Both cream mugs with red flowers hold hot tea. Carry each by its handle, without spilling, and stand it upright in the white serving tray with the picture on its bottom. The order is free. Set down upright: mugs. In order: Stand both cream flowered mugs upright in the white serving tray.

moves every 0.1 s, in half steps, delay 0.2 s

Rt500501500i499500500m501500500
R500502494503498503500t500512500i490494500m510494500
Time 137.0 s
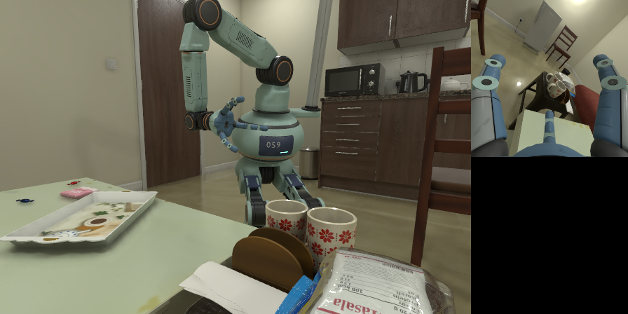C509 R508503436569507428429489431142t500418647i571541647m429541647e473414465

R504502486507498507500
R506504471512496513500t500511499i491495499m509495499
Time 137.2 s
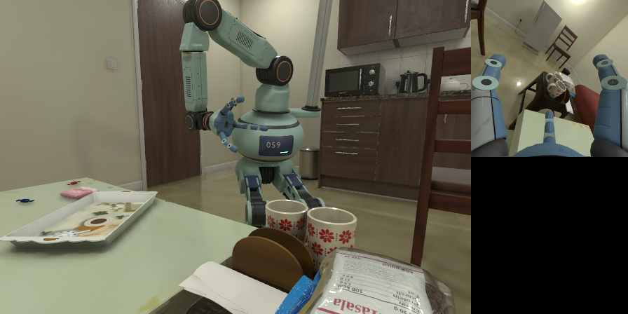C509 R508503435569508428429489430142t500421647i568539647m432539647e474414465

R506506456519494521500t500507499i491495499m509495499
R506506446521494527500t500506500i490495500m510495500
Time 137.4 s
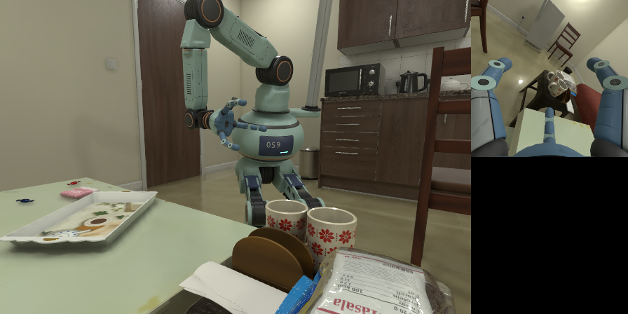C509 R509503432570514430431488429124t500430647i561535647m439535647e477410463

R504504439523494528500t500505500i490494500m510494500
R504504439524496530500t500506500i489494500m511494500
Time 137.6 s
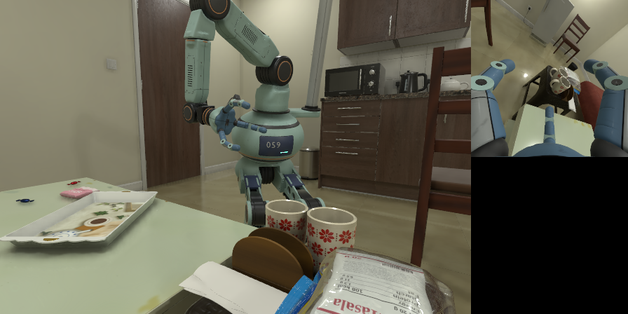C509 R510504426570527433434488426113t500434646i555532646m445532646e483404461

R504504439523498531500t500507500i490494500m510494500
R504506442523498531500t500508500i490494500m510494500
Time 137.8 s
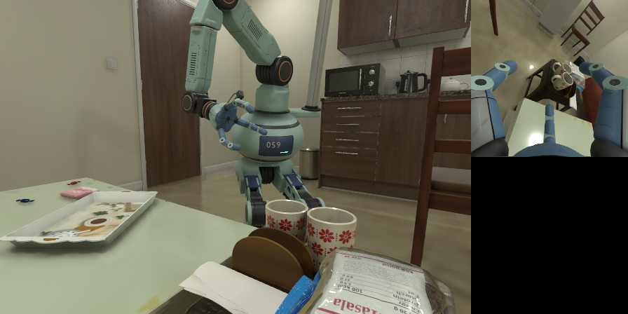C509 R510505420567540438437487424102t500437647i549529647m451529647e491397459

R506506444523498531500t500508500i490494500m510494500
R510506445524500532500t500508500i490494500m510494500
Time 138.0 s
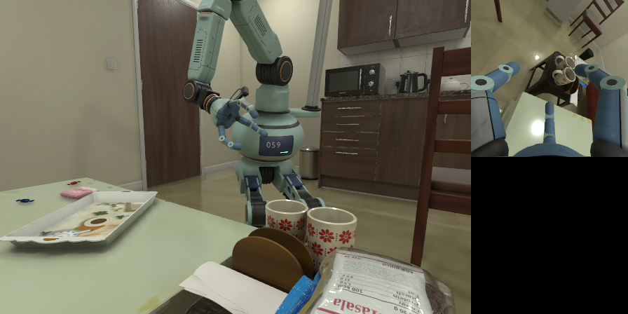C509 R511506413563552442439487422089t500442647i543525647m457525647e498392458

R514506444522500534500t500509500i490494500m510494500
R517506447520500534500t500510500i490494500m510494500
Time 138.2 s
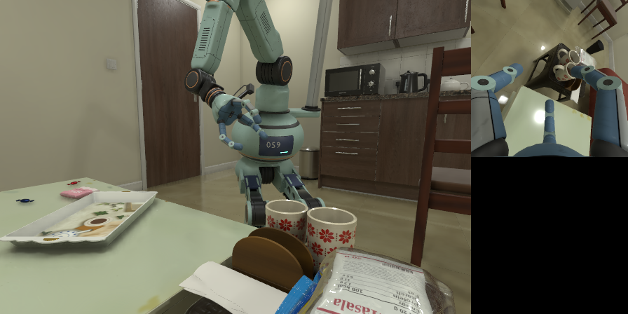C509 R512507408556564447441486420077t500447646i537522647m463522647e506388457

R521508449520500534500t500512500i490494500m510494500
R525508450518500535500t500512500i496497500m504497500
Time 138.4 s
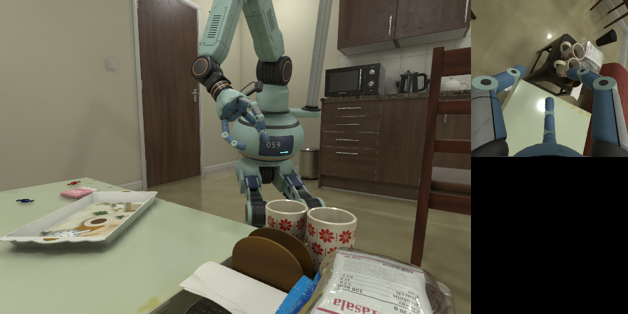C509 R513509402547574453443485419065t500453647i532518647m468518647e513385457

R529510452517500536500t500512500i496498500m504498500
R533514456512502537500t500502500
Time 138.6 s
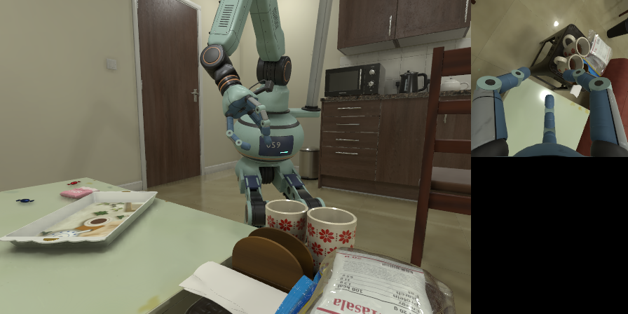C509 R516510396537583458445484418052t500461647i527515647m473515647e519383456

R535516458508504539500t500507498i488493496m512493496
R536520462505504538500t500505500i499500500m501500500
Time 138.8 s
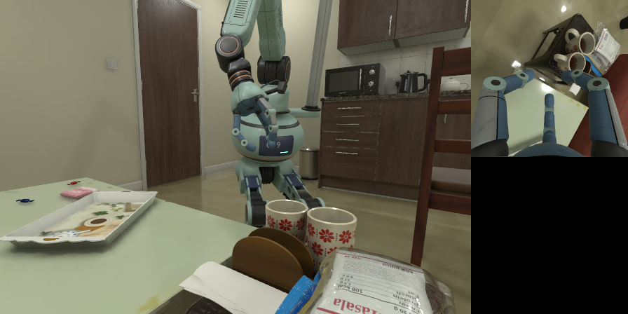C509 R519511392525589463447480418047t500466647i526515647m474515647e525382455

R536526465501504540500t500509498i491495497m509495497
R534534469494506538500t500517495i484491492m516491492
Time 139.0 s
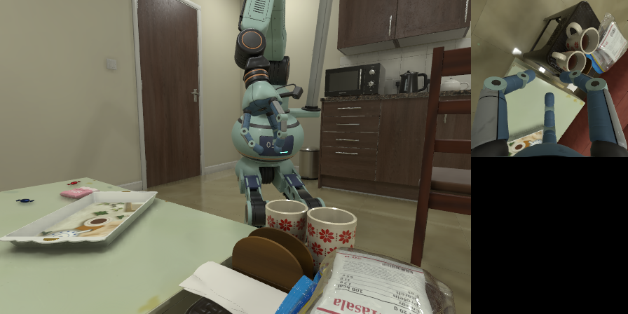C509 R523514388511593464449475418036t500469646i520512645m480512645e531383453

R530538473487506536500t500500501i504502501m496502501
R522544483486504535500
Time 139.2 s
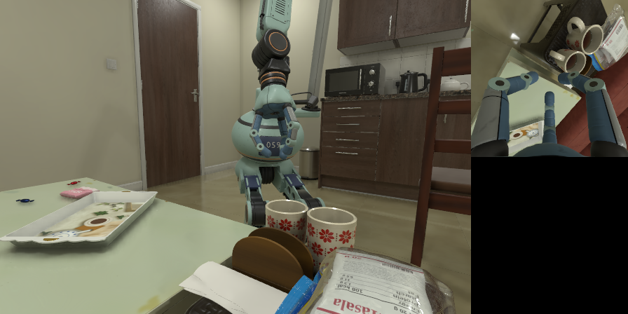C509 R526517384497593462452466419025t500475644i516509643m484509643e537385451

R520550487480502532500
R520552493474500528500
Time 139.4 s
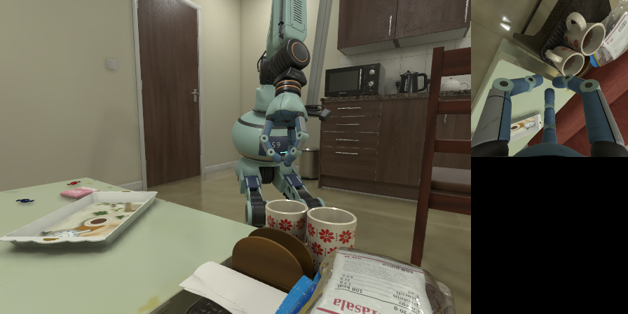C509 R528522382485589458456456422030t500475646i519511645m481511645e542389447

R521552500470496524500
R520544504475494517500
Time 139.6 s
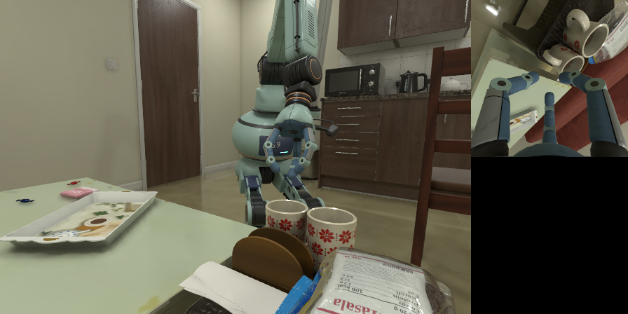C509 R530528380475583450461444427040t500471647i524514646m476514646e546395443

R518534505480494510500
R512520505487496506500
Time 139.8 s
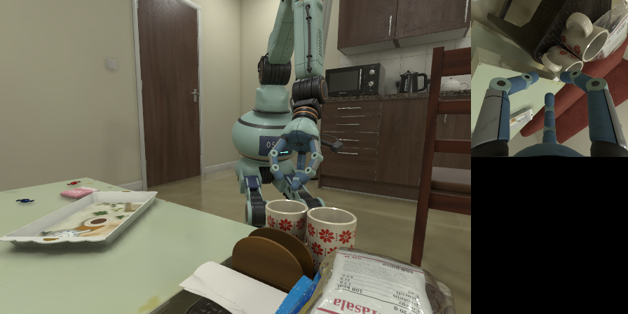C509 R532532380471576442467435432041t500471647i524514646m475514646e549402439

R507510505493498504500
hold
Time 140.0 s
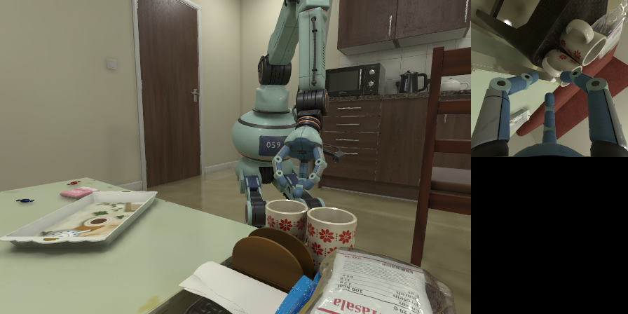C509 R534535381470572437469430435041t500471647i525514646m475514646e551405438

hold
R499502499
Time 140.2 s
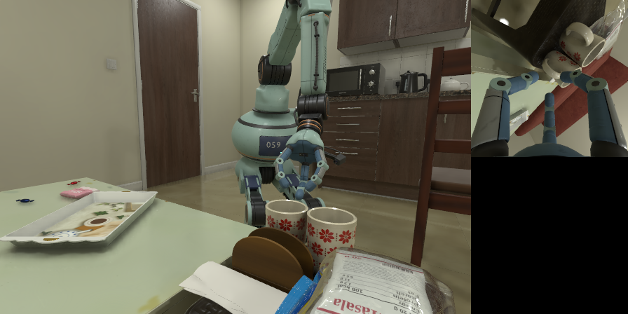C509 R534535381470571436470429436041t500471647i525514646m475514646e551406437

R497508494
R495514488
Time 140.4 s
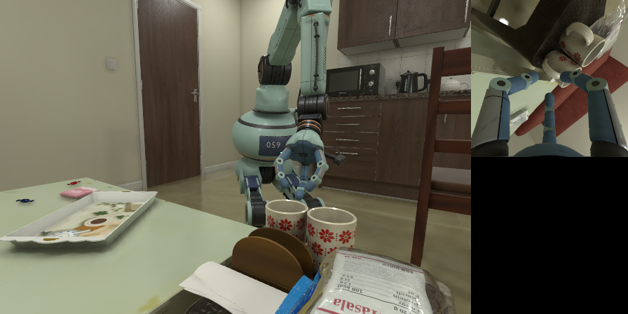C509 R534535381470571436470429436041t500471647i525514646m475514646e551406437

R491520481
R488524475
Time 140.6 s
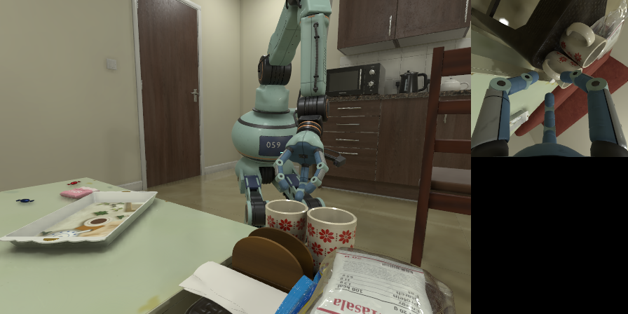C509 R534537380470571436470429436041t500471647i525514646m475514646e551408436

R488524475
R491524478
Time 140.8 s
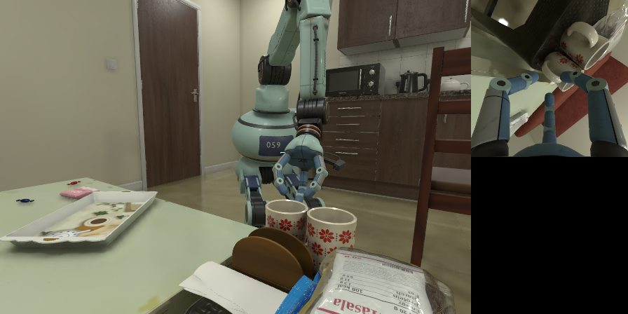C509 R532539377470571436470429436041t500471647i525514646m475514646e550411435

R493522480
R492518483
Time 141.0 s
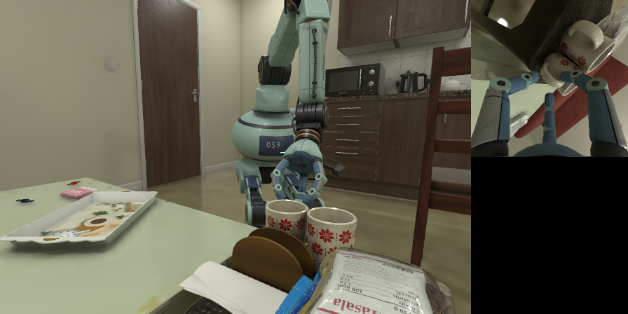C509 R531542374470571436470429436041t500471647i525514646m475514646e549414434

R495510491
R497506497
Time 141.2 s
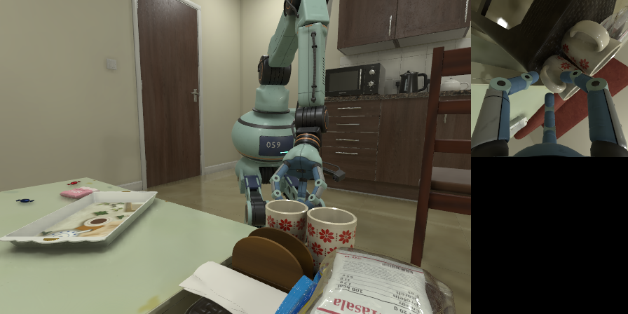C509 R531544372470571436470429436041t500471647i525514646m475514646e549416433

hold
hold
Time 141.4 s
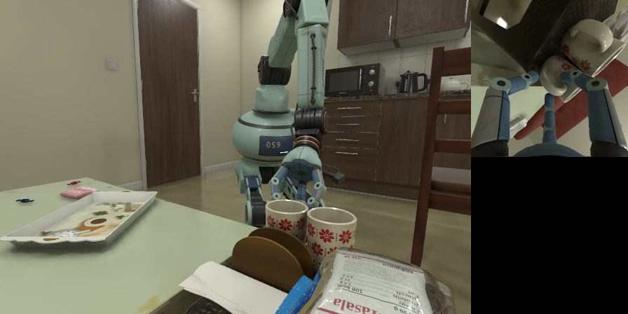C509 R530545372470571436470429436041t500471647i525514646m475514646e549417433

hold
R500500497
R499500496t500505500i496498500m504498500
hold
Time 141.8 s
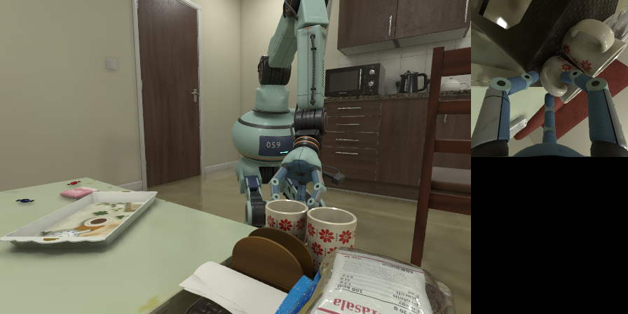C509 R530545372470571436470429436041t500471647i525514646m475514646e549417433

Rt500505500
Rt500505500i496498500m504498500
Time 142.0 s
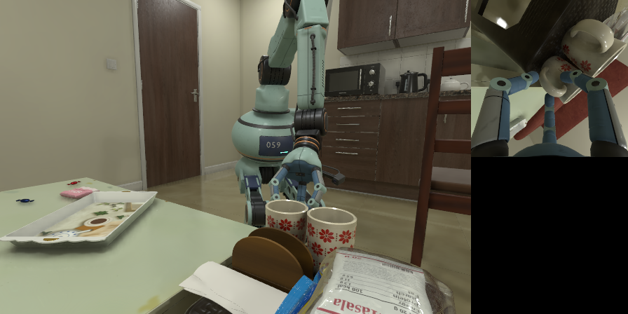C509 R530545371470571436470429436038t500473647i523514646m477513646e548417432

Rt500501500i496498500m504498500
Ri496498500m504498500
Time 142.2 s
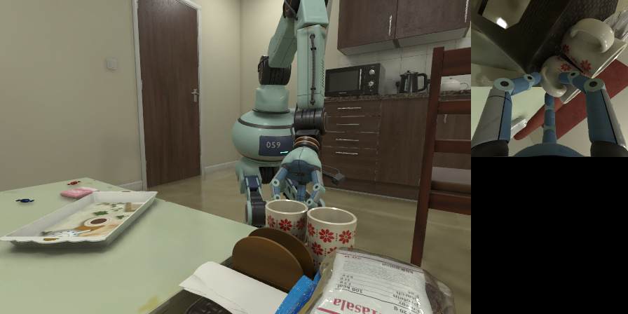C509 R530545371470571436470429436033t500476647i521512646m479512646e548417432

Ri496498500m504498500
Ri496498500m504498500
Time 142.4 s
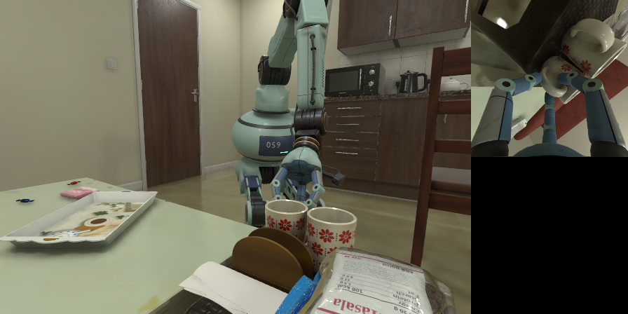C509 R530545371470571436470429436029t500477647i519511646m481511646e548417432

Ri496497500m504498500
Ri496497500m504497500
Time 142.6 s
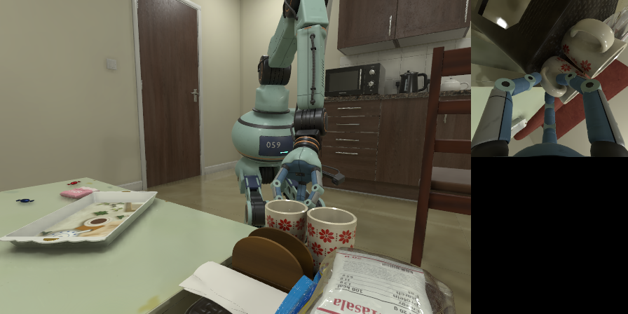C509 R530545371470571436470429436026t500476647i517510646m483510646e548417432

Ri496497500m504497500
Ri496498500m504497500
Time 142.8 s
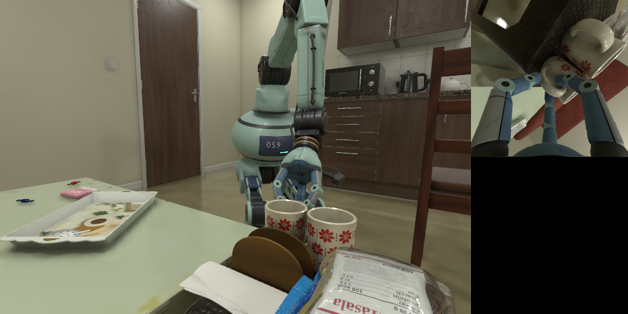C509 R530545371470571436470429436023t500476647i514509646m485509646e548417433

Ri496498500m504498500
Ri496498500m504498500
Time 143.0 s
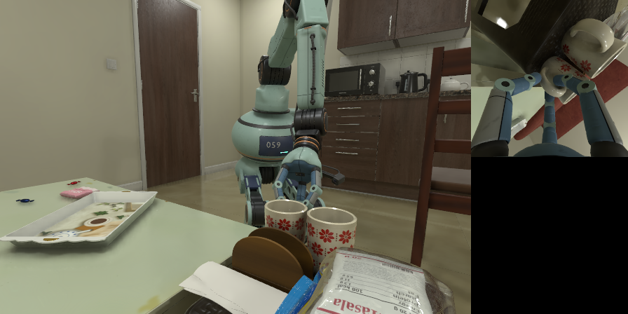C509 R530545371470571436470429436019t500476647i512507647m488507647e548417433

Ri496497500m504498500
Ri496497500m504497500
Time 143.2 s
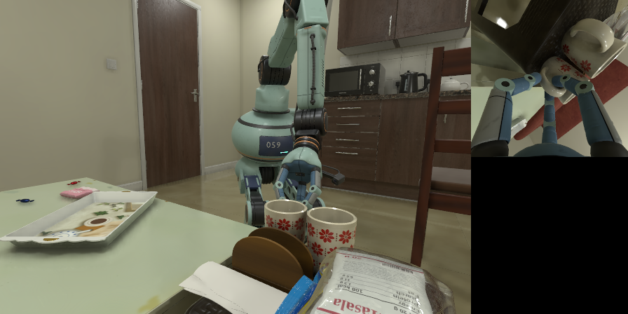C509 R530545371470571436470429436016t500476647i510506647m490506647e548417433

Ri495497500m504497500
Rt500503499i498499499m502499499
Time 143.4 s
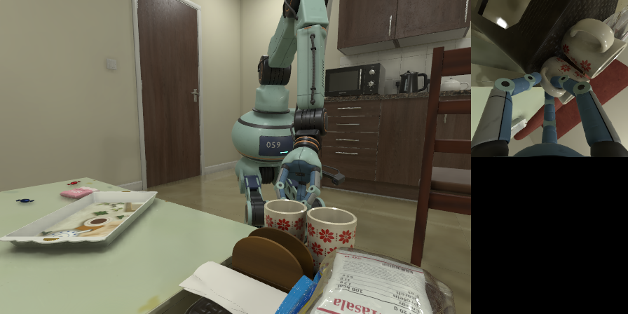C509 R530545371470571436470429436013t500476647i508505647m492505647e548417433

Rt500507497i493497495m507497495
hold
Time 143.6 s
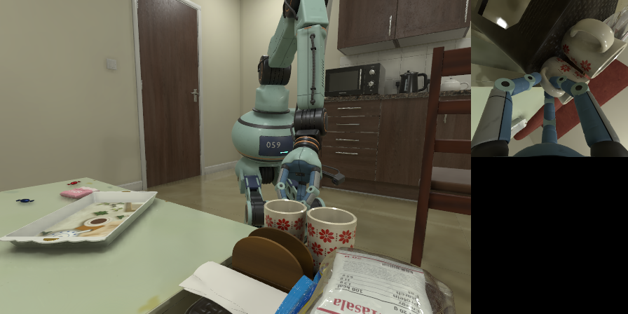C509 R530545371470571436470429436010t500476647i507503647m493503647e548417433

Rt500508498i493496496m507496496
Rt500508498i492496496m508495496
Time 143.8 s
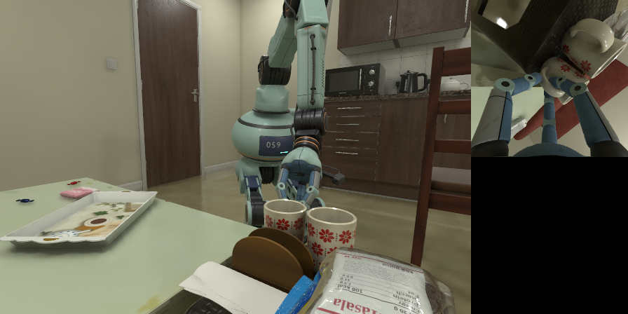C509 R530545371470571436470429436007t500478646i505503646m494503646e548417432

Ri491495495m509495495
Rt500509496i490494493m510494493
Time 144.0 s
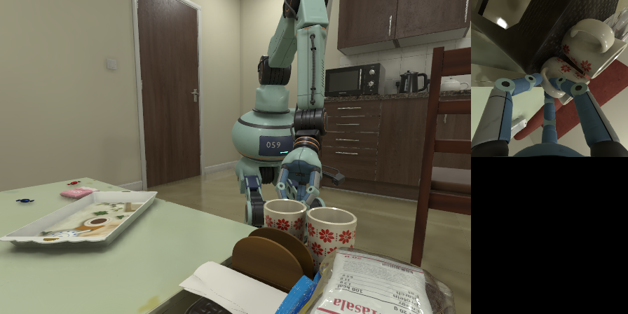C509 R530545371470571436470429436007t500478646i505503646m494503646e548417432

Rt500510496i489493492m511493492
Rt500511496i488493492m512493492
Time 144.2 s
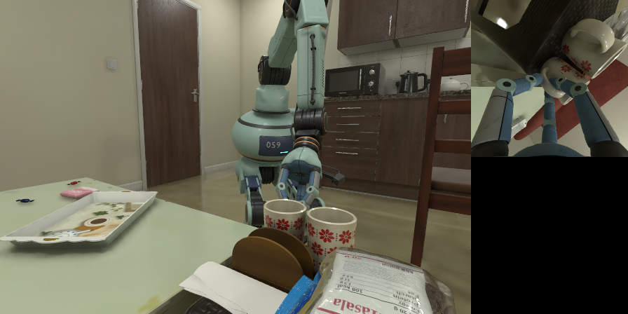C509 R530545371470571436470430436007t500479647i505503646m495503646e548417432

R500496500496500501500t500511495i487493491m513493491
R500492503494500503500t500512495i486492491m514492491
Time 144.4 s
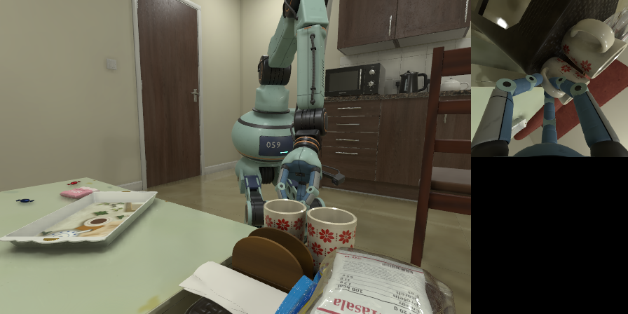C509 R530545371470571436470430436006t500479646i505503646m495503646e548417432

R500490503493500504500t500513495i485491490m515491490
R500486503491500502500t500513494i484491488m516490488
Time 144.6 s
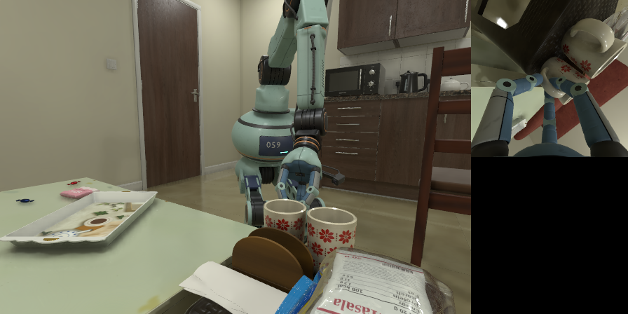C509 R530544371469570435470429437006t500479646i505503646m495503646e549417433

R500478506493500504500
R498468507
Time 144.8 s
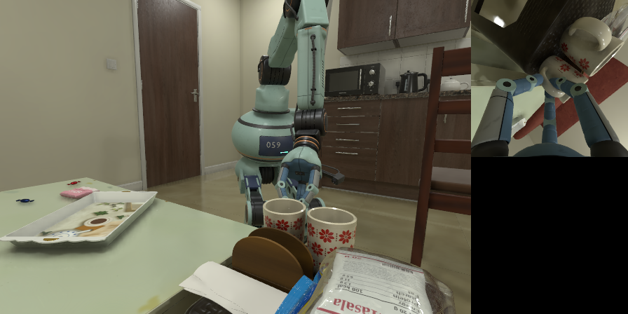C509 R530543372469568434471427438005t500480646i504504646m495504646e549417433

R498468507
R498476504497500500500
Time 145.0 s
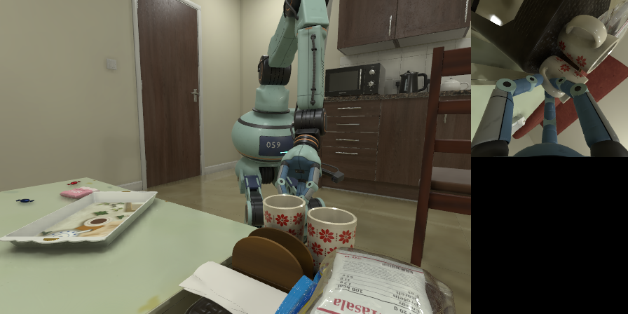C509 R530541372468567433472425440005t500480646i504504646m495503646e549414434

R499486501
R499494501
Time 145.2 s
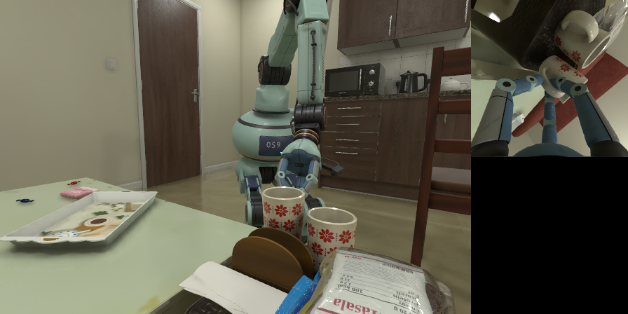C509 R530538373468566432472425440005t500480645i504504646m495503646e549412434

hold
R500498500497500503500t500512495i484489488
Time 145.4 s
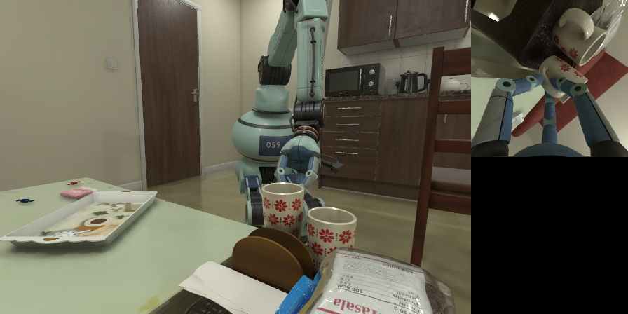C509 R530537373468566432472425440005t500480645i504504646m495503646e549411435

R500498500
hold
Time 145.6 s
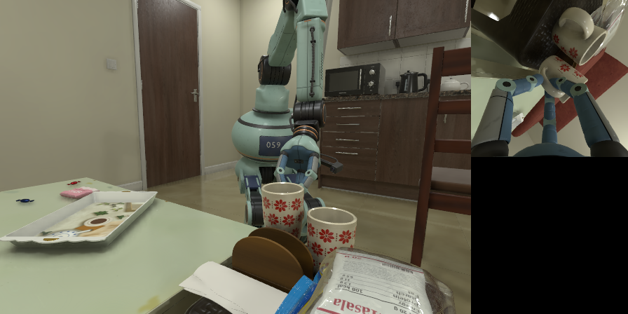C509 R529537373468566432472425440005t500480645i504504646m495503646e549411435

R501498501
R505492512
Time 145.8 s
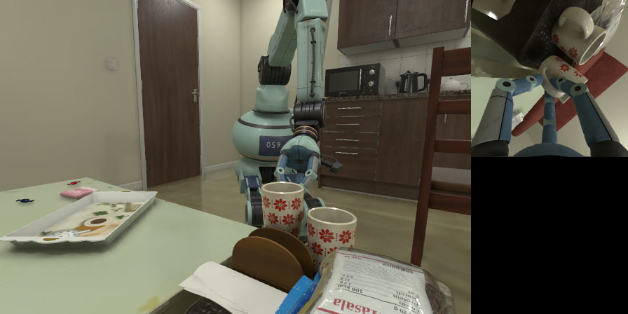C509 R529537373468566432472424441005t500480646i505503646m495503646e549412435

R505488523m516489488
R490484536499502501500
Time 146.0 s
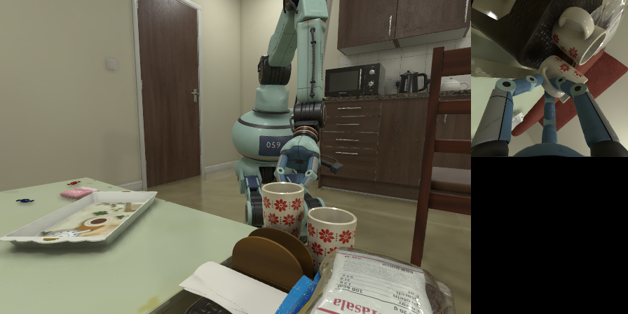C509 R530537373468566432472424441005t500480645i505503646m495503646e549411435

R469484547499506501500
R441486545497508500500
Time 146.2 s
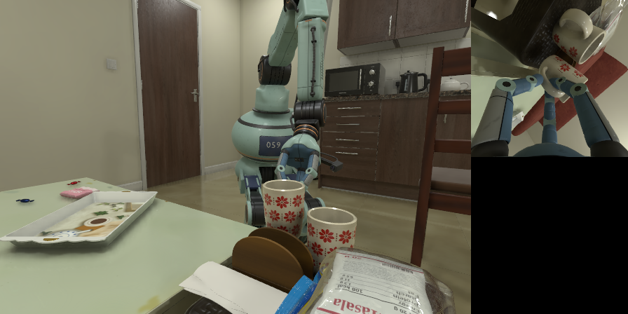C509 R530535377468566432472425441005t500480646i505503646m495503646e549409436

R417492540499510501500
R403498533500512500500
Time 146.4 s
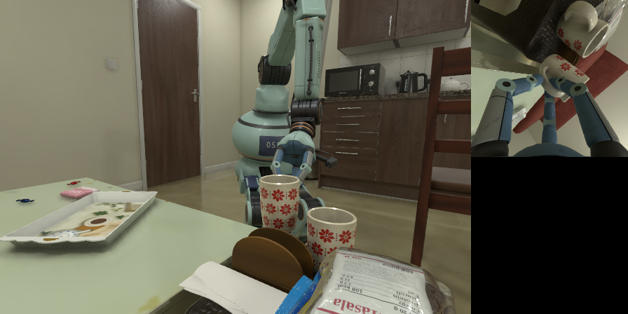C509 R525534382466565432471424441005t500480646i504503646m495503646e546407436

R401500530500512500500
R397500529499512501500
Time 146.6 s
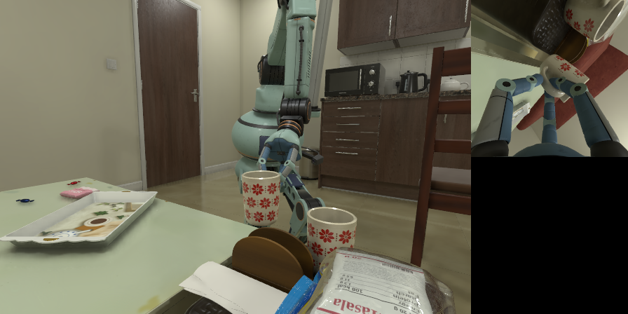C509 R515533386464566434468425442005t500480646i504503646m495503646e540406436

R397500529499512501500t500512496m516489487
R399500529499512501500
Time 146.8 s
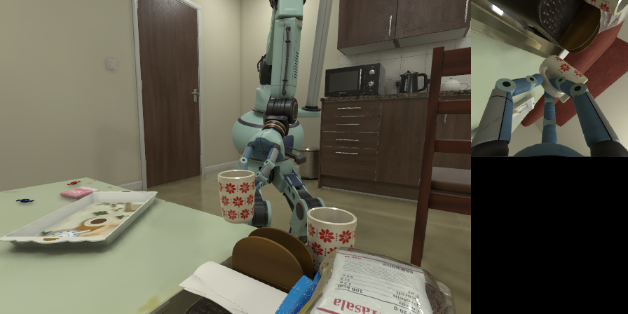C509 R504533389461566436465425444005t500480646i505503646m495503646e532407437

R397500529499512501500
R397500529499512501500
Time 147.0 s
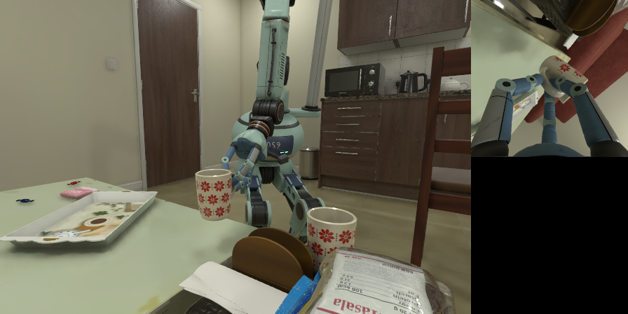C509 R493534392458566438463425445005t500479646i504503646m495503646e525407438

R398500530499512501500
R399498529499512501500
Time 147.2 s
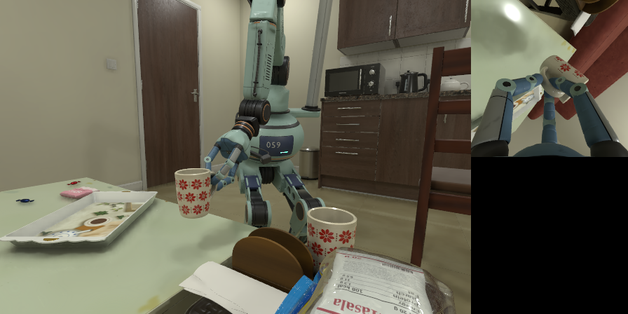C509 R481534395455566439461425447006t500479646i505503646m495502646e518407439

R399498529499512501500
R399500529499512501500
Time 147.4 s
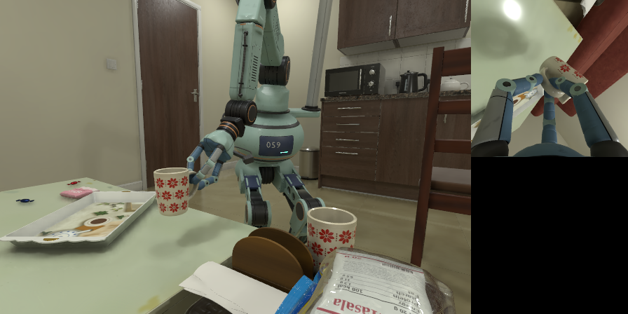C509 R470534398453566441459425449006t500479646i505503646m495502646e511408441

R401500528499512501500
R400498526499512501500
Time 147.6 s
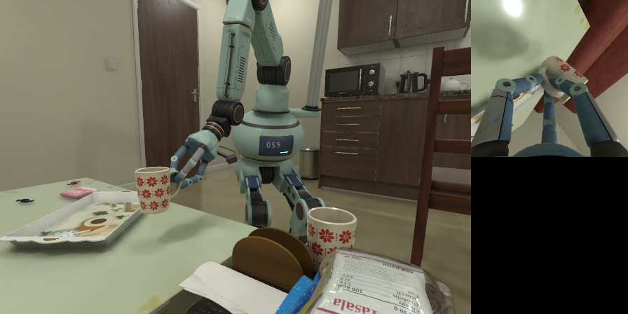C509 R459534401450566443456425451005t500479646i505503646m495502646e504409444

R401500528499512501500
R404502528499512501500
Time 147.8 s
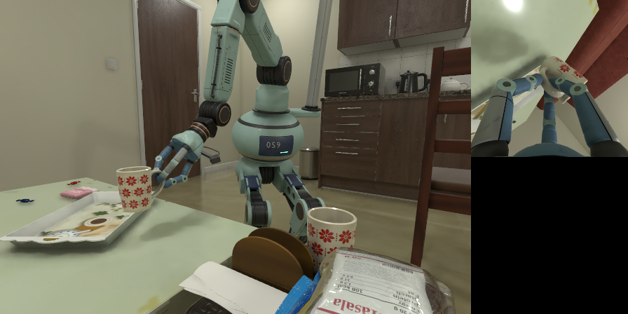C509 R447534404448566446454425453005t500479646i504503646m495502646e498410446

R407504528500512503500
R412508525500510503500
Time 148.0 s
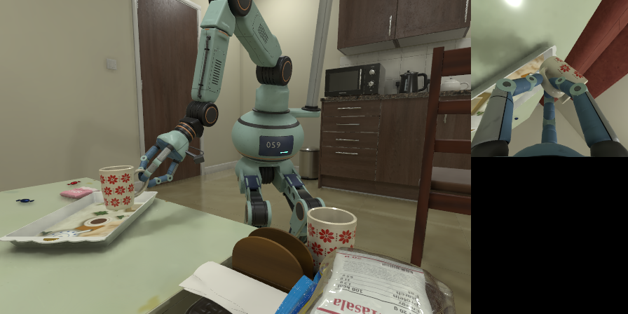C509 R436535407446566448452425455006t500479646i505502646m494502646e493411449

R418514523499510501500
R434524519499508501500
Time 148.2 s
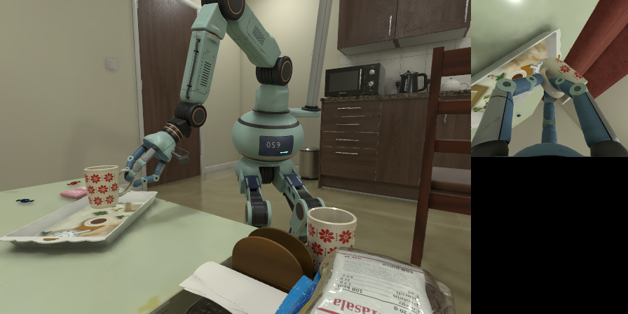C509 R426535410443566450450425457006t500479646i504503646m494502646e488414451

R447536516499506501500
R470546508
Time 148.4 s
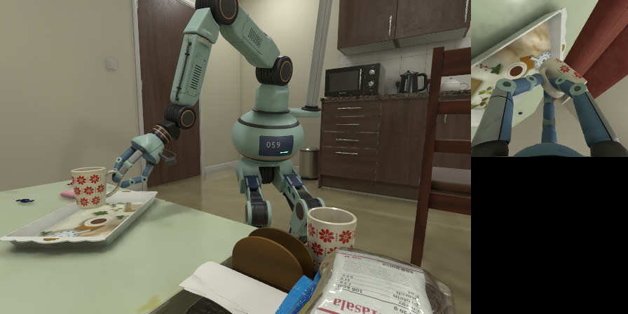C509 R417538412442566452449425459005t500479646i504503646m495502646e483417453

R490548504
R501546501501502501500
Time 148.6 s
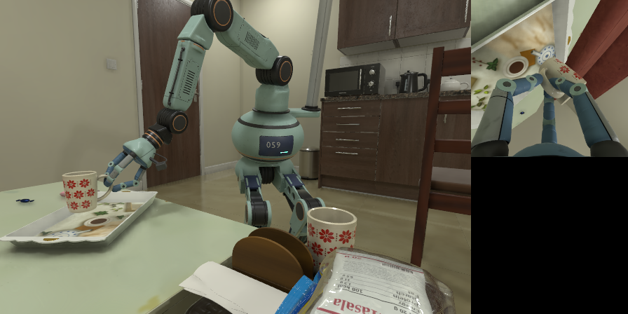C509 R412542414441566453448425460006t500479646i504503646m494502646e480423454

R501538501t500512495i485489487m518490486
R500524500501500499500
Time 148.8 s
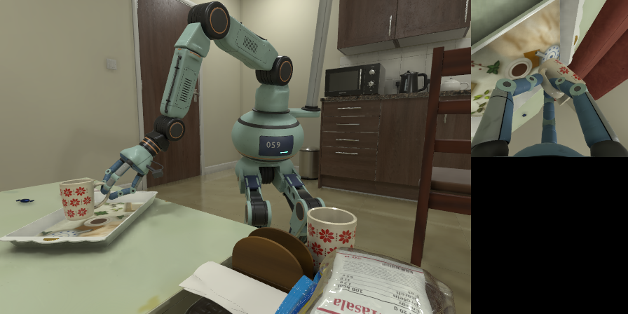C509 R412548414441566453448425460005t500479646i504503646m494502646e480428453

R500510500502500496500
R500504500503500497500
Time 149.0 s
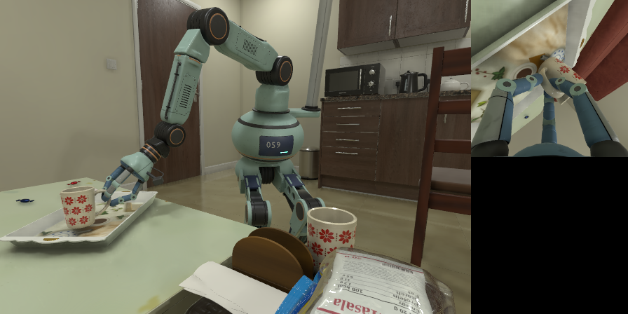C509 R412552414441567454447425459005t500479646i504503646m494502646e479430453

R501504499503500497500
Ri484491489m518490487
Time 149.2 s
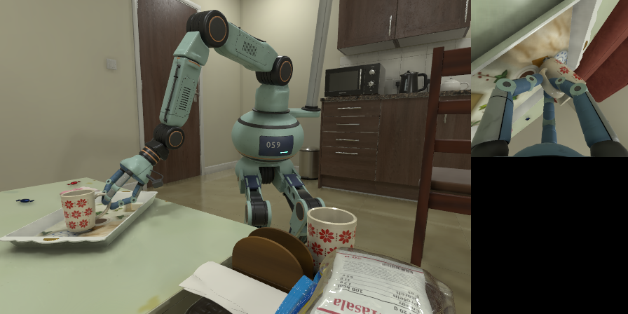C509 R412553414442568455446427459006t500479646i505502646m494502646e479430453

R500502500501500499500
hold
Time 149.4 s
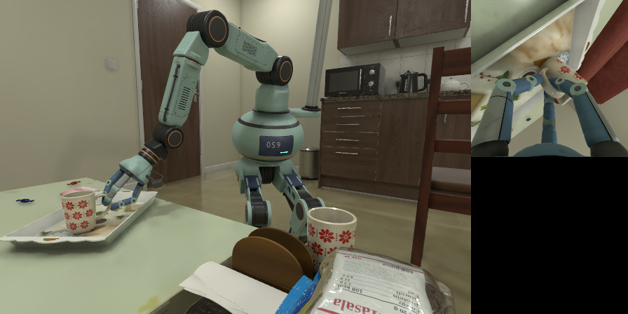C509 R412553414443570456445428458005t500479646i504502645m495502645e479430453

Rm516492489
R501500501500500500500
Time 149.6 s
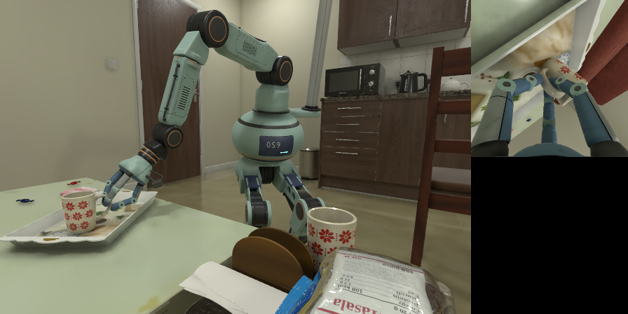C509 R412554414444570457444429457006t500479646i505502646m495502646e479430453

hold
R500500500t500509497i487493492m513494492
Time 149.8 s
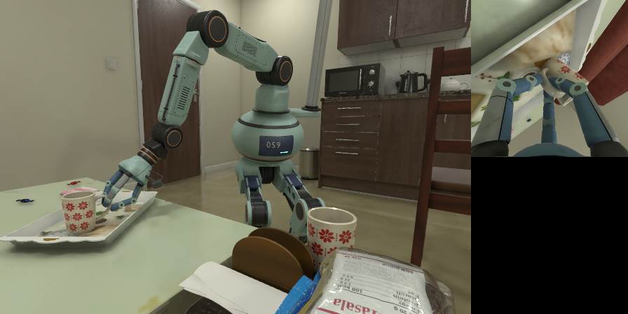C509 R412554414444570457444429457006t500479646i505502646m494502646e479430453

R500500500500500500500t500503499i496498498m504498498
Rt500499500i501500500m499500500
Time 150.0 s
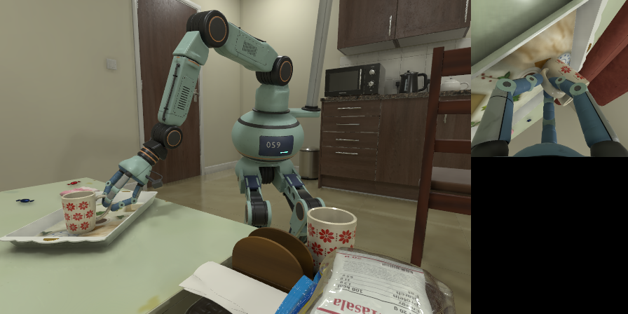C509 R412554414444571457444429457006t500479646i505502646m494502646e479430453

Rt500497500i503501500m497501500
Rt500495500i505502500m495502500
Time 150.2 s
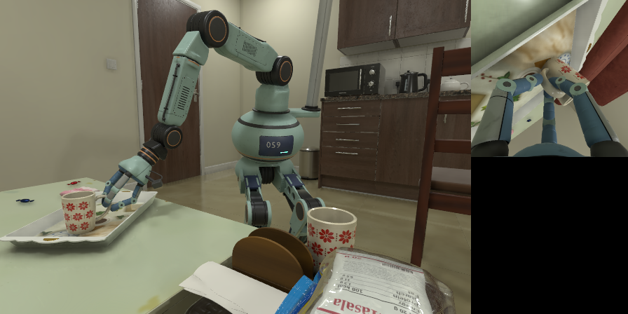C509 R412554414444571457444429457006t500479646i505503646m494502646e479430453

Rt500488500i518510500m482510500
Rt500491500i518511500m483510500
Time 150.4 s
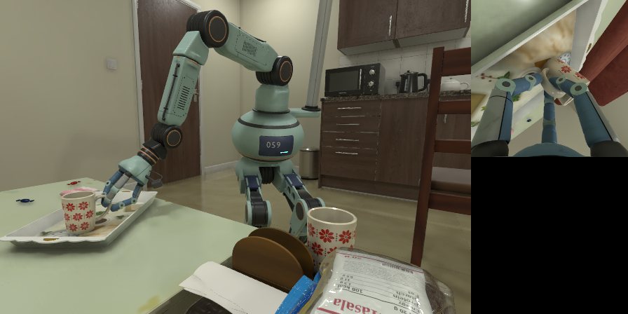C509 R412554414444571457444429457010t500477646i507504646m493503646e479430453

Rt500498500i512508500m488508500
Rt500505500m496504500
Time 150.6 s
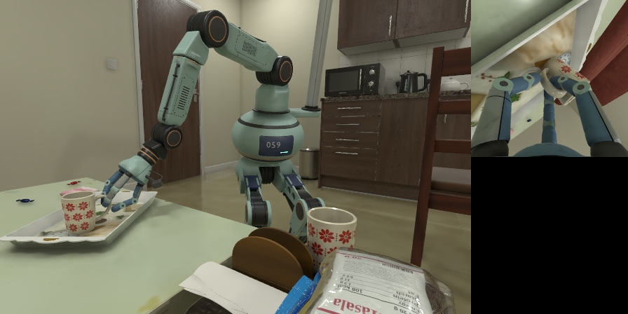C509 R412554414444571457444429457026t500470647i515508646m485507646e479430453

Rt500506500
hold
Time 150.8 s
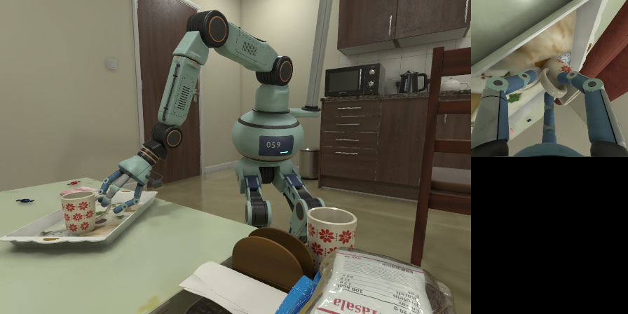C509 R412554414444571457444429457040t500469646i523513646m477512646e479430453

hold
hold
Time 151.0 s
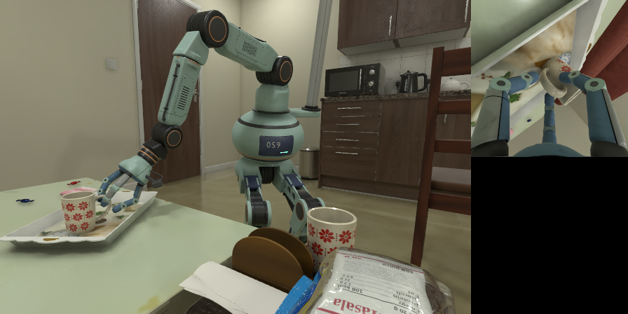C509 R412554414444571457444429457037t500473646i523513646m477513646e479430453

R508490506
R518476514
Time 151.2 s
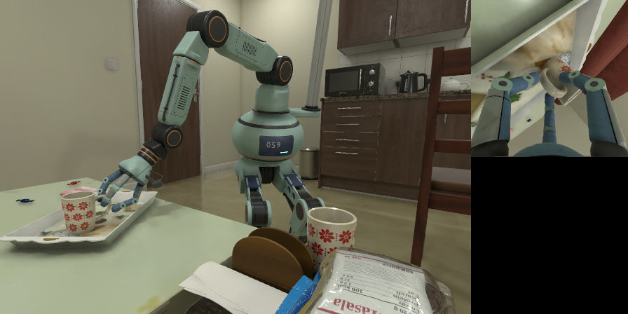C509 R412554414444571457444429457037t500474646i523513646m477513646e479430453

R529462520
R540458523t500497500i502501500m497501500
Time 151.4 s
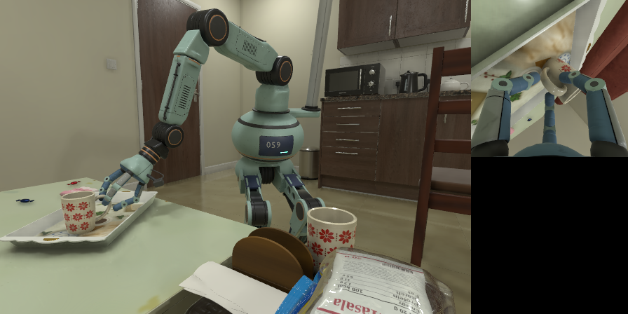C509 R414551415444571457444429457037t500474646i523513646m477513646e480427453

R555460513501498499500
R570466496
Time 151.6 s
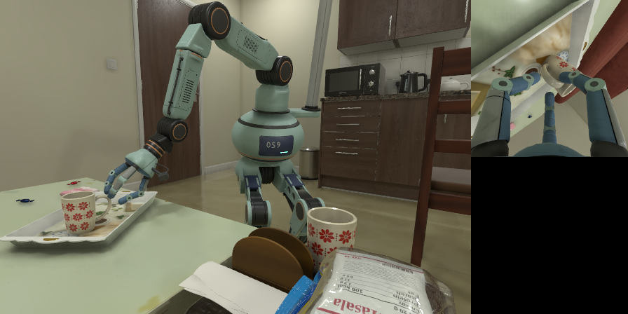C509 R418547418444570457444429457037t500473646i523513646m477513646e482422453

R583476479500498500500
R589486468500496500500
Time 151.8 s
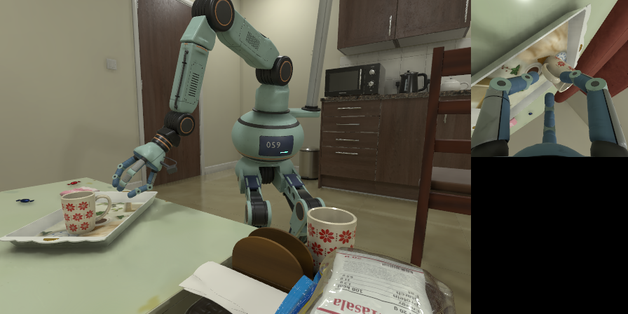C509 R426543418445571456444429456041t500471646i524514646m475514646e486416451

R594488461500496500500
R594488461500496500500
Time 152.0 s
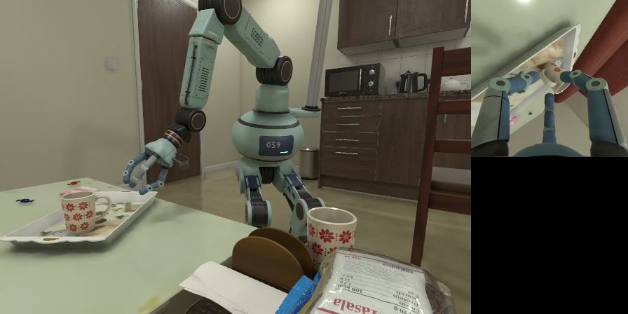C509 R435541415445571456445429455042t500471646i525514646m475514646e492414448

R595490459500496500500
R594490458500496500500
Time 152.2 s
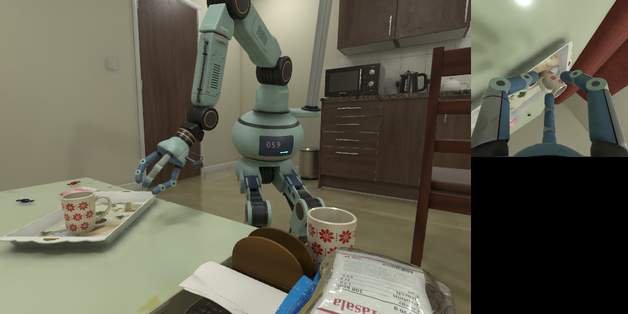C509 R446540410446571455446429455042t500471646i525514646m475514646e499412445

R594490461
R594490461500496500500
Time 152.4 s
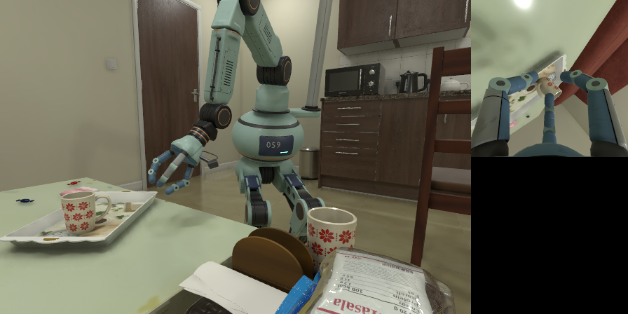C509 R457539406446571454446429454042t500471646i525514646m475514646e507410442

R595492459
R595494459500496500500
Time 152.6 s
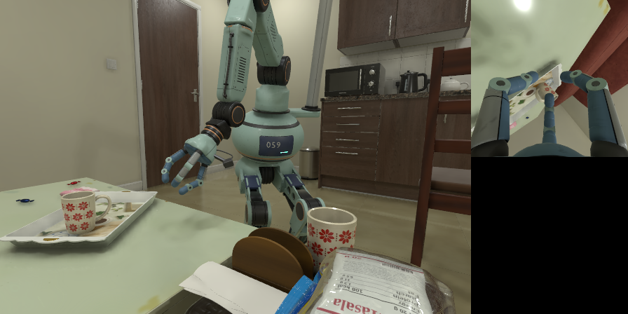C509 R467538402447571453447429453042t500471646i525514646m475514646e514409440

R595494459500496500500
R595494459500496500500
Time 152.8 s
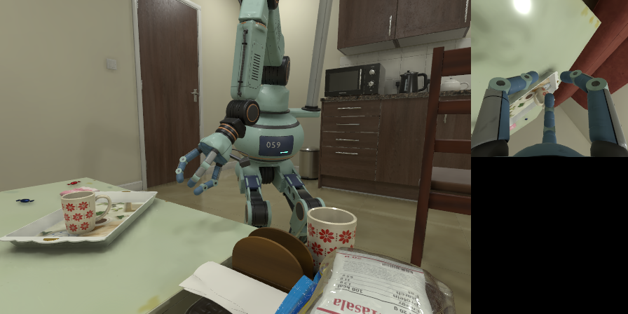C509 R477537397447571453448429453042t500471646i525514646m475514646e522408438

R595494459
R594496461500496500500
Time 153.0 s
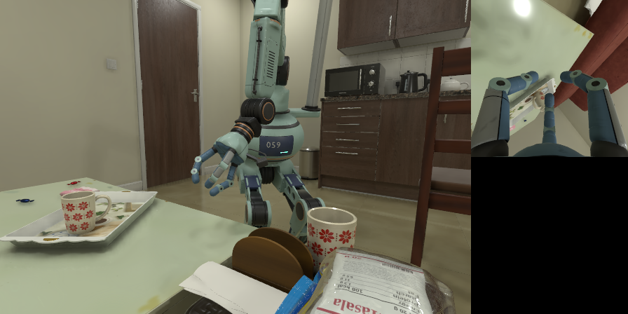C509 R488536393448570452448429452042t500471646i525514646m475514646e530407437

R597498461
R595498459500496500500
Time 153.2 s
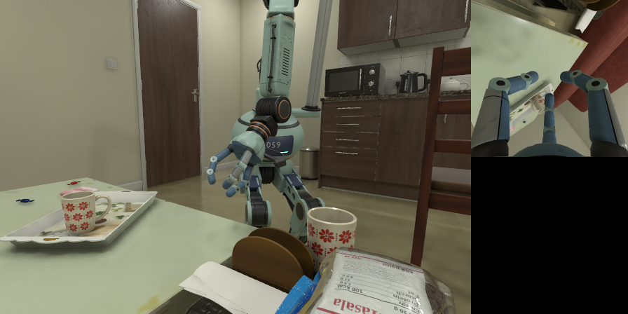C509 R499536389448571452449429451042t500471646i525514646m475514646e537407436

R595498459500496500500
R595498459500496500500
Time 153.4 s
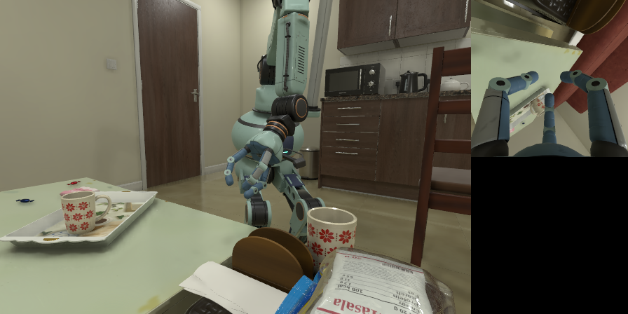C509 R509535384449570451450429451042t500471646i525514646m475514646e543408436

R594498461500496500500
R595498459499496499500
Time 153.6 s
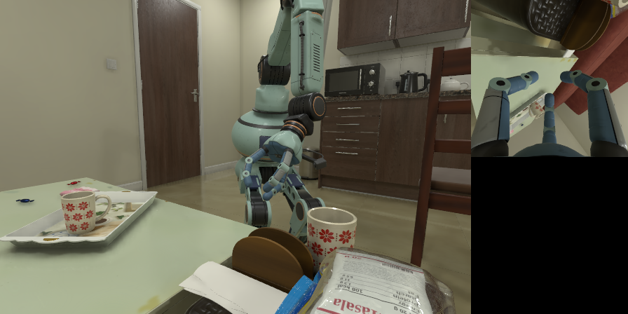C509 R520535380449570450450429450042t500471646i525514646m475514646e550409436

R597498458499496499500
R598498460500496500500
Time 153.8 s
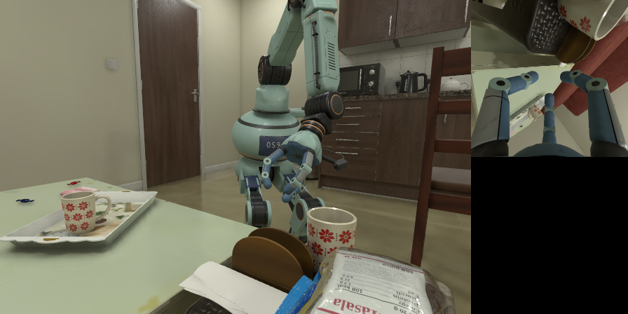C509 R530535376450570449451429450042t500471646i525514646m475514646e556410436

R593500462500496500500
R587500465501496499500
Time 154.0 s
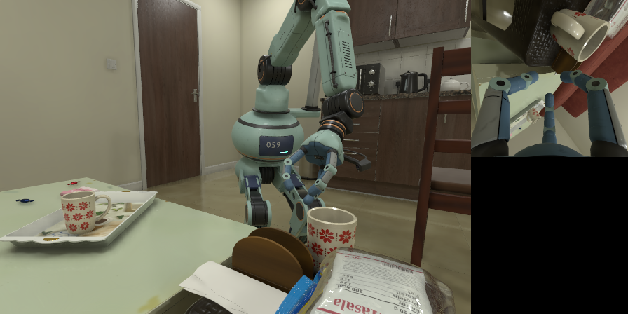C509 R541535371451570449451429449042t500471646i525514646m475514646e561412436

R567500472
R548500478500498500500
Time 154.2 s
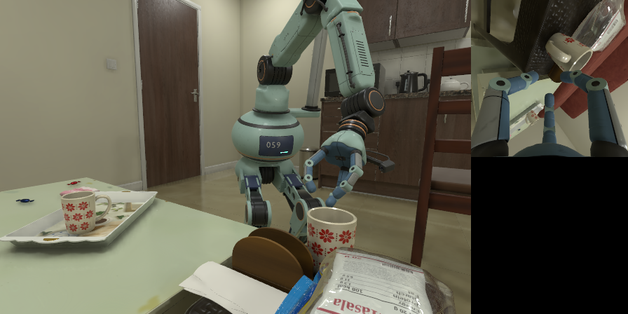C509 R550535368452571449452429448042t500471646i525514646m475514646e566414437

R527500489
R510500496499498499500
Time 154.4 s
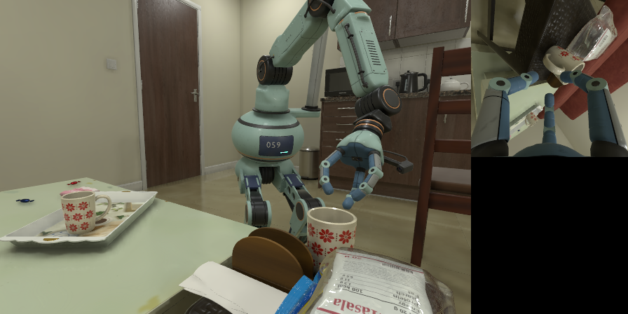C509 R556535365452571449452429448042t500471646i525514646m475514646e569416437

hold
hold
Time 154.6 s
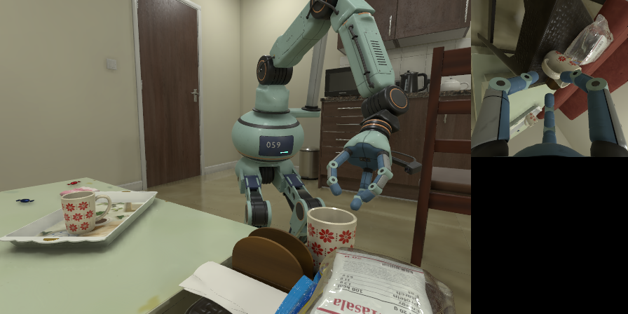C509 R558535365452571448452429448042t500471646i525514646m475514646e569416437

hold
R495506494
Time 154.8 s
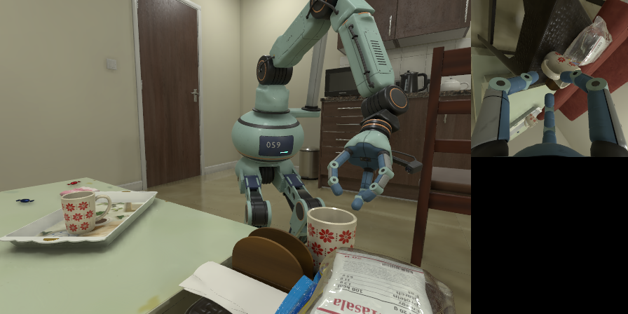C509 R558535365453571448452430448042t500471646i525514646m475514646e569416437

R491514490
R484522485
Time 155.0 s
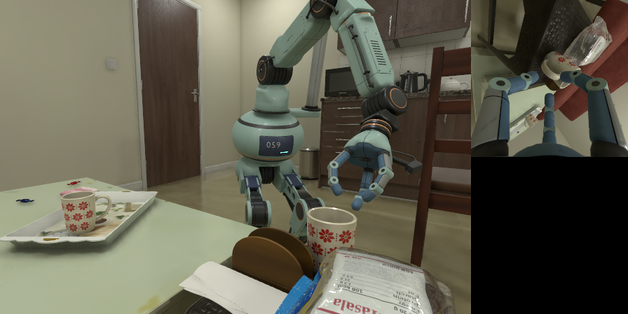C509 R557535364453571448452430448042t500471646i525514646m475514646e569417437

R481524482
R481526482500498500500
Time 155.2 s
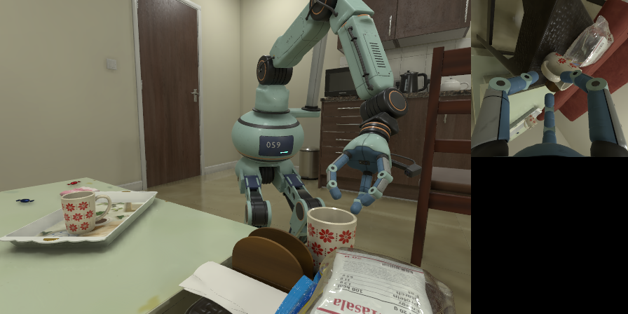C509 R556537362453571448452429448042t500471646i525514646m475514646e568419436

R485524484
R487522485
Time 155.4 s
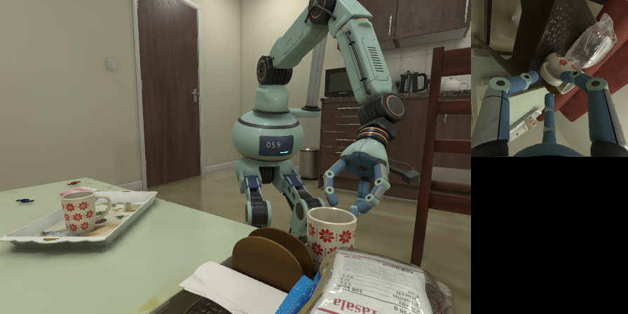C509 R554540360453571448452429447042t500471646i525514646m475514646e567422434

R488516487
R492510491
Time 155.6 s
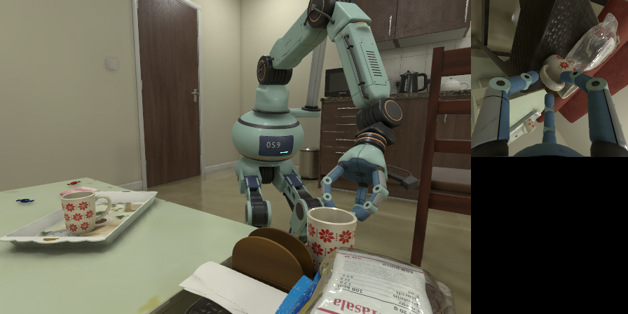C509 R552543359453571447453430447042t500471646i525514646m475514646e566424433

R497506497
hold
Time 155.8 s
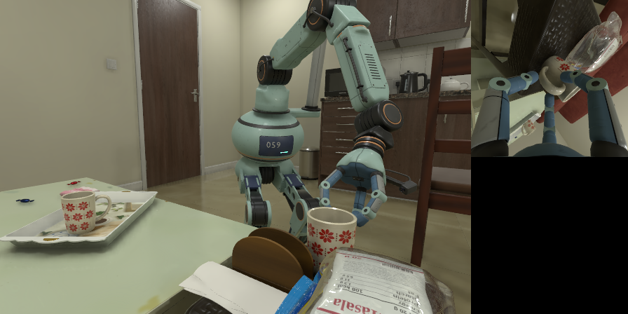C509 R551544358453571447453430447042t500471646i525514646m475514646e566426433

hold
hold
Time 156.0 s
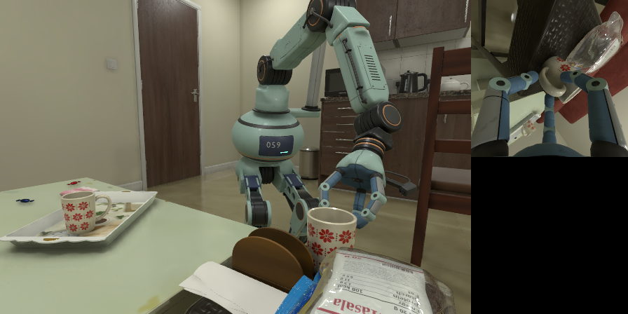C509 R551544358453571447453429447042t500471646i525514646m475514646e566426433

R497500500
R496502498t500505500i496498500m504498500
R497502500500502500500
Ri496498500
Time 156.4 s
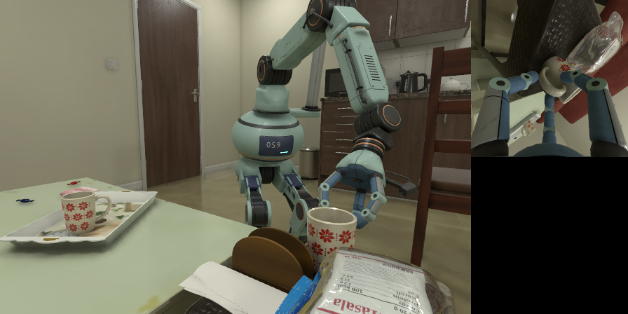C509 R551544358453571447453429447042t500471646i525514646m475514646e565426433

Rt500505500i496497500m504498500
Rt500505500i496497500
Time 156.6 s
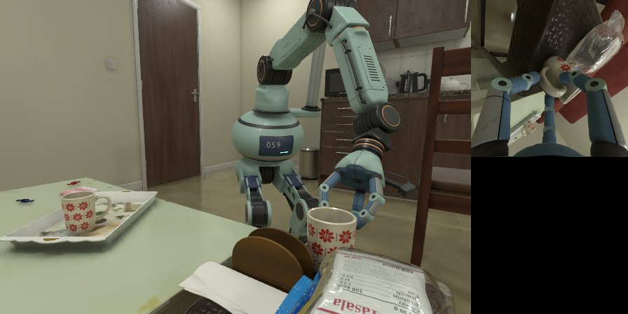C509 R550545358453571448452429448035t500475646i522513646m477513646e565427433

Rt500505500i496498500m503498500
Rt500499500i496498500m504498500
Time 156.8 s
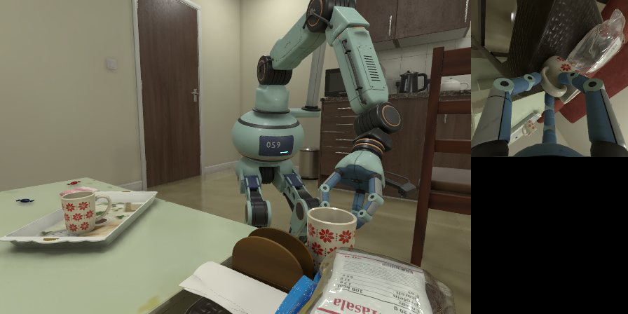C509 R551545358453571448452429448031t500477647i520512646m479512646e566427433

Ri496498500
Ri496498500m504498500
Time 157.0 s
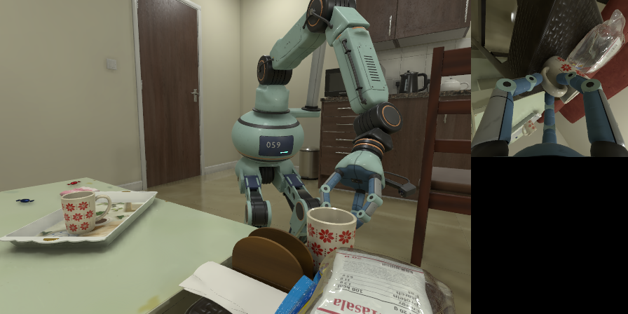C509 R551545358453571448452429448026t500479647i518510646m481511646e566427433

Ri496497500m504498500
Ri496497500
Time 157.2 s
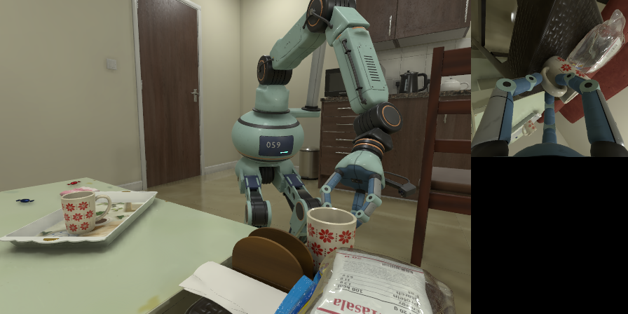C509 R551545358453571448452429448025t500477647i515509647m483510646e566427433

Ri496497500m504498500
Ri495498500m504498500
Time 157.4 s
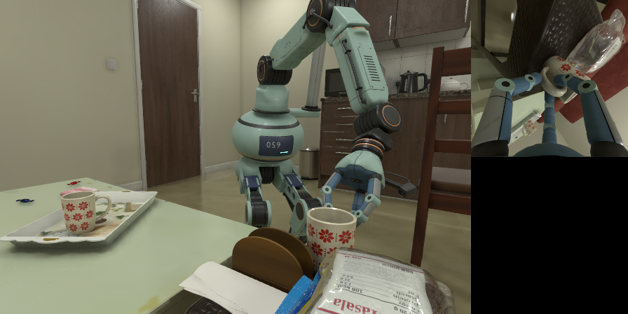C509 R551545358453571448452429448022t500477647i513508647m485509646e565427433

Ri495498500m504498500
Ri495498500m504498500
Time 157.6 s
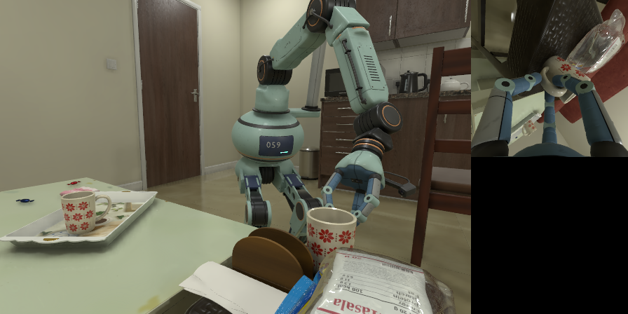C509 R551545358453571448452429448018t500477647i511506647m487508646e565427433

Ri495497500m504498500
Rm504497500
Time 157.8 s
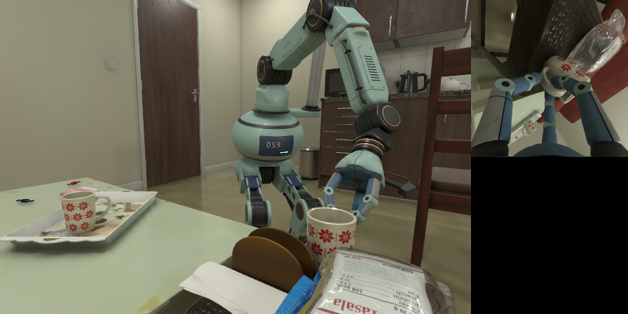C509 R551545358453571448452429448015t500477647i508505647m489507646e565427433

Ri499499499m504497500
Rm504497500
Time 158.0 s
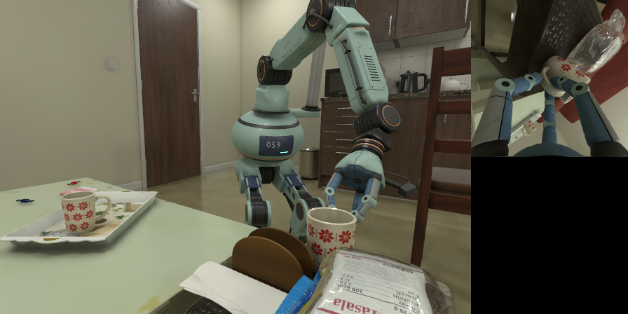C509 R551545358453571448452429448012t500477647i506504647m491505647e565427433

Rt500503499i495497497m504498498
R500500500t500509497i488493493m509495493
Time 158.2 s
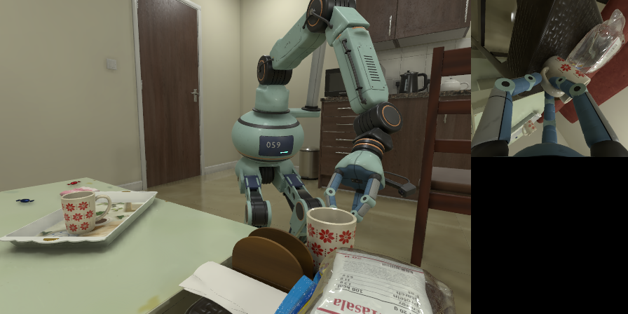C509 R550545358453571448452429448010t500477647i506504647m492504647e565427433

Rt500513494i482490488m515492488
Rt500514494i482490488m516491488
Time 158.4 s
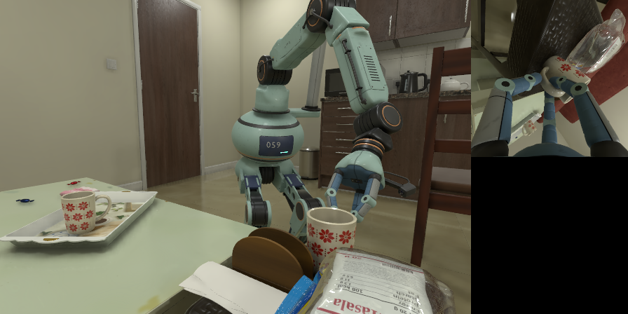C509 R550545358453571448452429448008t500477646i506503647m494503647e565427433

hold
Ri482490488
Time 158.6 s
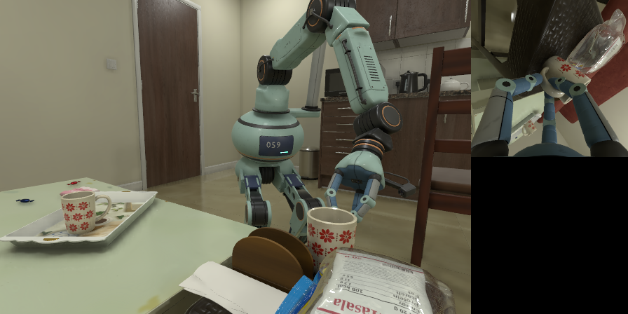C509 R550545358453571448452430448006t500479646i504502646m494503646e565427433

hold
Ri483490488
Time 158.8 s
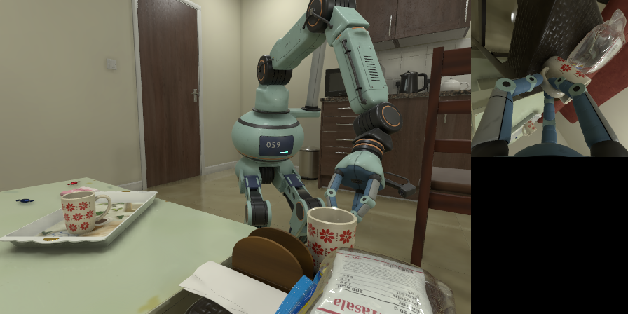C509 R550545358453571448452430448006t500479646i504502646m494502646e565427433

hold
hold
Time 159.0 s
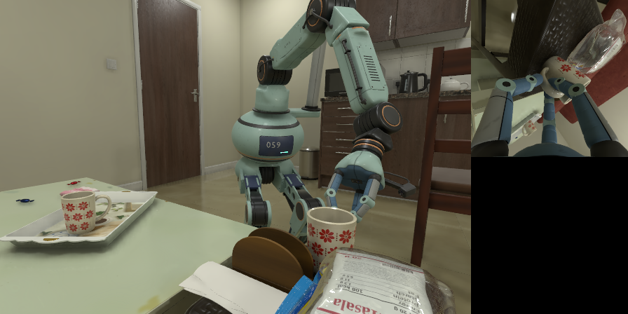C509 R550545358453571448452430447005t500479646i503502646m494503646e565427433

R500496500497500503500
R500492500494500505500
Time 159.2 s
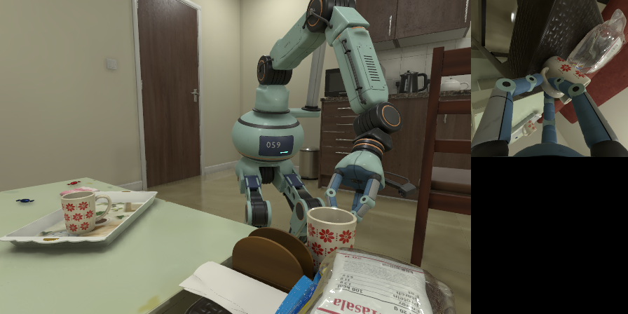C509 R550545358453571448452430447005t500479646i504501646m494502646e565427433

R501490501493500507500
R504488502494500505500
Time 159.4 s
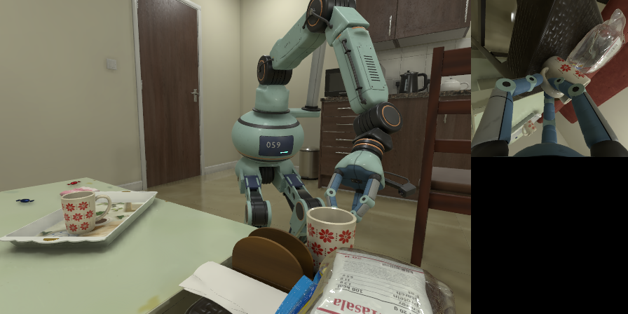C509 R550544357452570447453429448005t500479646i503502646m494503646e566427433

R503476503494500505500i483489487m516490488
R504468504
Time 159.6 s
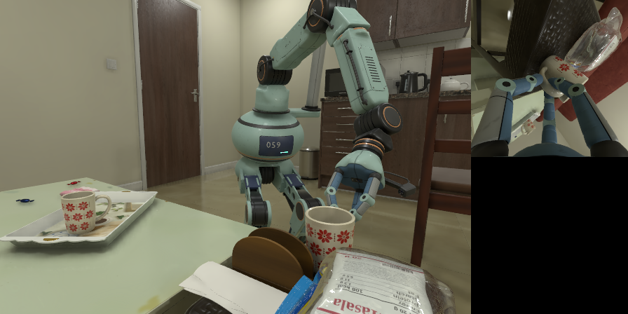C509 R550543358451568446454427450005t500480645i503502646m494503646e566426433

R503468503
R501478501
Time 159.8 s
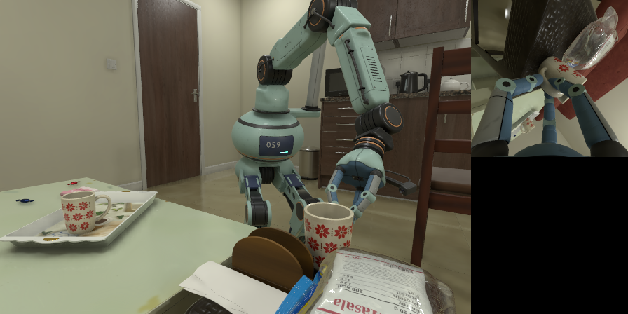C509 R551541358450566444455425451005t500480645i503502646m494503646e567424434

R501486501
R501494501
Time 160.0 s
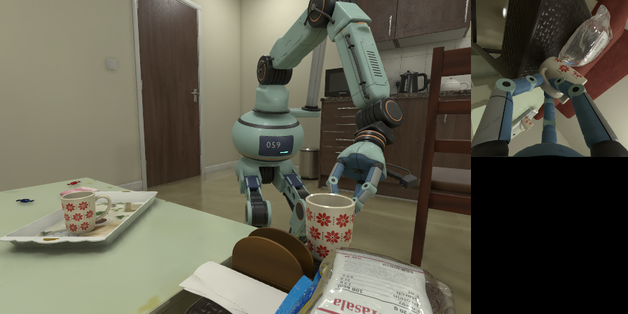C509 R551538358450566444455425451005t500480645i503502646m494503646e567422434

R500498500498500504500
R500498500t500512495i484488487
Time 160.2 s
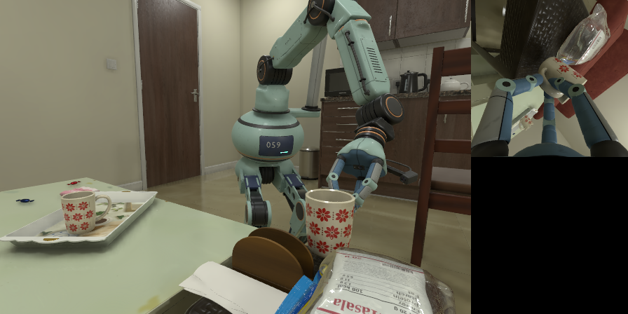C509 R551537358450566444455425451005t500480645i503502646m494503646e567421435

R501498501499500501500
hold
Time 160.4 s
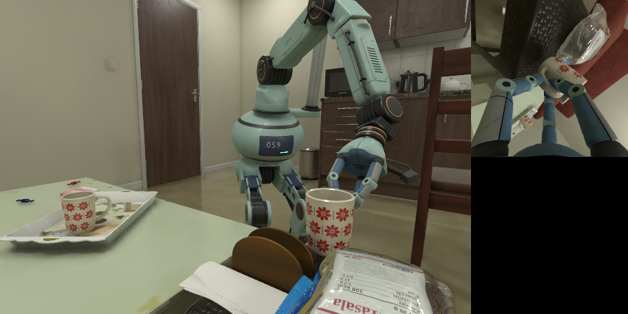C509 R551537358449566444456425451005t500480645i503502646m493503646e567422434

R501498501
R507492510
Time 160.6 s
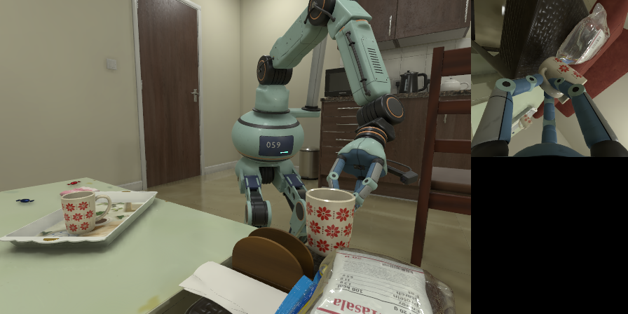C509 R551537358449566444456425451005t500479645i503502646m494503646e567421435

R509488522
R499484538499502501500
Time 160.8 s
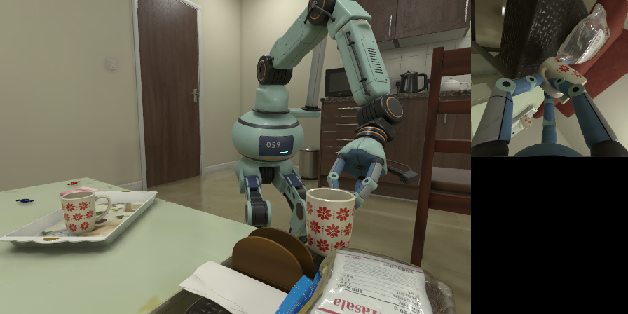C509 R551537359449566444456425451005t500480645i503502646m494503646e567421435

R482482551
R453486559499504501500
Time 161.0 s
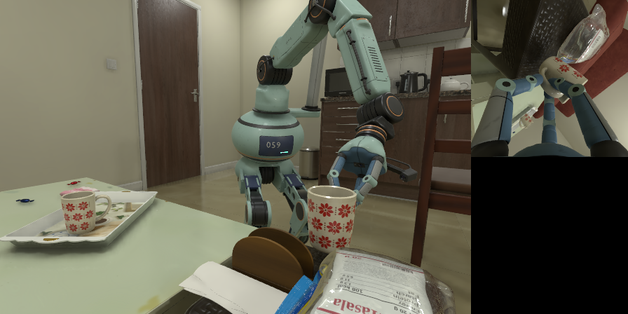C509 R552535362449566444456425451005t500480645i503502646m494503646e568418436

R426492559499506501500t500511496i484487487m517489488
R412496555499508501500
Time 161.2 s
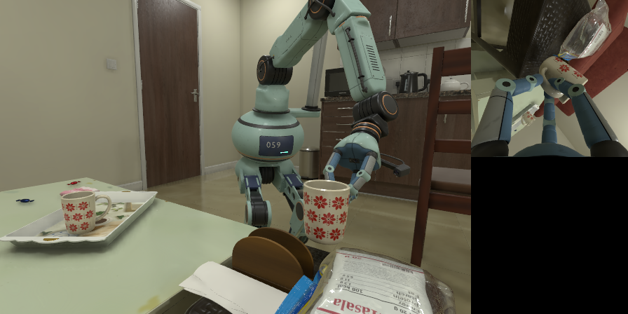C509 R549534368449566444455425452005t500480645i503502646m494503646e566414437

R407498555499508501500
R407498552500506503500
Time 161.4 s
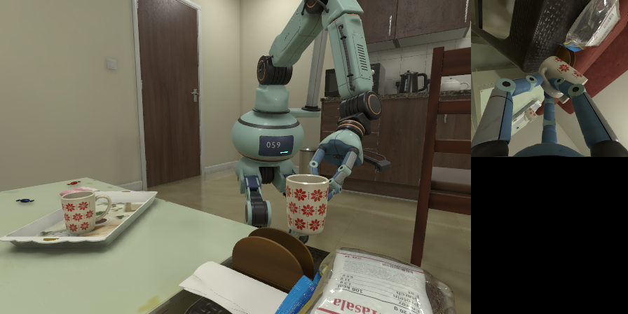C509 R540533374448566446454425453005t500479646i503502646m494503646e561411437

R407500552501506501500
R405500553500508500500
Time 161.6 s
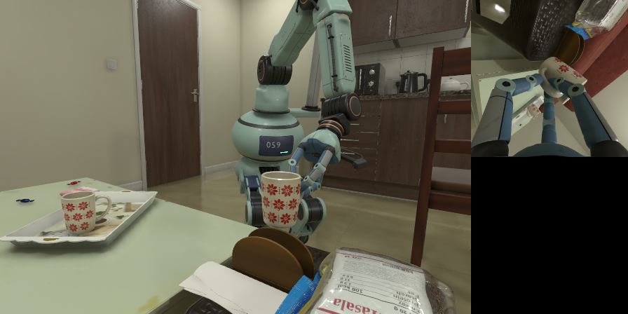C509 R530533380446565447453424454005t500479646i503501646m494502646e556409437

R404500555499508501500
R407500555499508501500
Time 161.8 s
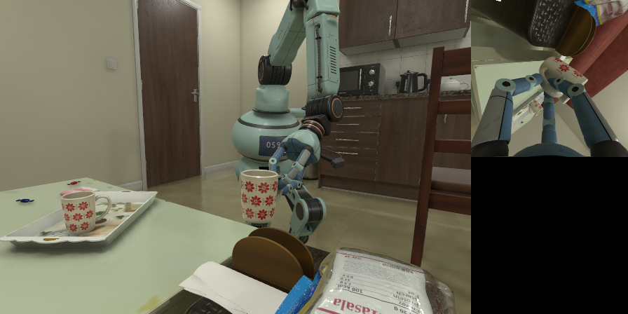C509 R519533386445566448452425455005t500479646i503501646m494502646e550408436

R405500553499506501500
R407498552500506503500
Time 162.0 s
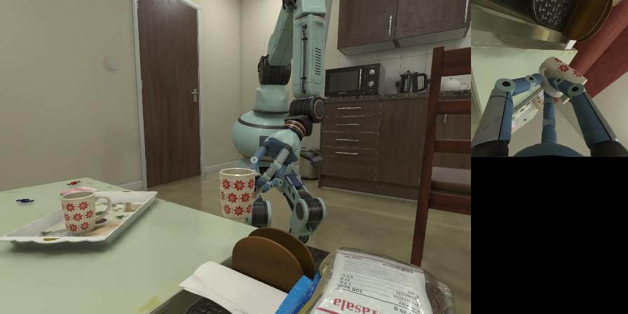C509 R509534392444566450451425456005t500479646i504501646m494502646e544407436

R407498555500508503500
R407500555499508501500
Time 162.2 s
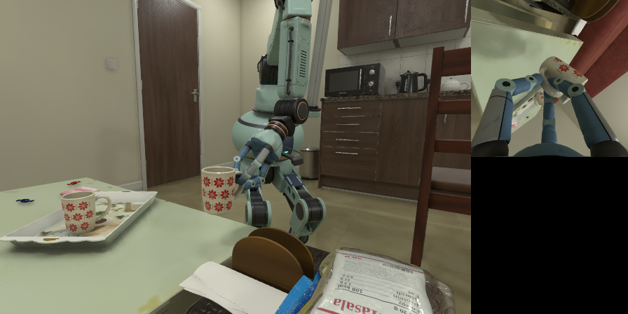C509 R498534397443566451450425458005t500479646i504501646m494502646e537407436

R407500552499506501500
R408500551500506503500
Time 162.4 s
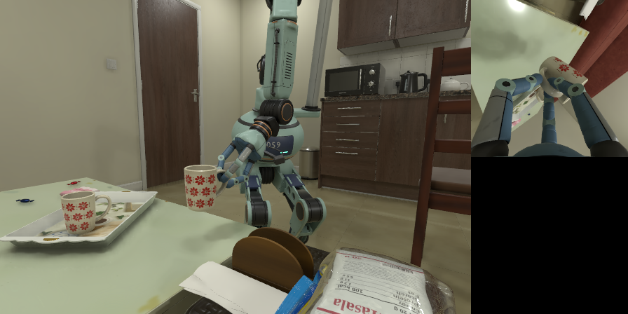C509 R488534403441566453449425459005t500479646i504501646m494502646e529407437

R407498552500508503500
R408500553499508501500i484487486m516490487
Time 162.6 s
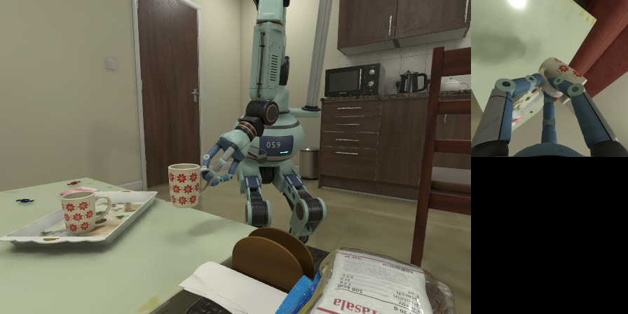C509 R478534409440566454448425460005t500479646i503501646m494502646e521407438

R407500555499506501500
R410500552500506503500
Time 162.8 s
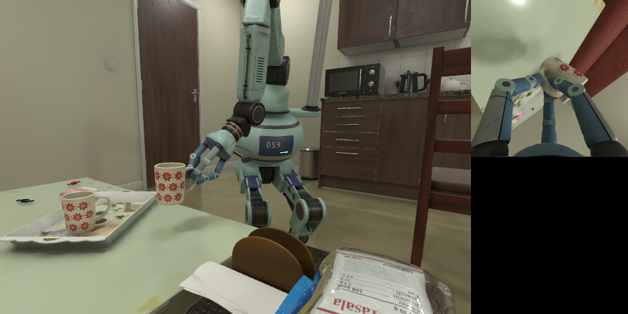C509 R467534414439566456447425461005t500479646i504501646m494502646e513407441

R407498552500508503500
R408498551499506501500
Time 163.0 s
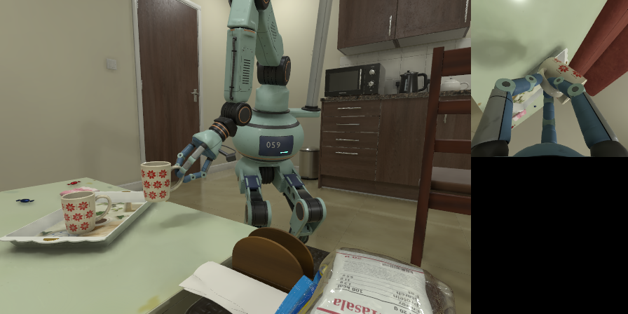C509 R457534420438566457446425463005t500478646i504500646m494501646e505408444

R405498553499506501500
R410502552499506501500
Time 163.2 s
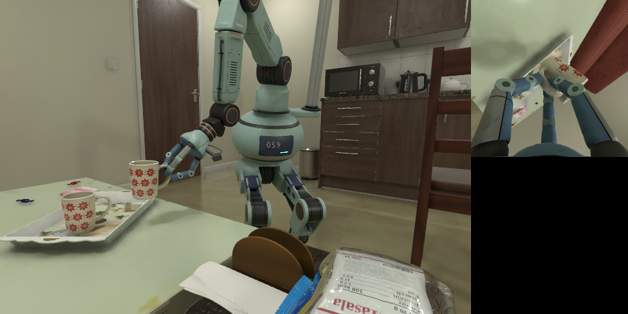C509 R447534426437566459445424464005t500478646i504500646m494501646e497408448

R415504550499506501500
R420508546499506501500
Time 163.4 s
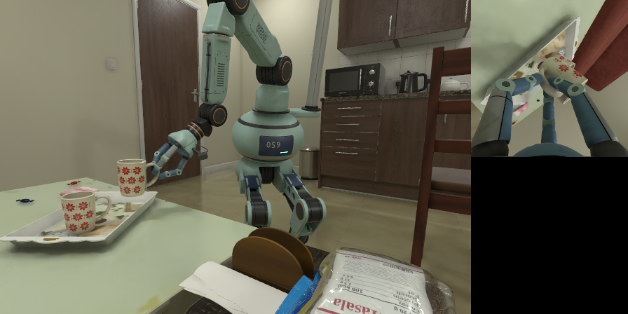C509 R436535432436566460444425465005t500478646i504500646m494501646e490409452

R426514543500506503500
R436524536500504503500
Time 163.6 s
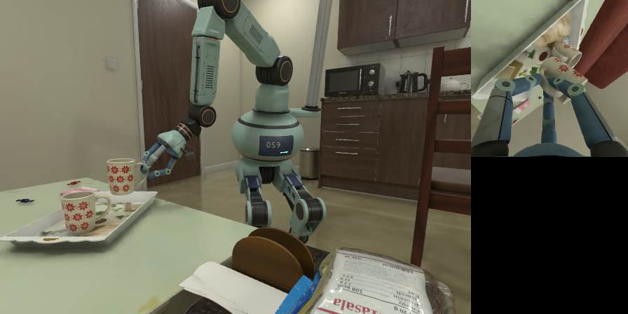C509 R427536437435566461444424467005t500478646i504500646m494501646e483411456

R450534529501504501500
R472542517
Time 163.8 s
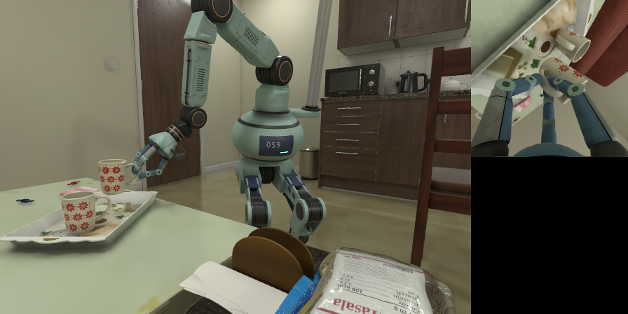C509 R419538441434565462443424468005t500478646i504500646m494501646e478414460

R490548507499502501500
R499546501
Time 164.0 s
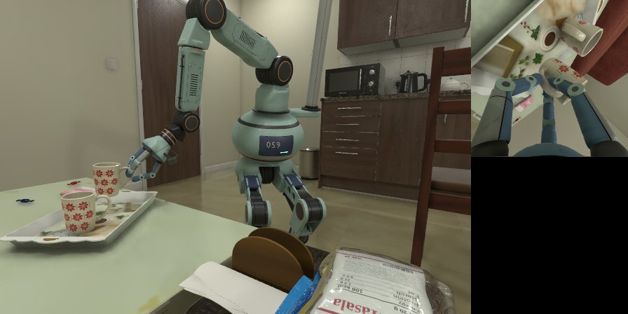C509 R414542444434566464443425468005t500478646i504500646m494501646e475418461

R501540501500500500500
R501526501501500499500
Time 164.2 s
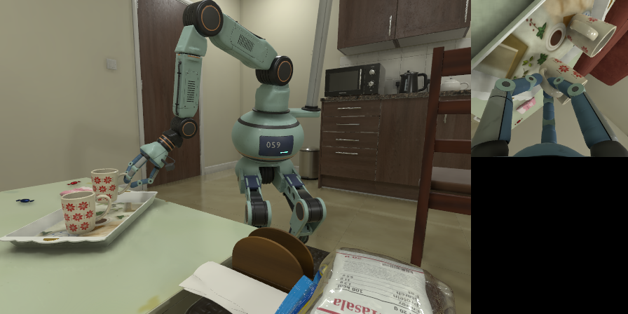C509 R413548444434566464442425468005t500478646i504500646m494501646e473424460

R500512500502500496500
R501504499502500496500
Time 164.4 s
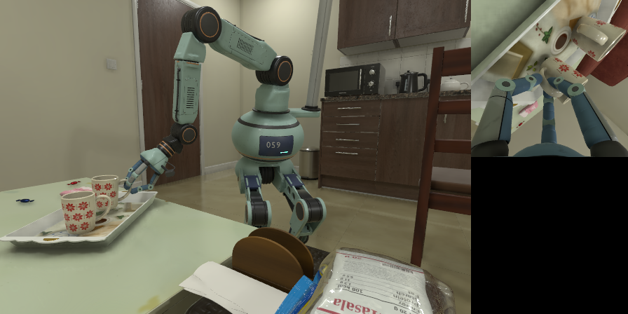C509 R413552444434566464442425468005t500478646i504500646m494501646e473427460

R500502500503500497500
R500502500503500497500
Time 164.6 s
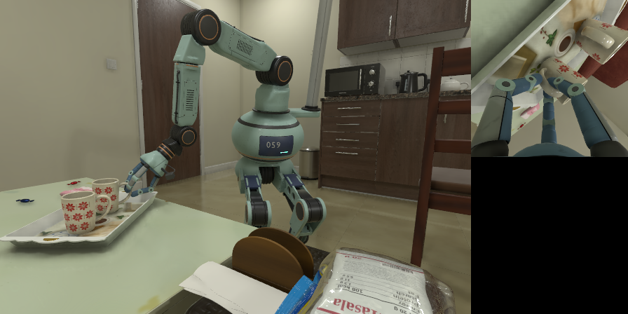C509 R413553444436568464440427467005t500478646i504500646m494501646e473426460

R500502500502500496500
hold
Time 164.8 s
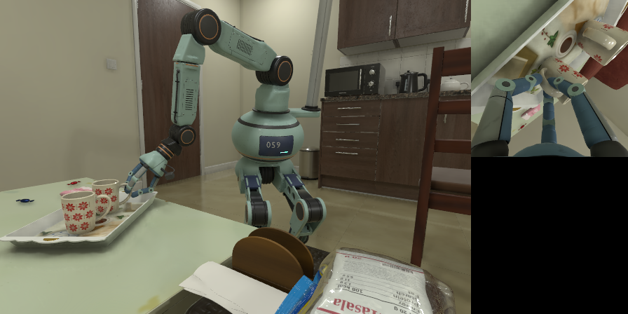C509 R413553444437569465439428466005t500478646i504500646m494501646e473426460

Ri482492487m516494489
hold
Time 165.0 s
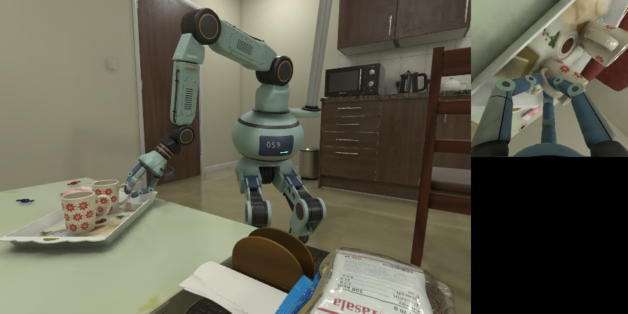C509 R413554444438571466438429466006t500478646i504500646m494501645e473426460

Rm516493489
R500502500t500509497i487493491m513494492
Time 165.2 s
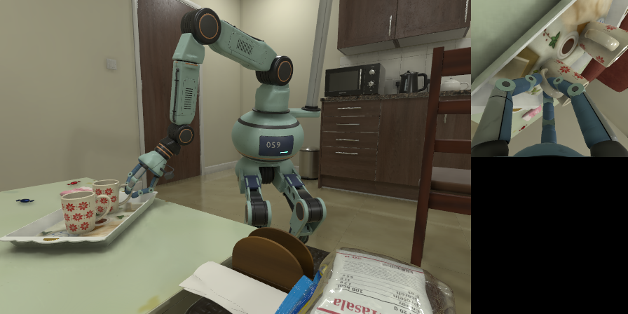C509 R413554444438571466438429466005t500478646i503501646m494501645e473426460

R500502500500500500500t500503499i495497497m505498497
Rt500498500i501500500m499500500
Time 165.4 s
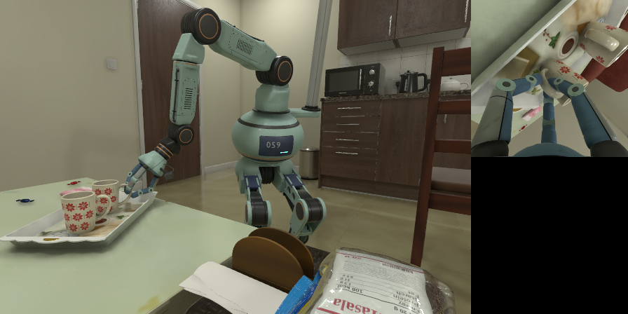C509 R413554444438571466438429466005t500479646i503501646m493502646e473426460

Rt500496500i502501500m498501500
Rt500494500i504502500m496502500
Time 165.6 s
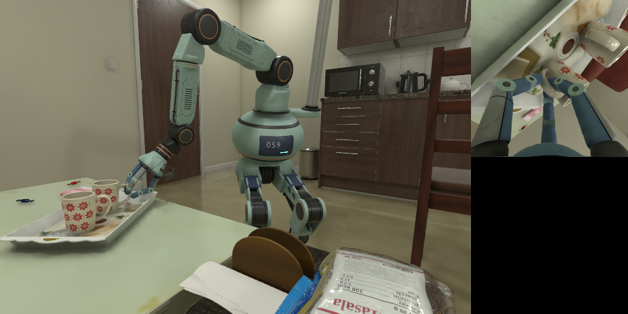C509 R413554444438571466438429466006t500478646i504502647m493502646e473426460

Rt500488500i520511499m484510500
Rt500493500m482512499
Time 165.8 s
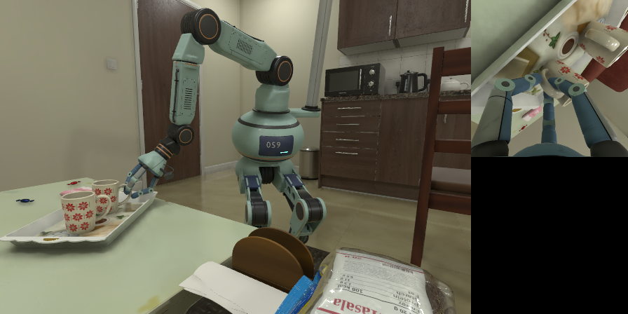C509 R413554444438571466438429466010t500476646i505502647m492503646e473426460

Rt500499500i514509500m487509500
R501498501t500506500m496504500
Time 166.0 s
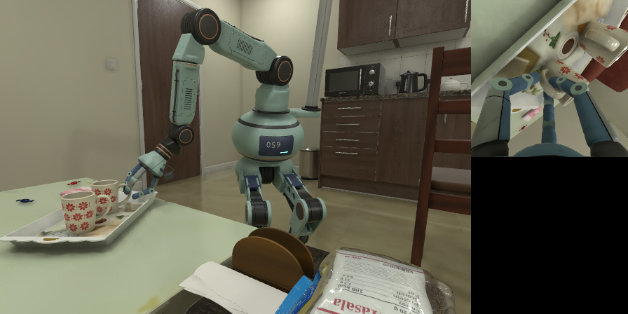C509 R413554444438571466438429466026t500469646i513507646m485507646e473426460

R508490503m501500501
R517480509
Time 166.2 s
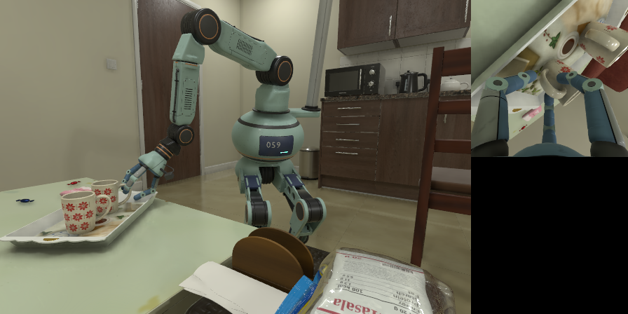C509 R413554444438571466438429466040t500469646i522512646m476513646e473426460

R528468516
R536458519t500493500i506504500m494503500
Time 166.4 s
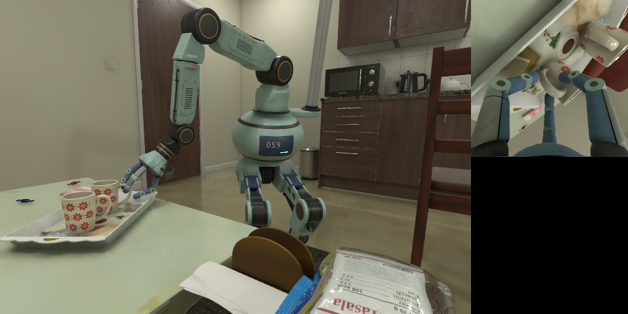C509 R415553445438571466438429466037t500473646i523513646m477513646e473424460

R536450519t500481500i516510500m484510500
R536442519t500480500i518510500m482511500
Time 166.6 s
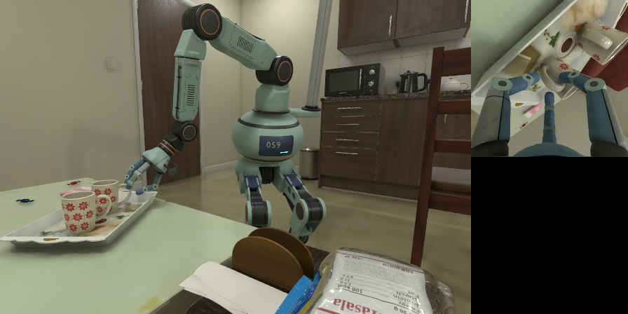C509 R418549447438571466438429466037t500474646i523513646m477513647e475419460

R533430519i514508500
R532424517t500494500
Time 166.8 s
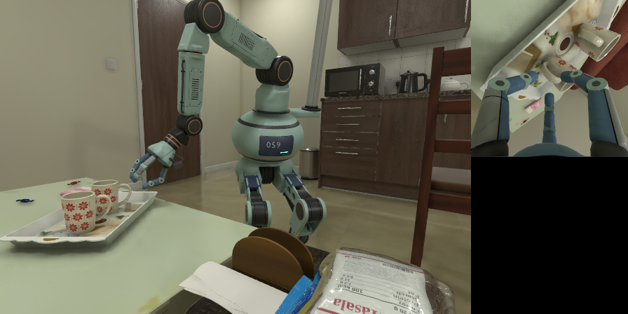C509 R422543449438571466438429466058t500462647i531518647m469518647e477413461

R528428516
R522436512
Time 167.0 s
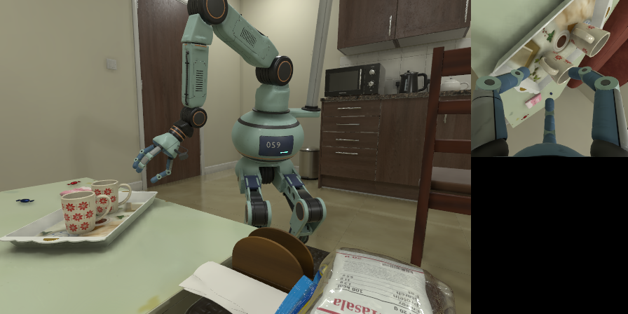C509 R426535451438571466438429466076t500454646i540523647m460523647e481404463

R515454508
R510472505
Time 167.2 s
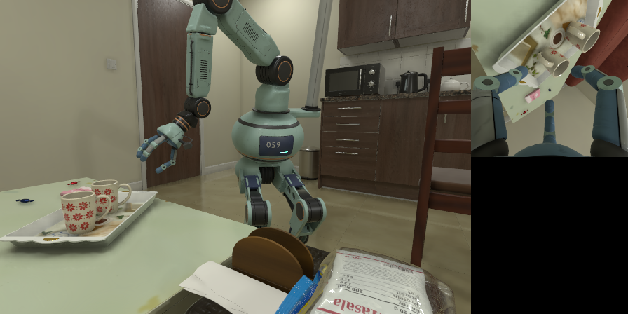C509 R429527453438571466438429466079t500453647i541524647m459524647e485397465

R506486503
hold
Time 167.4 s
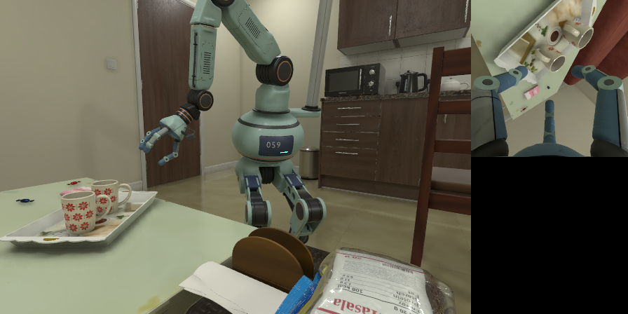C509 R430523453438571466438429466079t500453647i541524647m459524647e487394466

hold
R499500499
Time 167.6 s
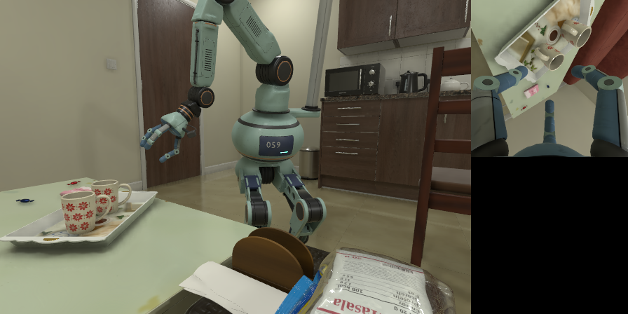C509 R431522454438571466438429466079t500453647i541524647m459524647e487393466

hold
hold
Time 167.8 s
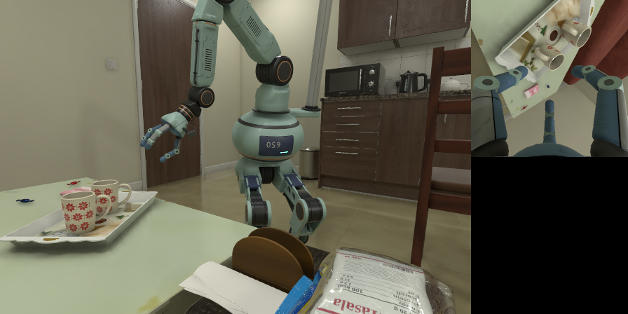C509 R431522454438571466438429466079t500453647i541524647m459524647e487393466

hold
hold
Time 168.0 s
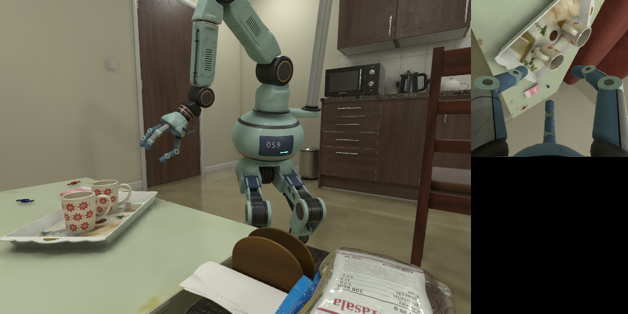C509 R431522454438571466438429466079t500453647i541524647m459524647e487393466

hold
hold
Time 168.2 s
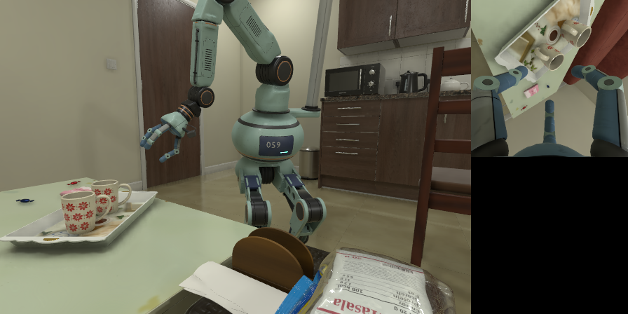C509 R431522454438571466438429466079t500453647i541524647m459524647e487393466

hold
hold
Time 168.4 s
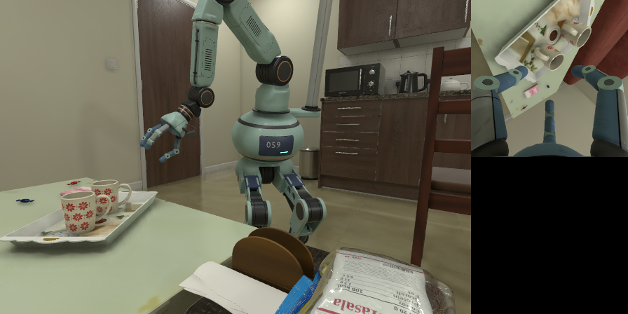C509 R431522454438571466438429466079t500453647i541524647m459524647e487393466

done
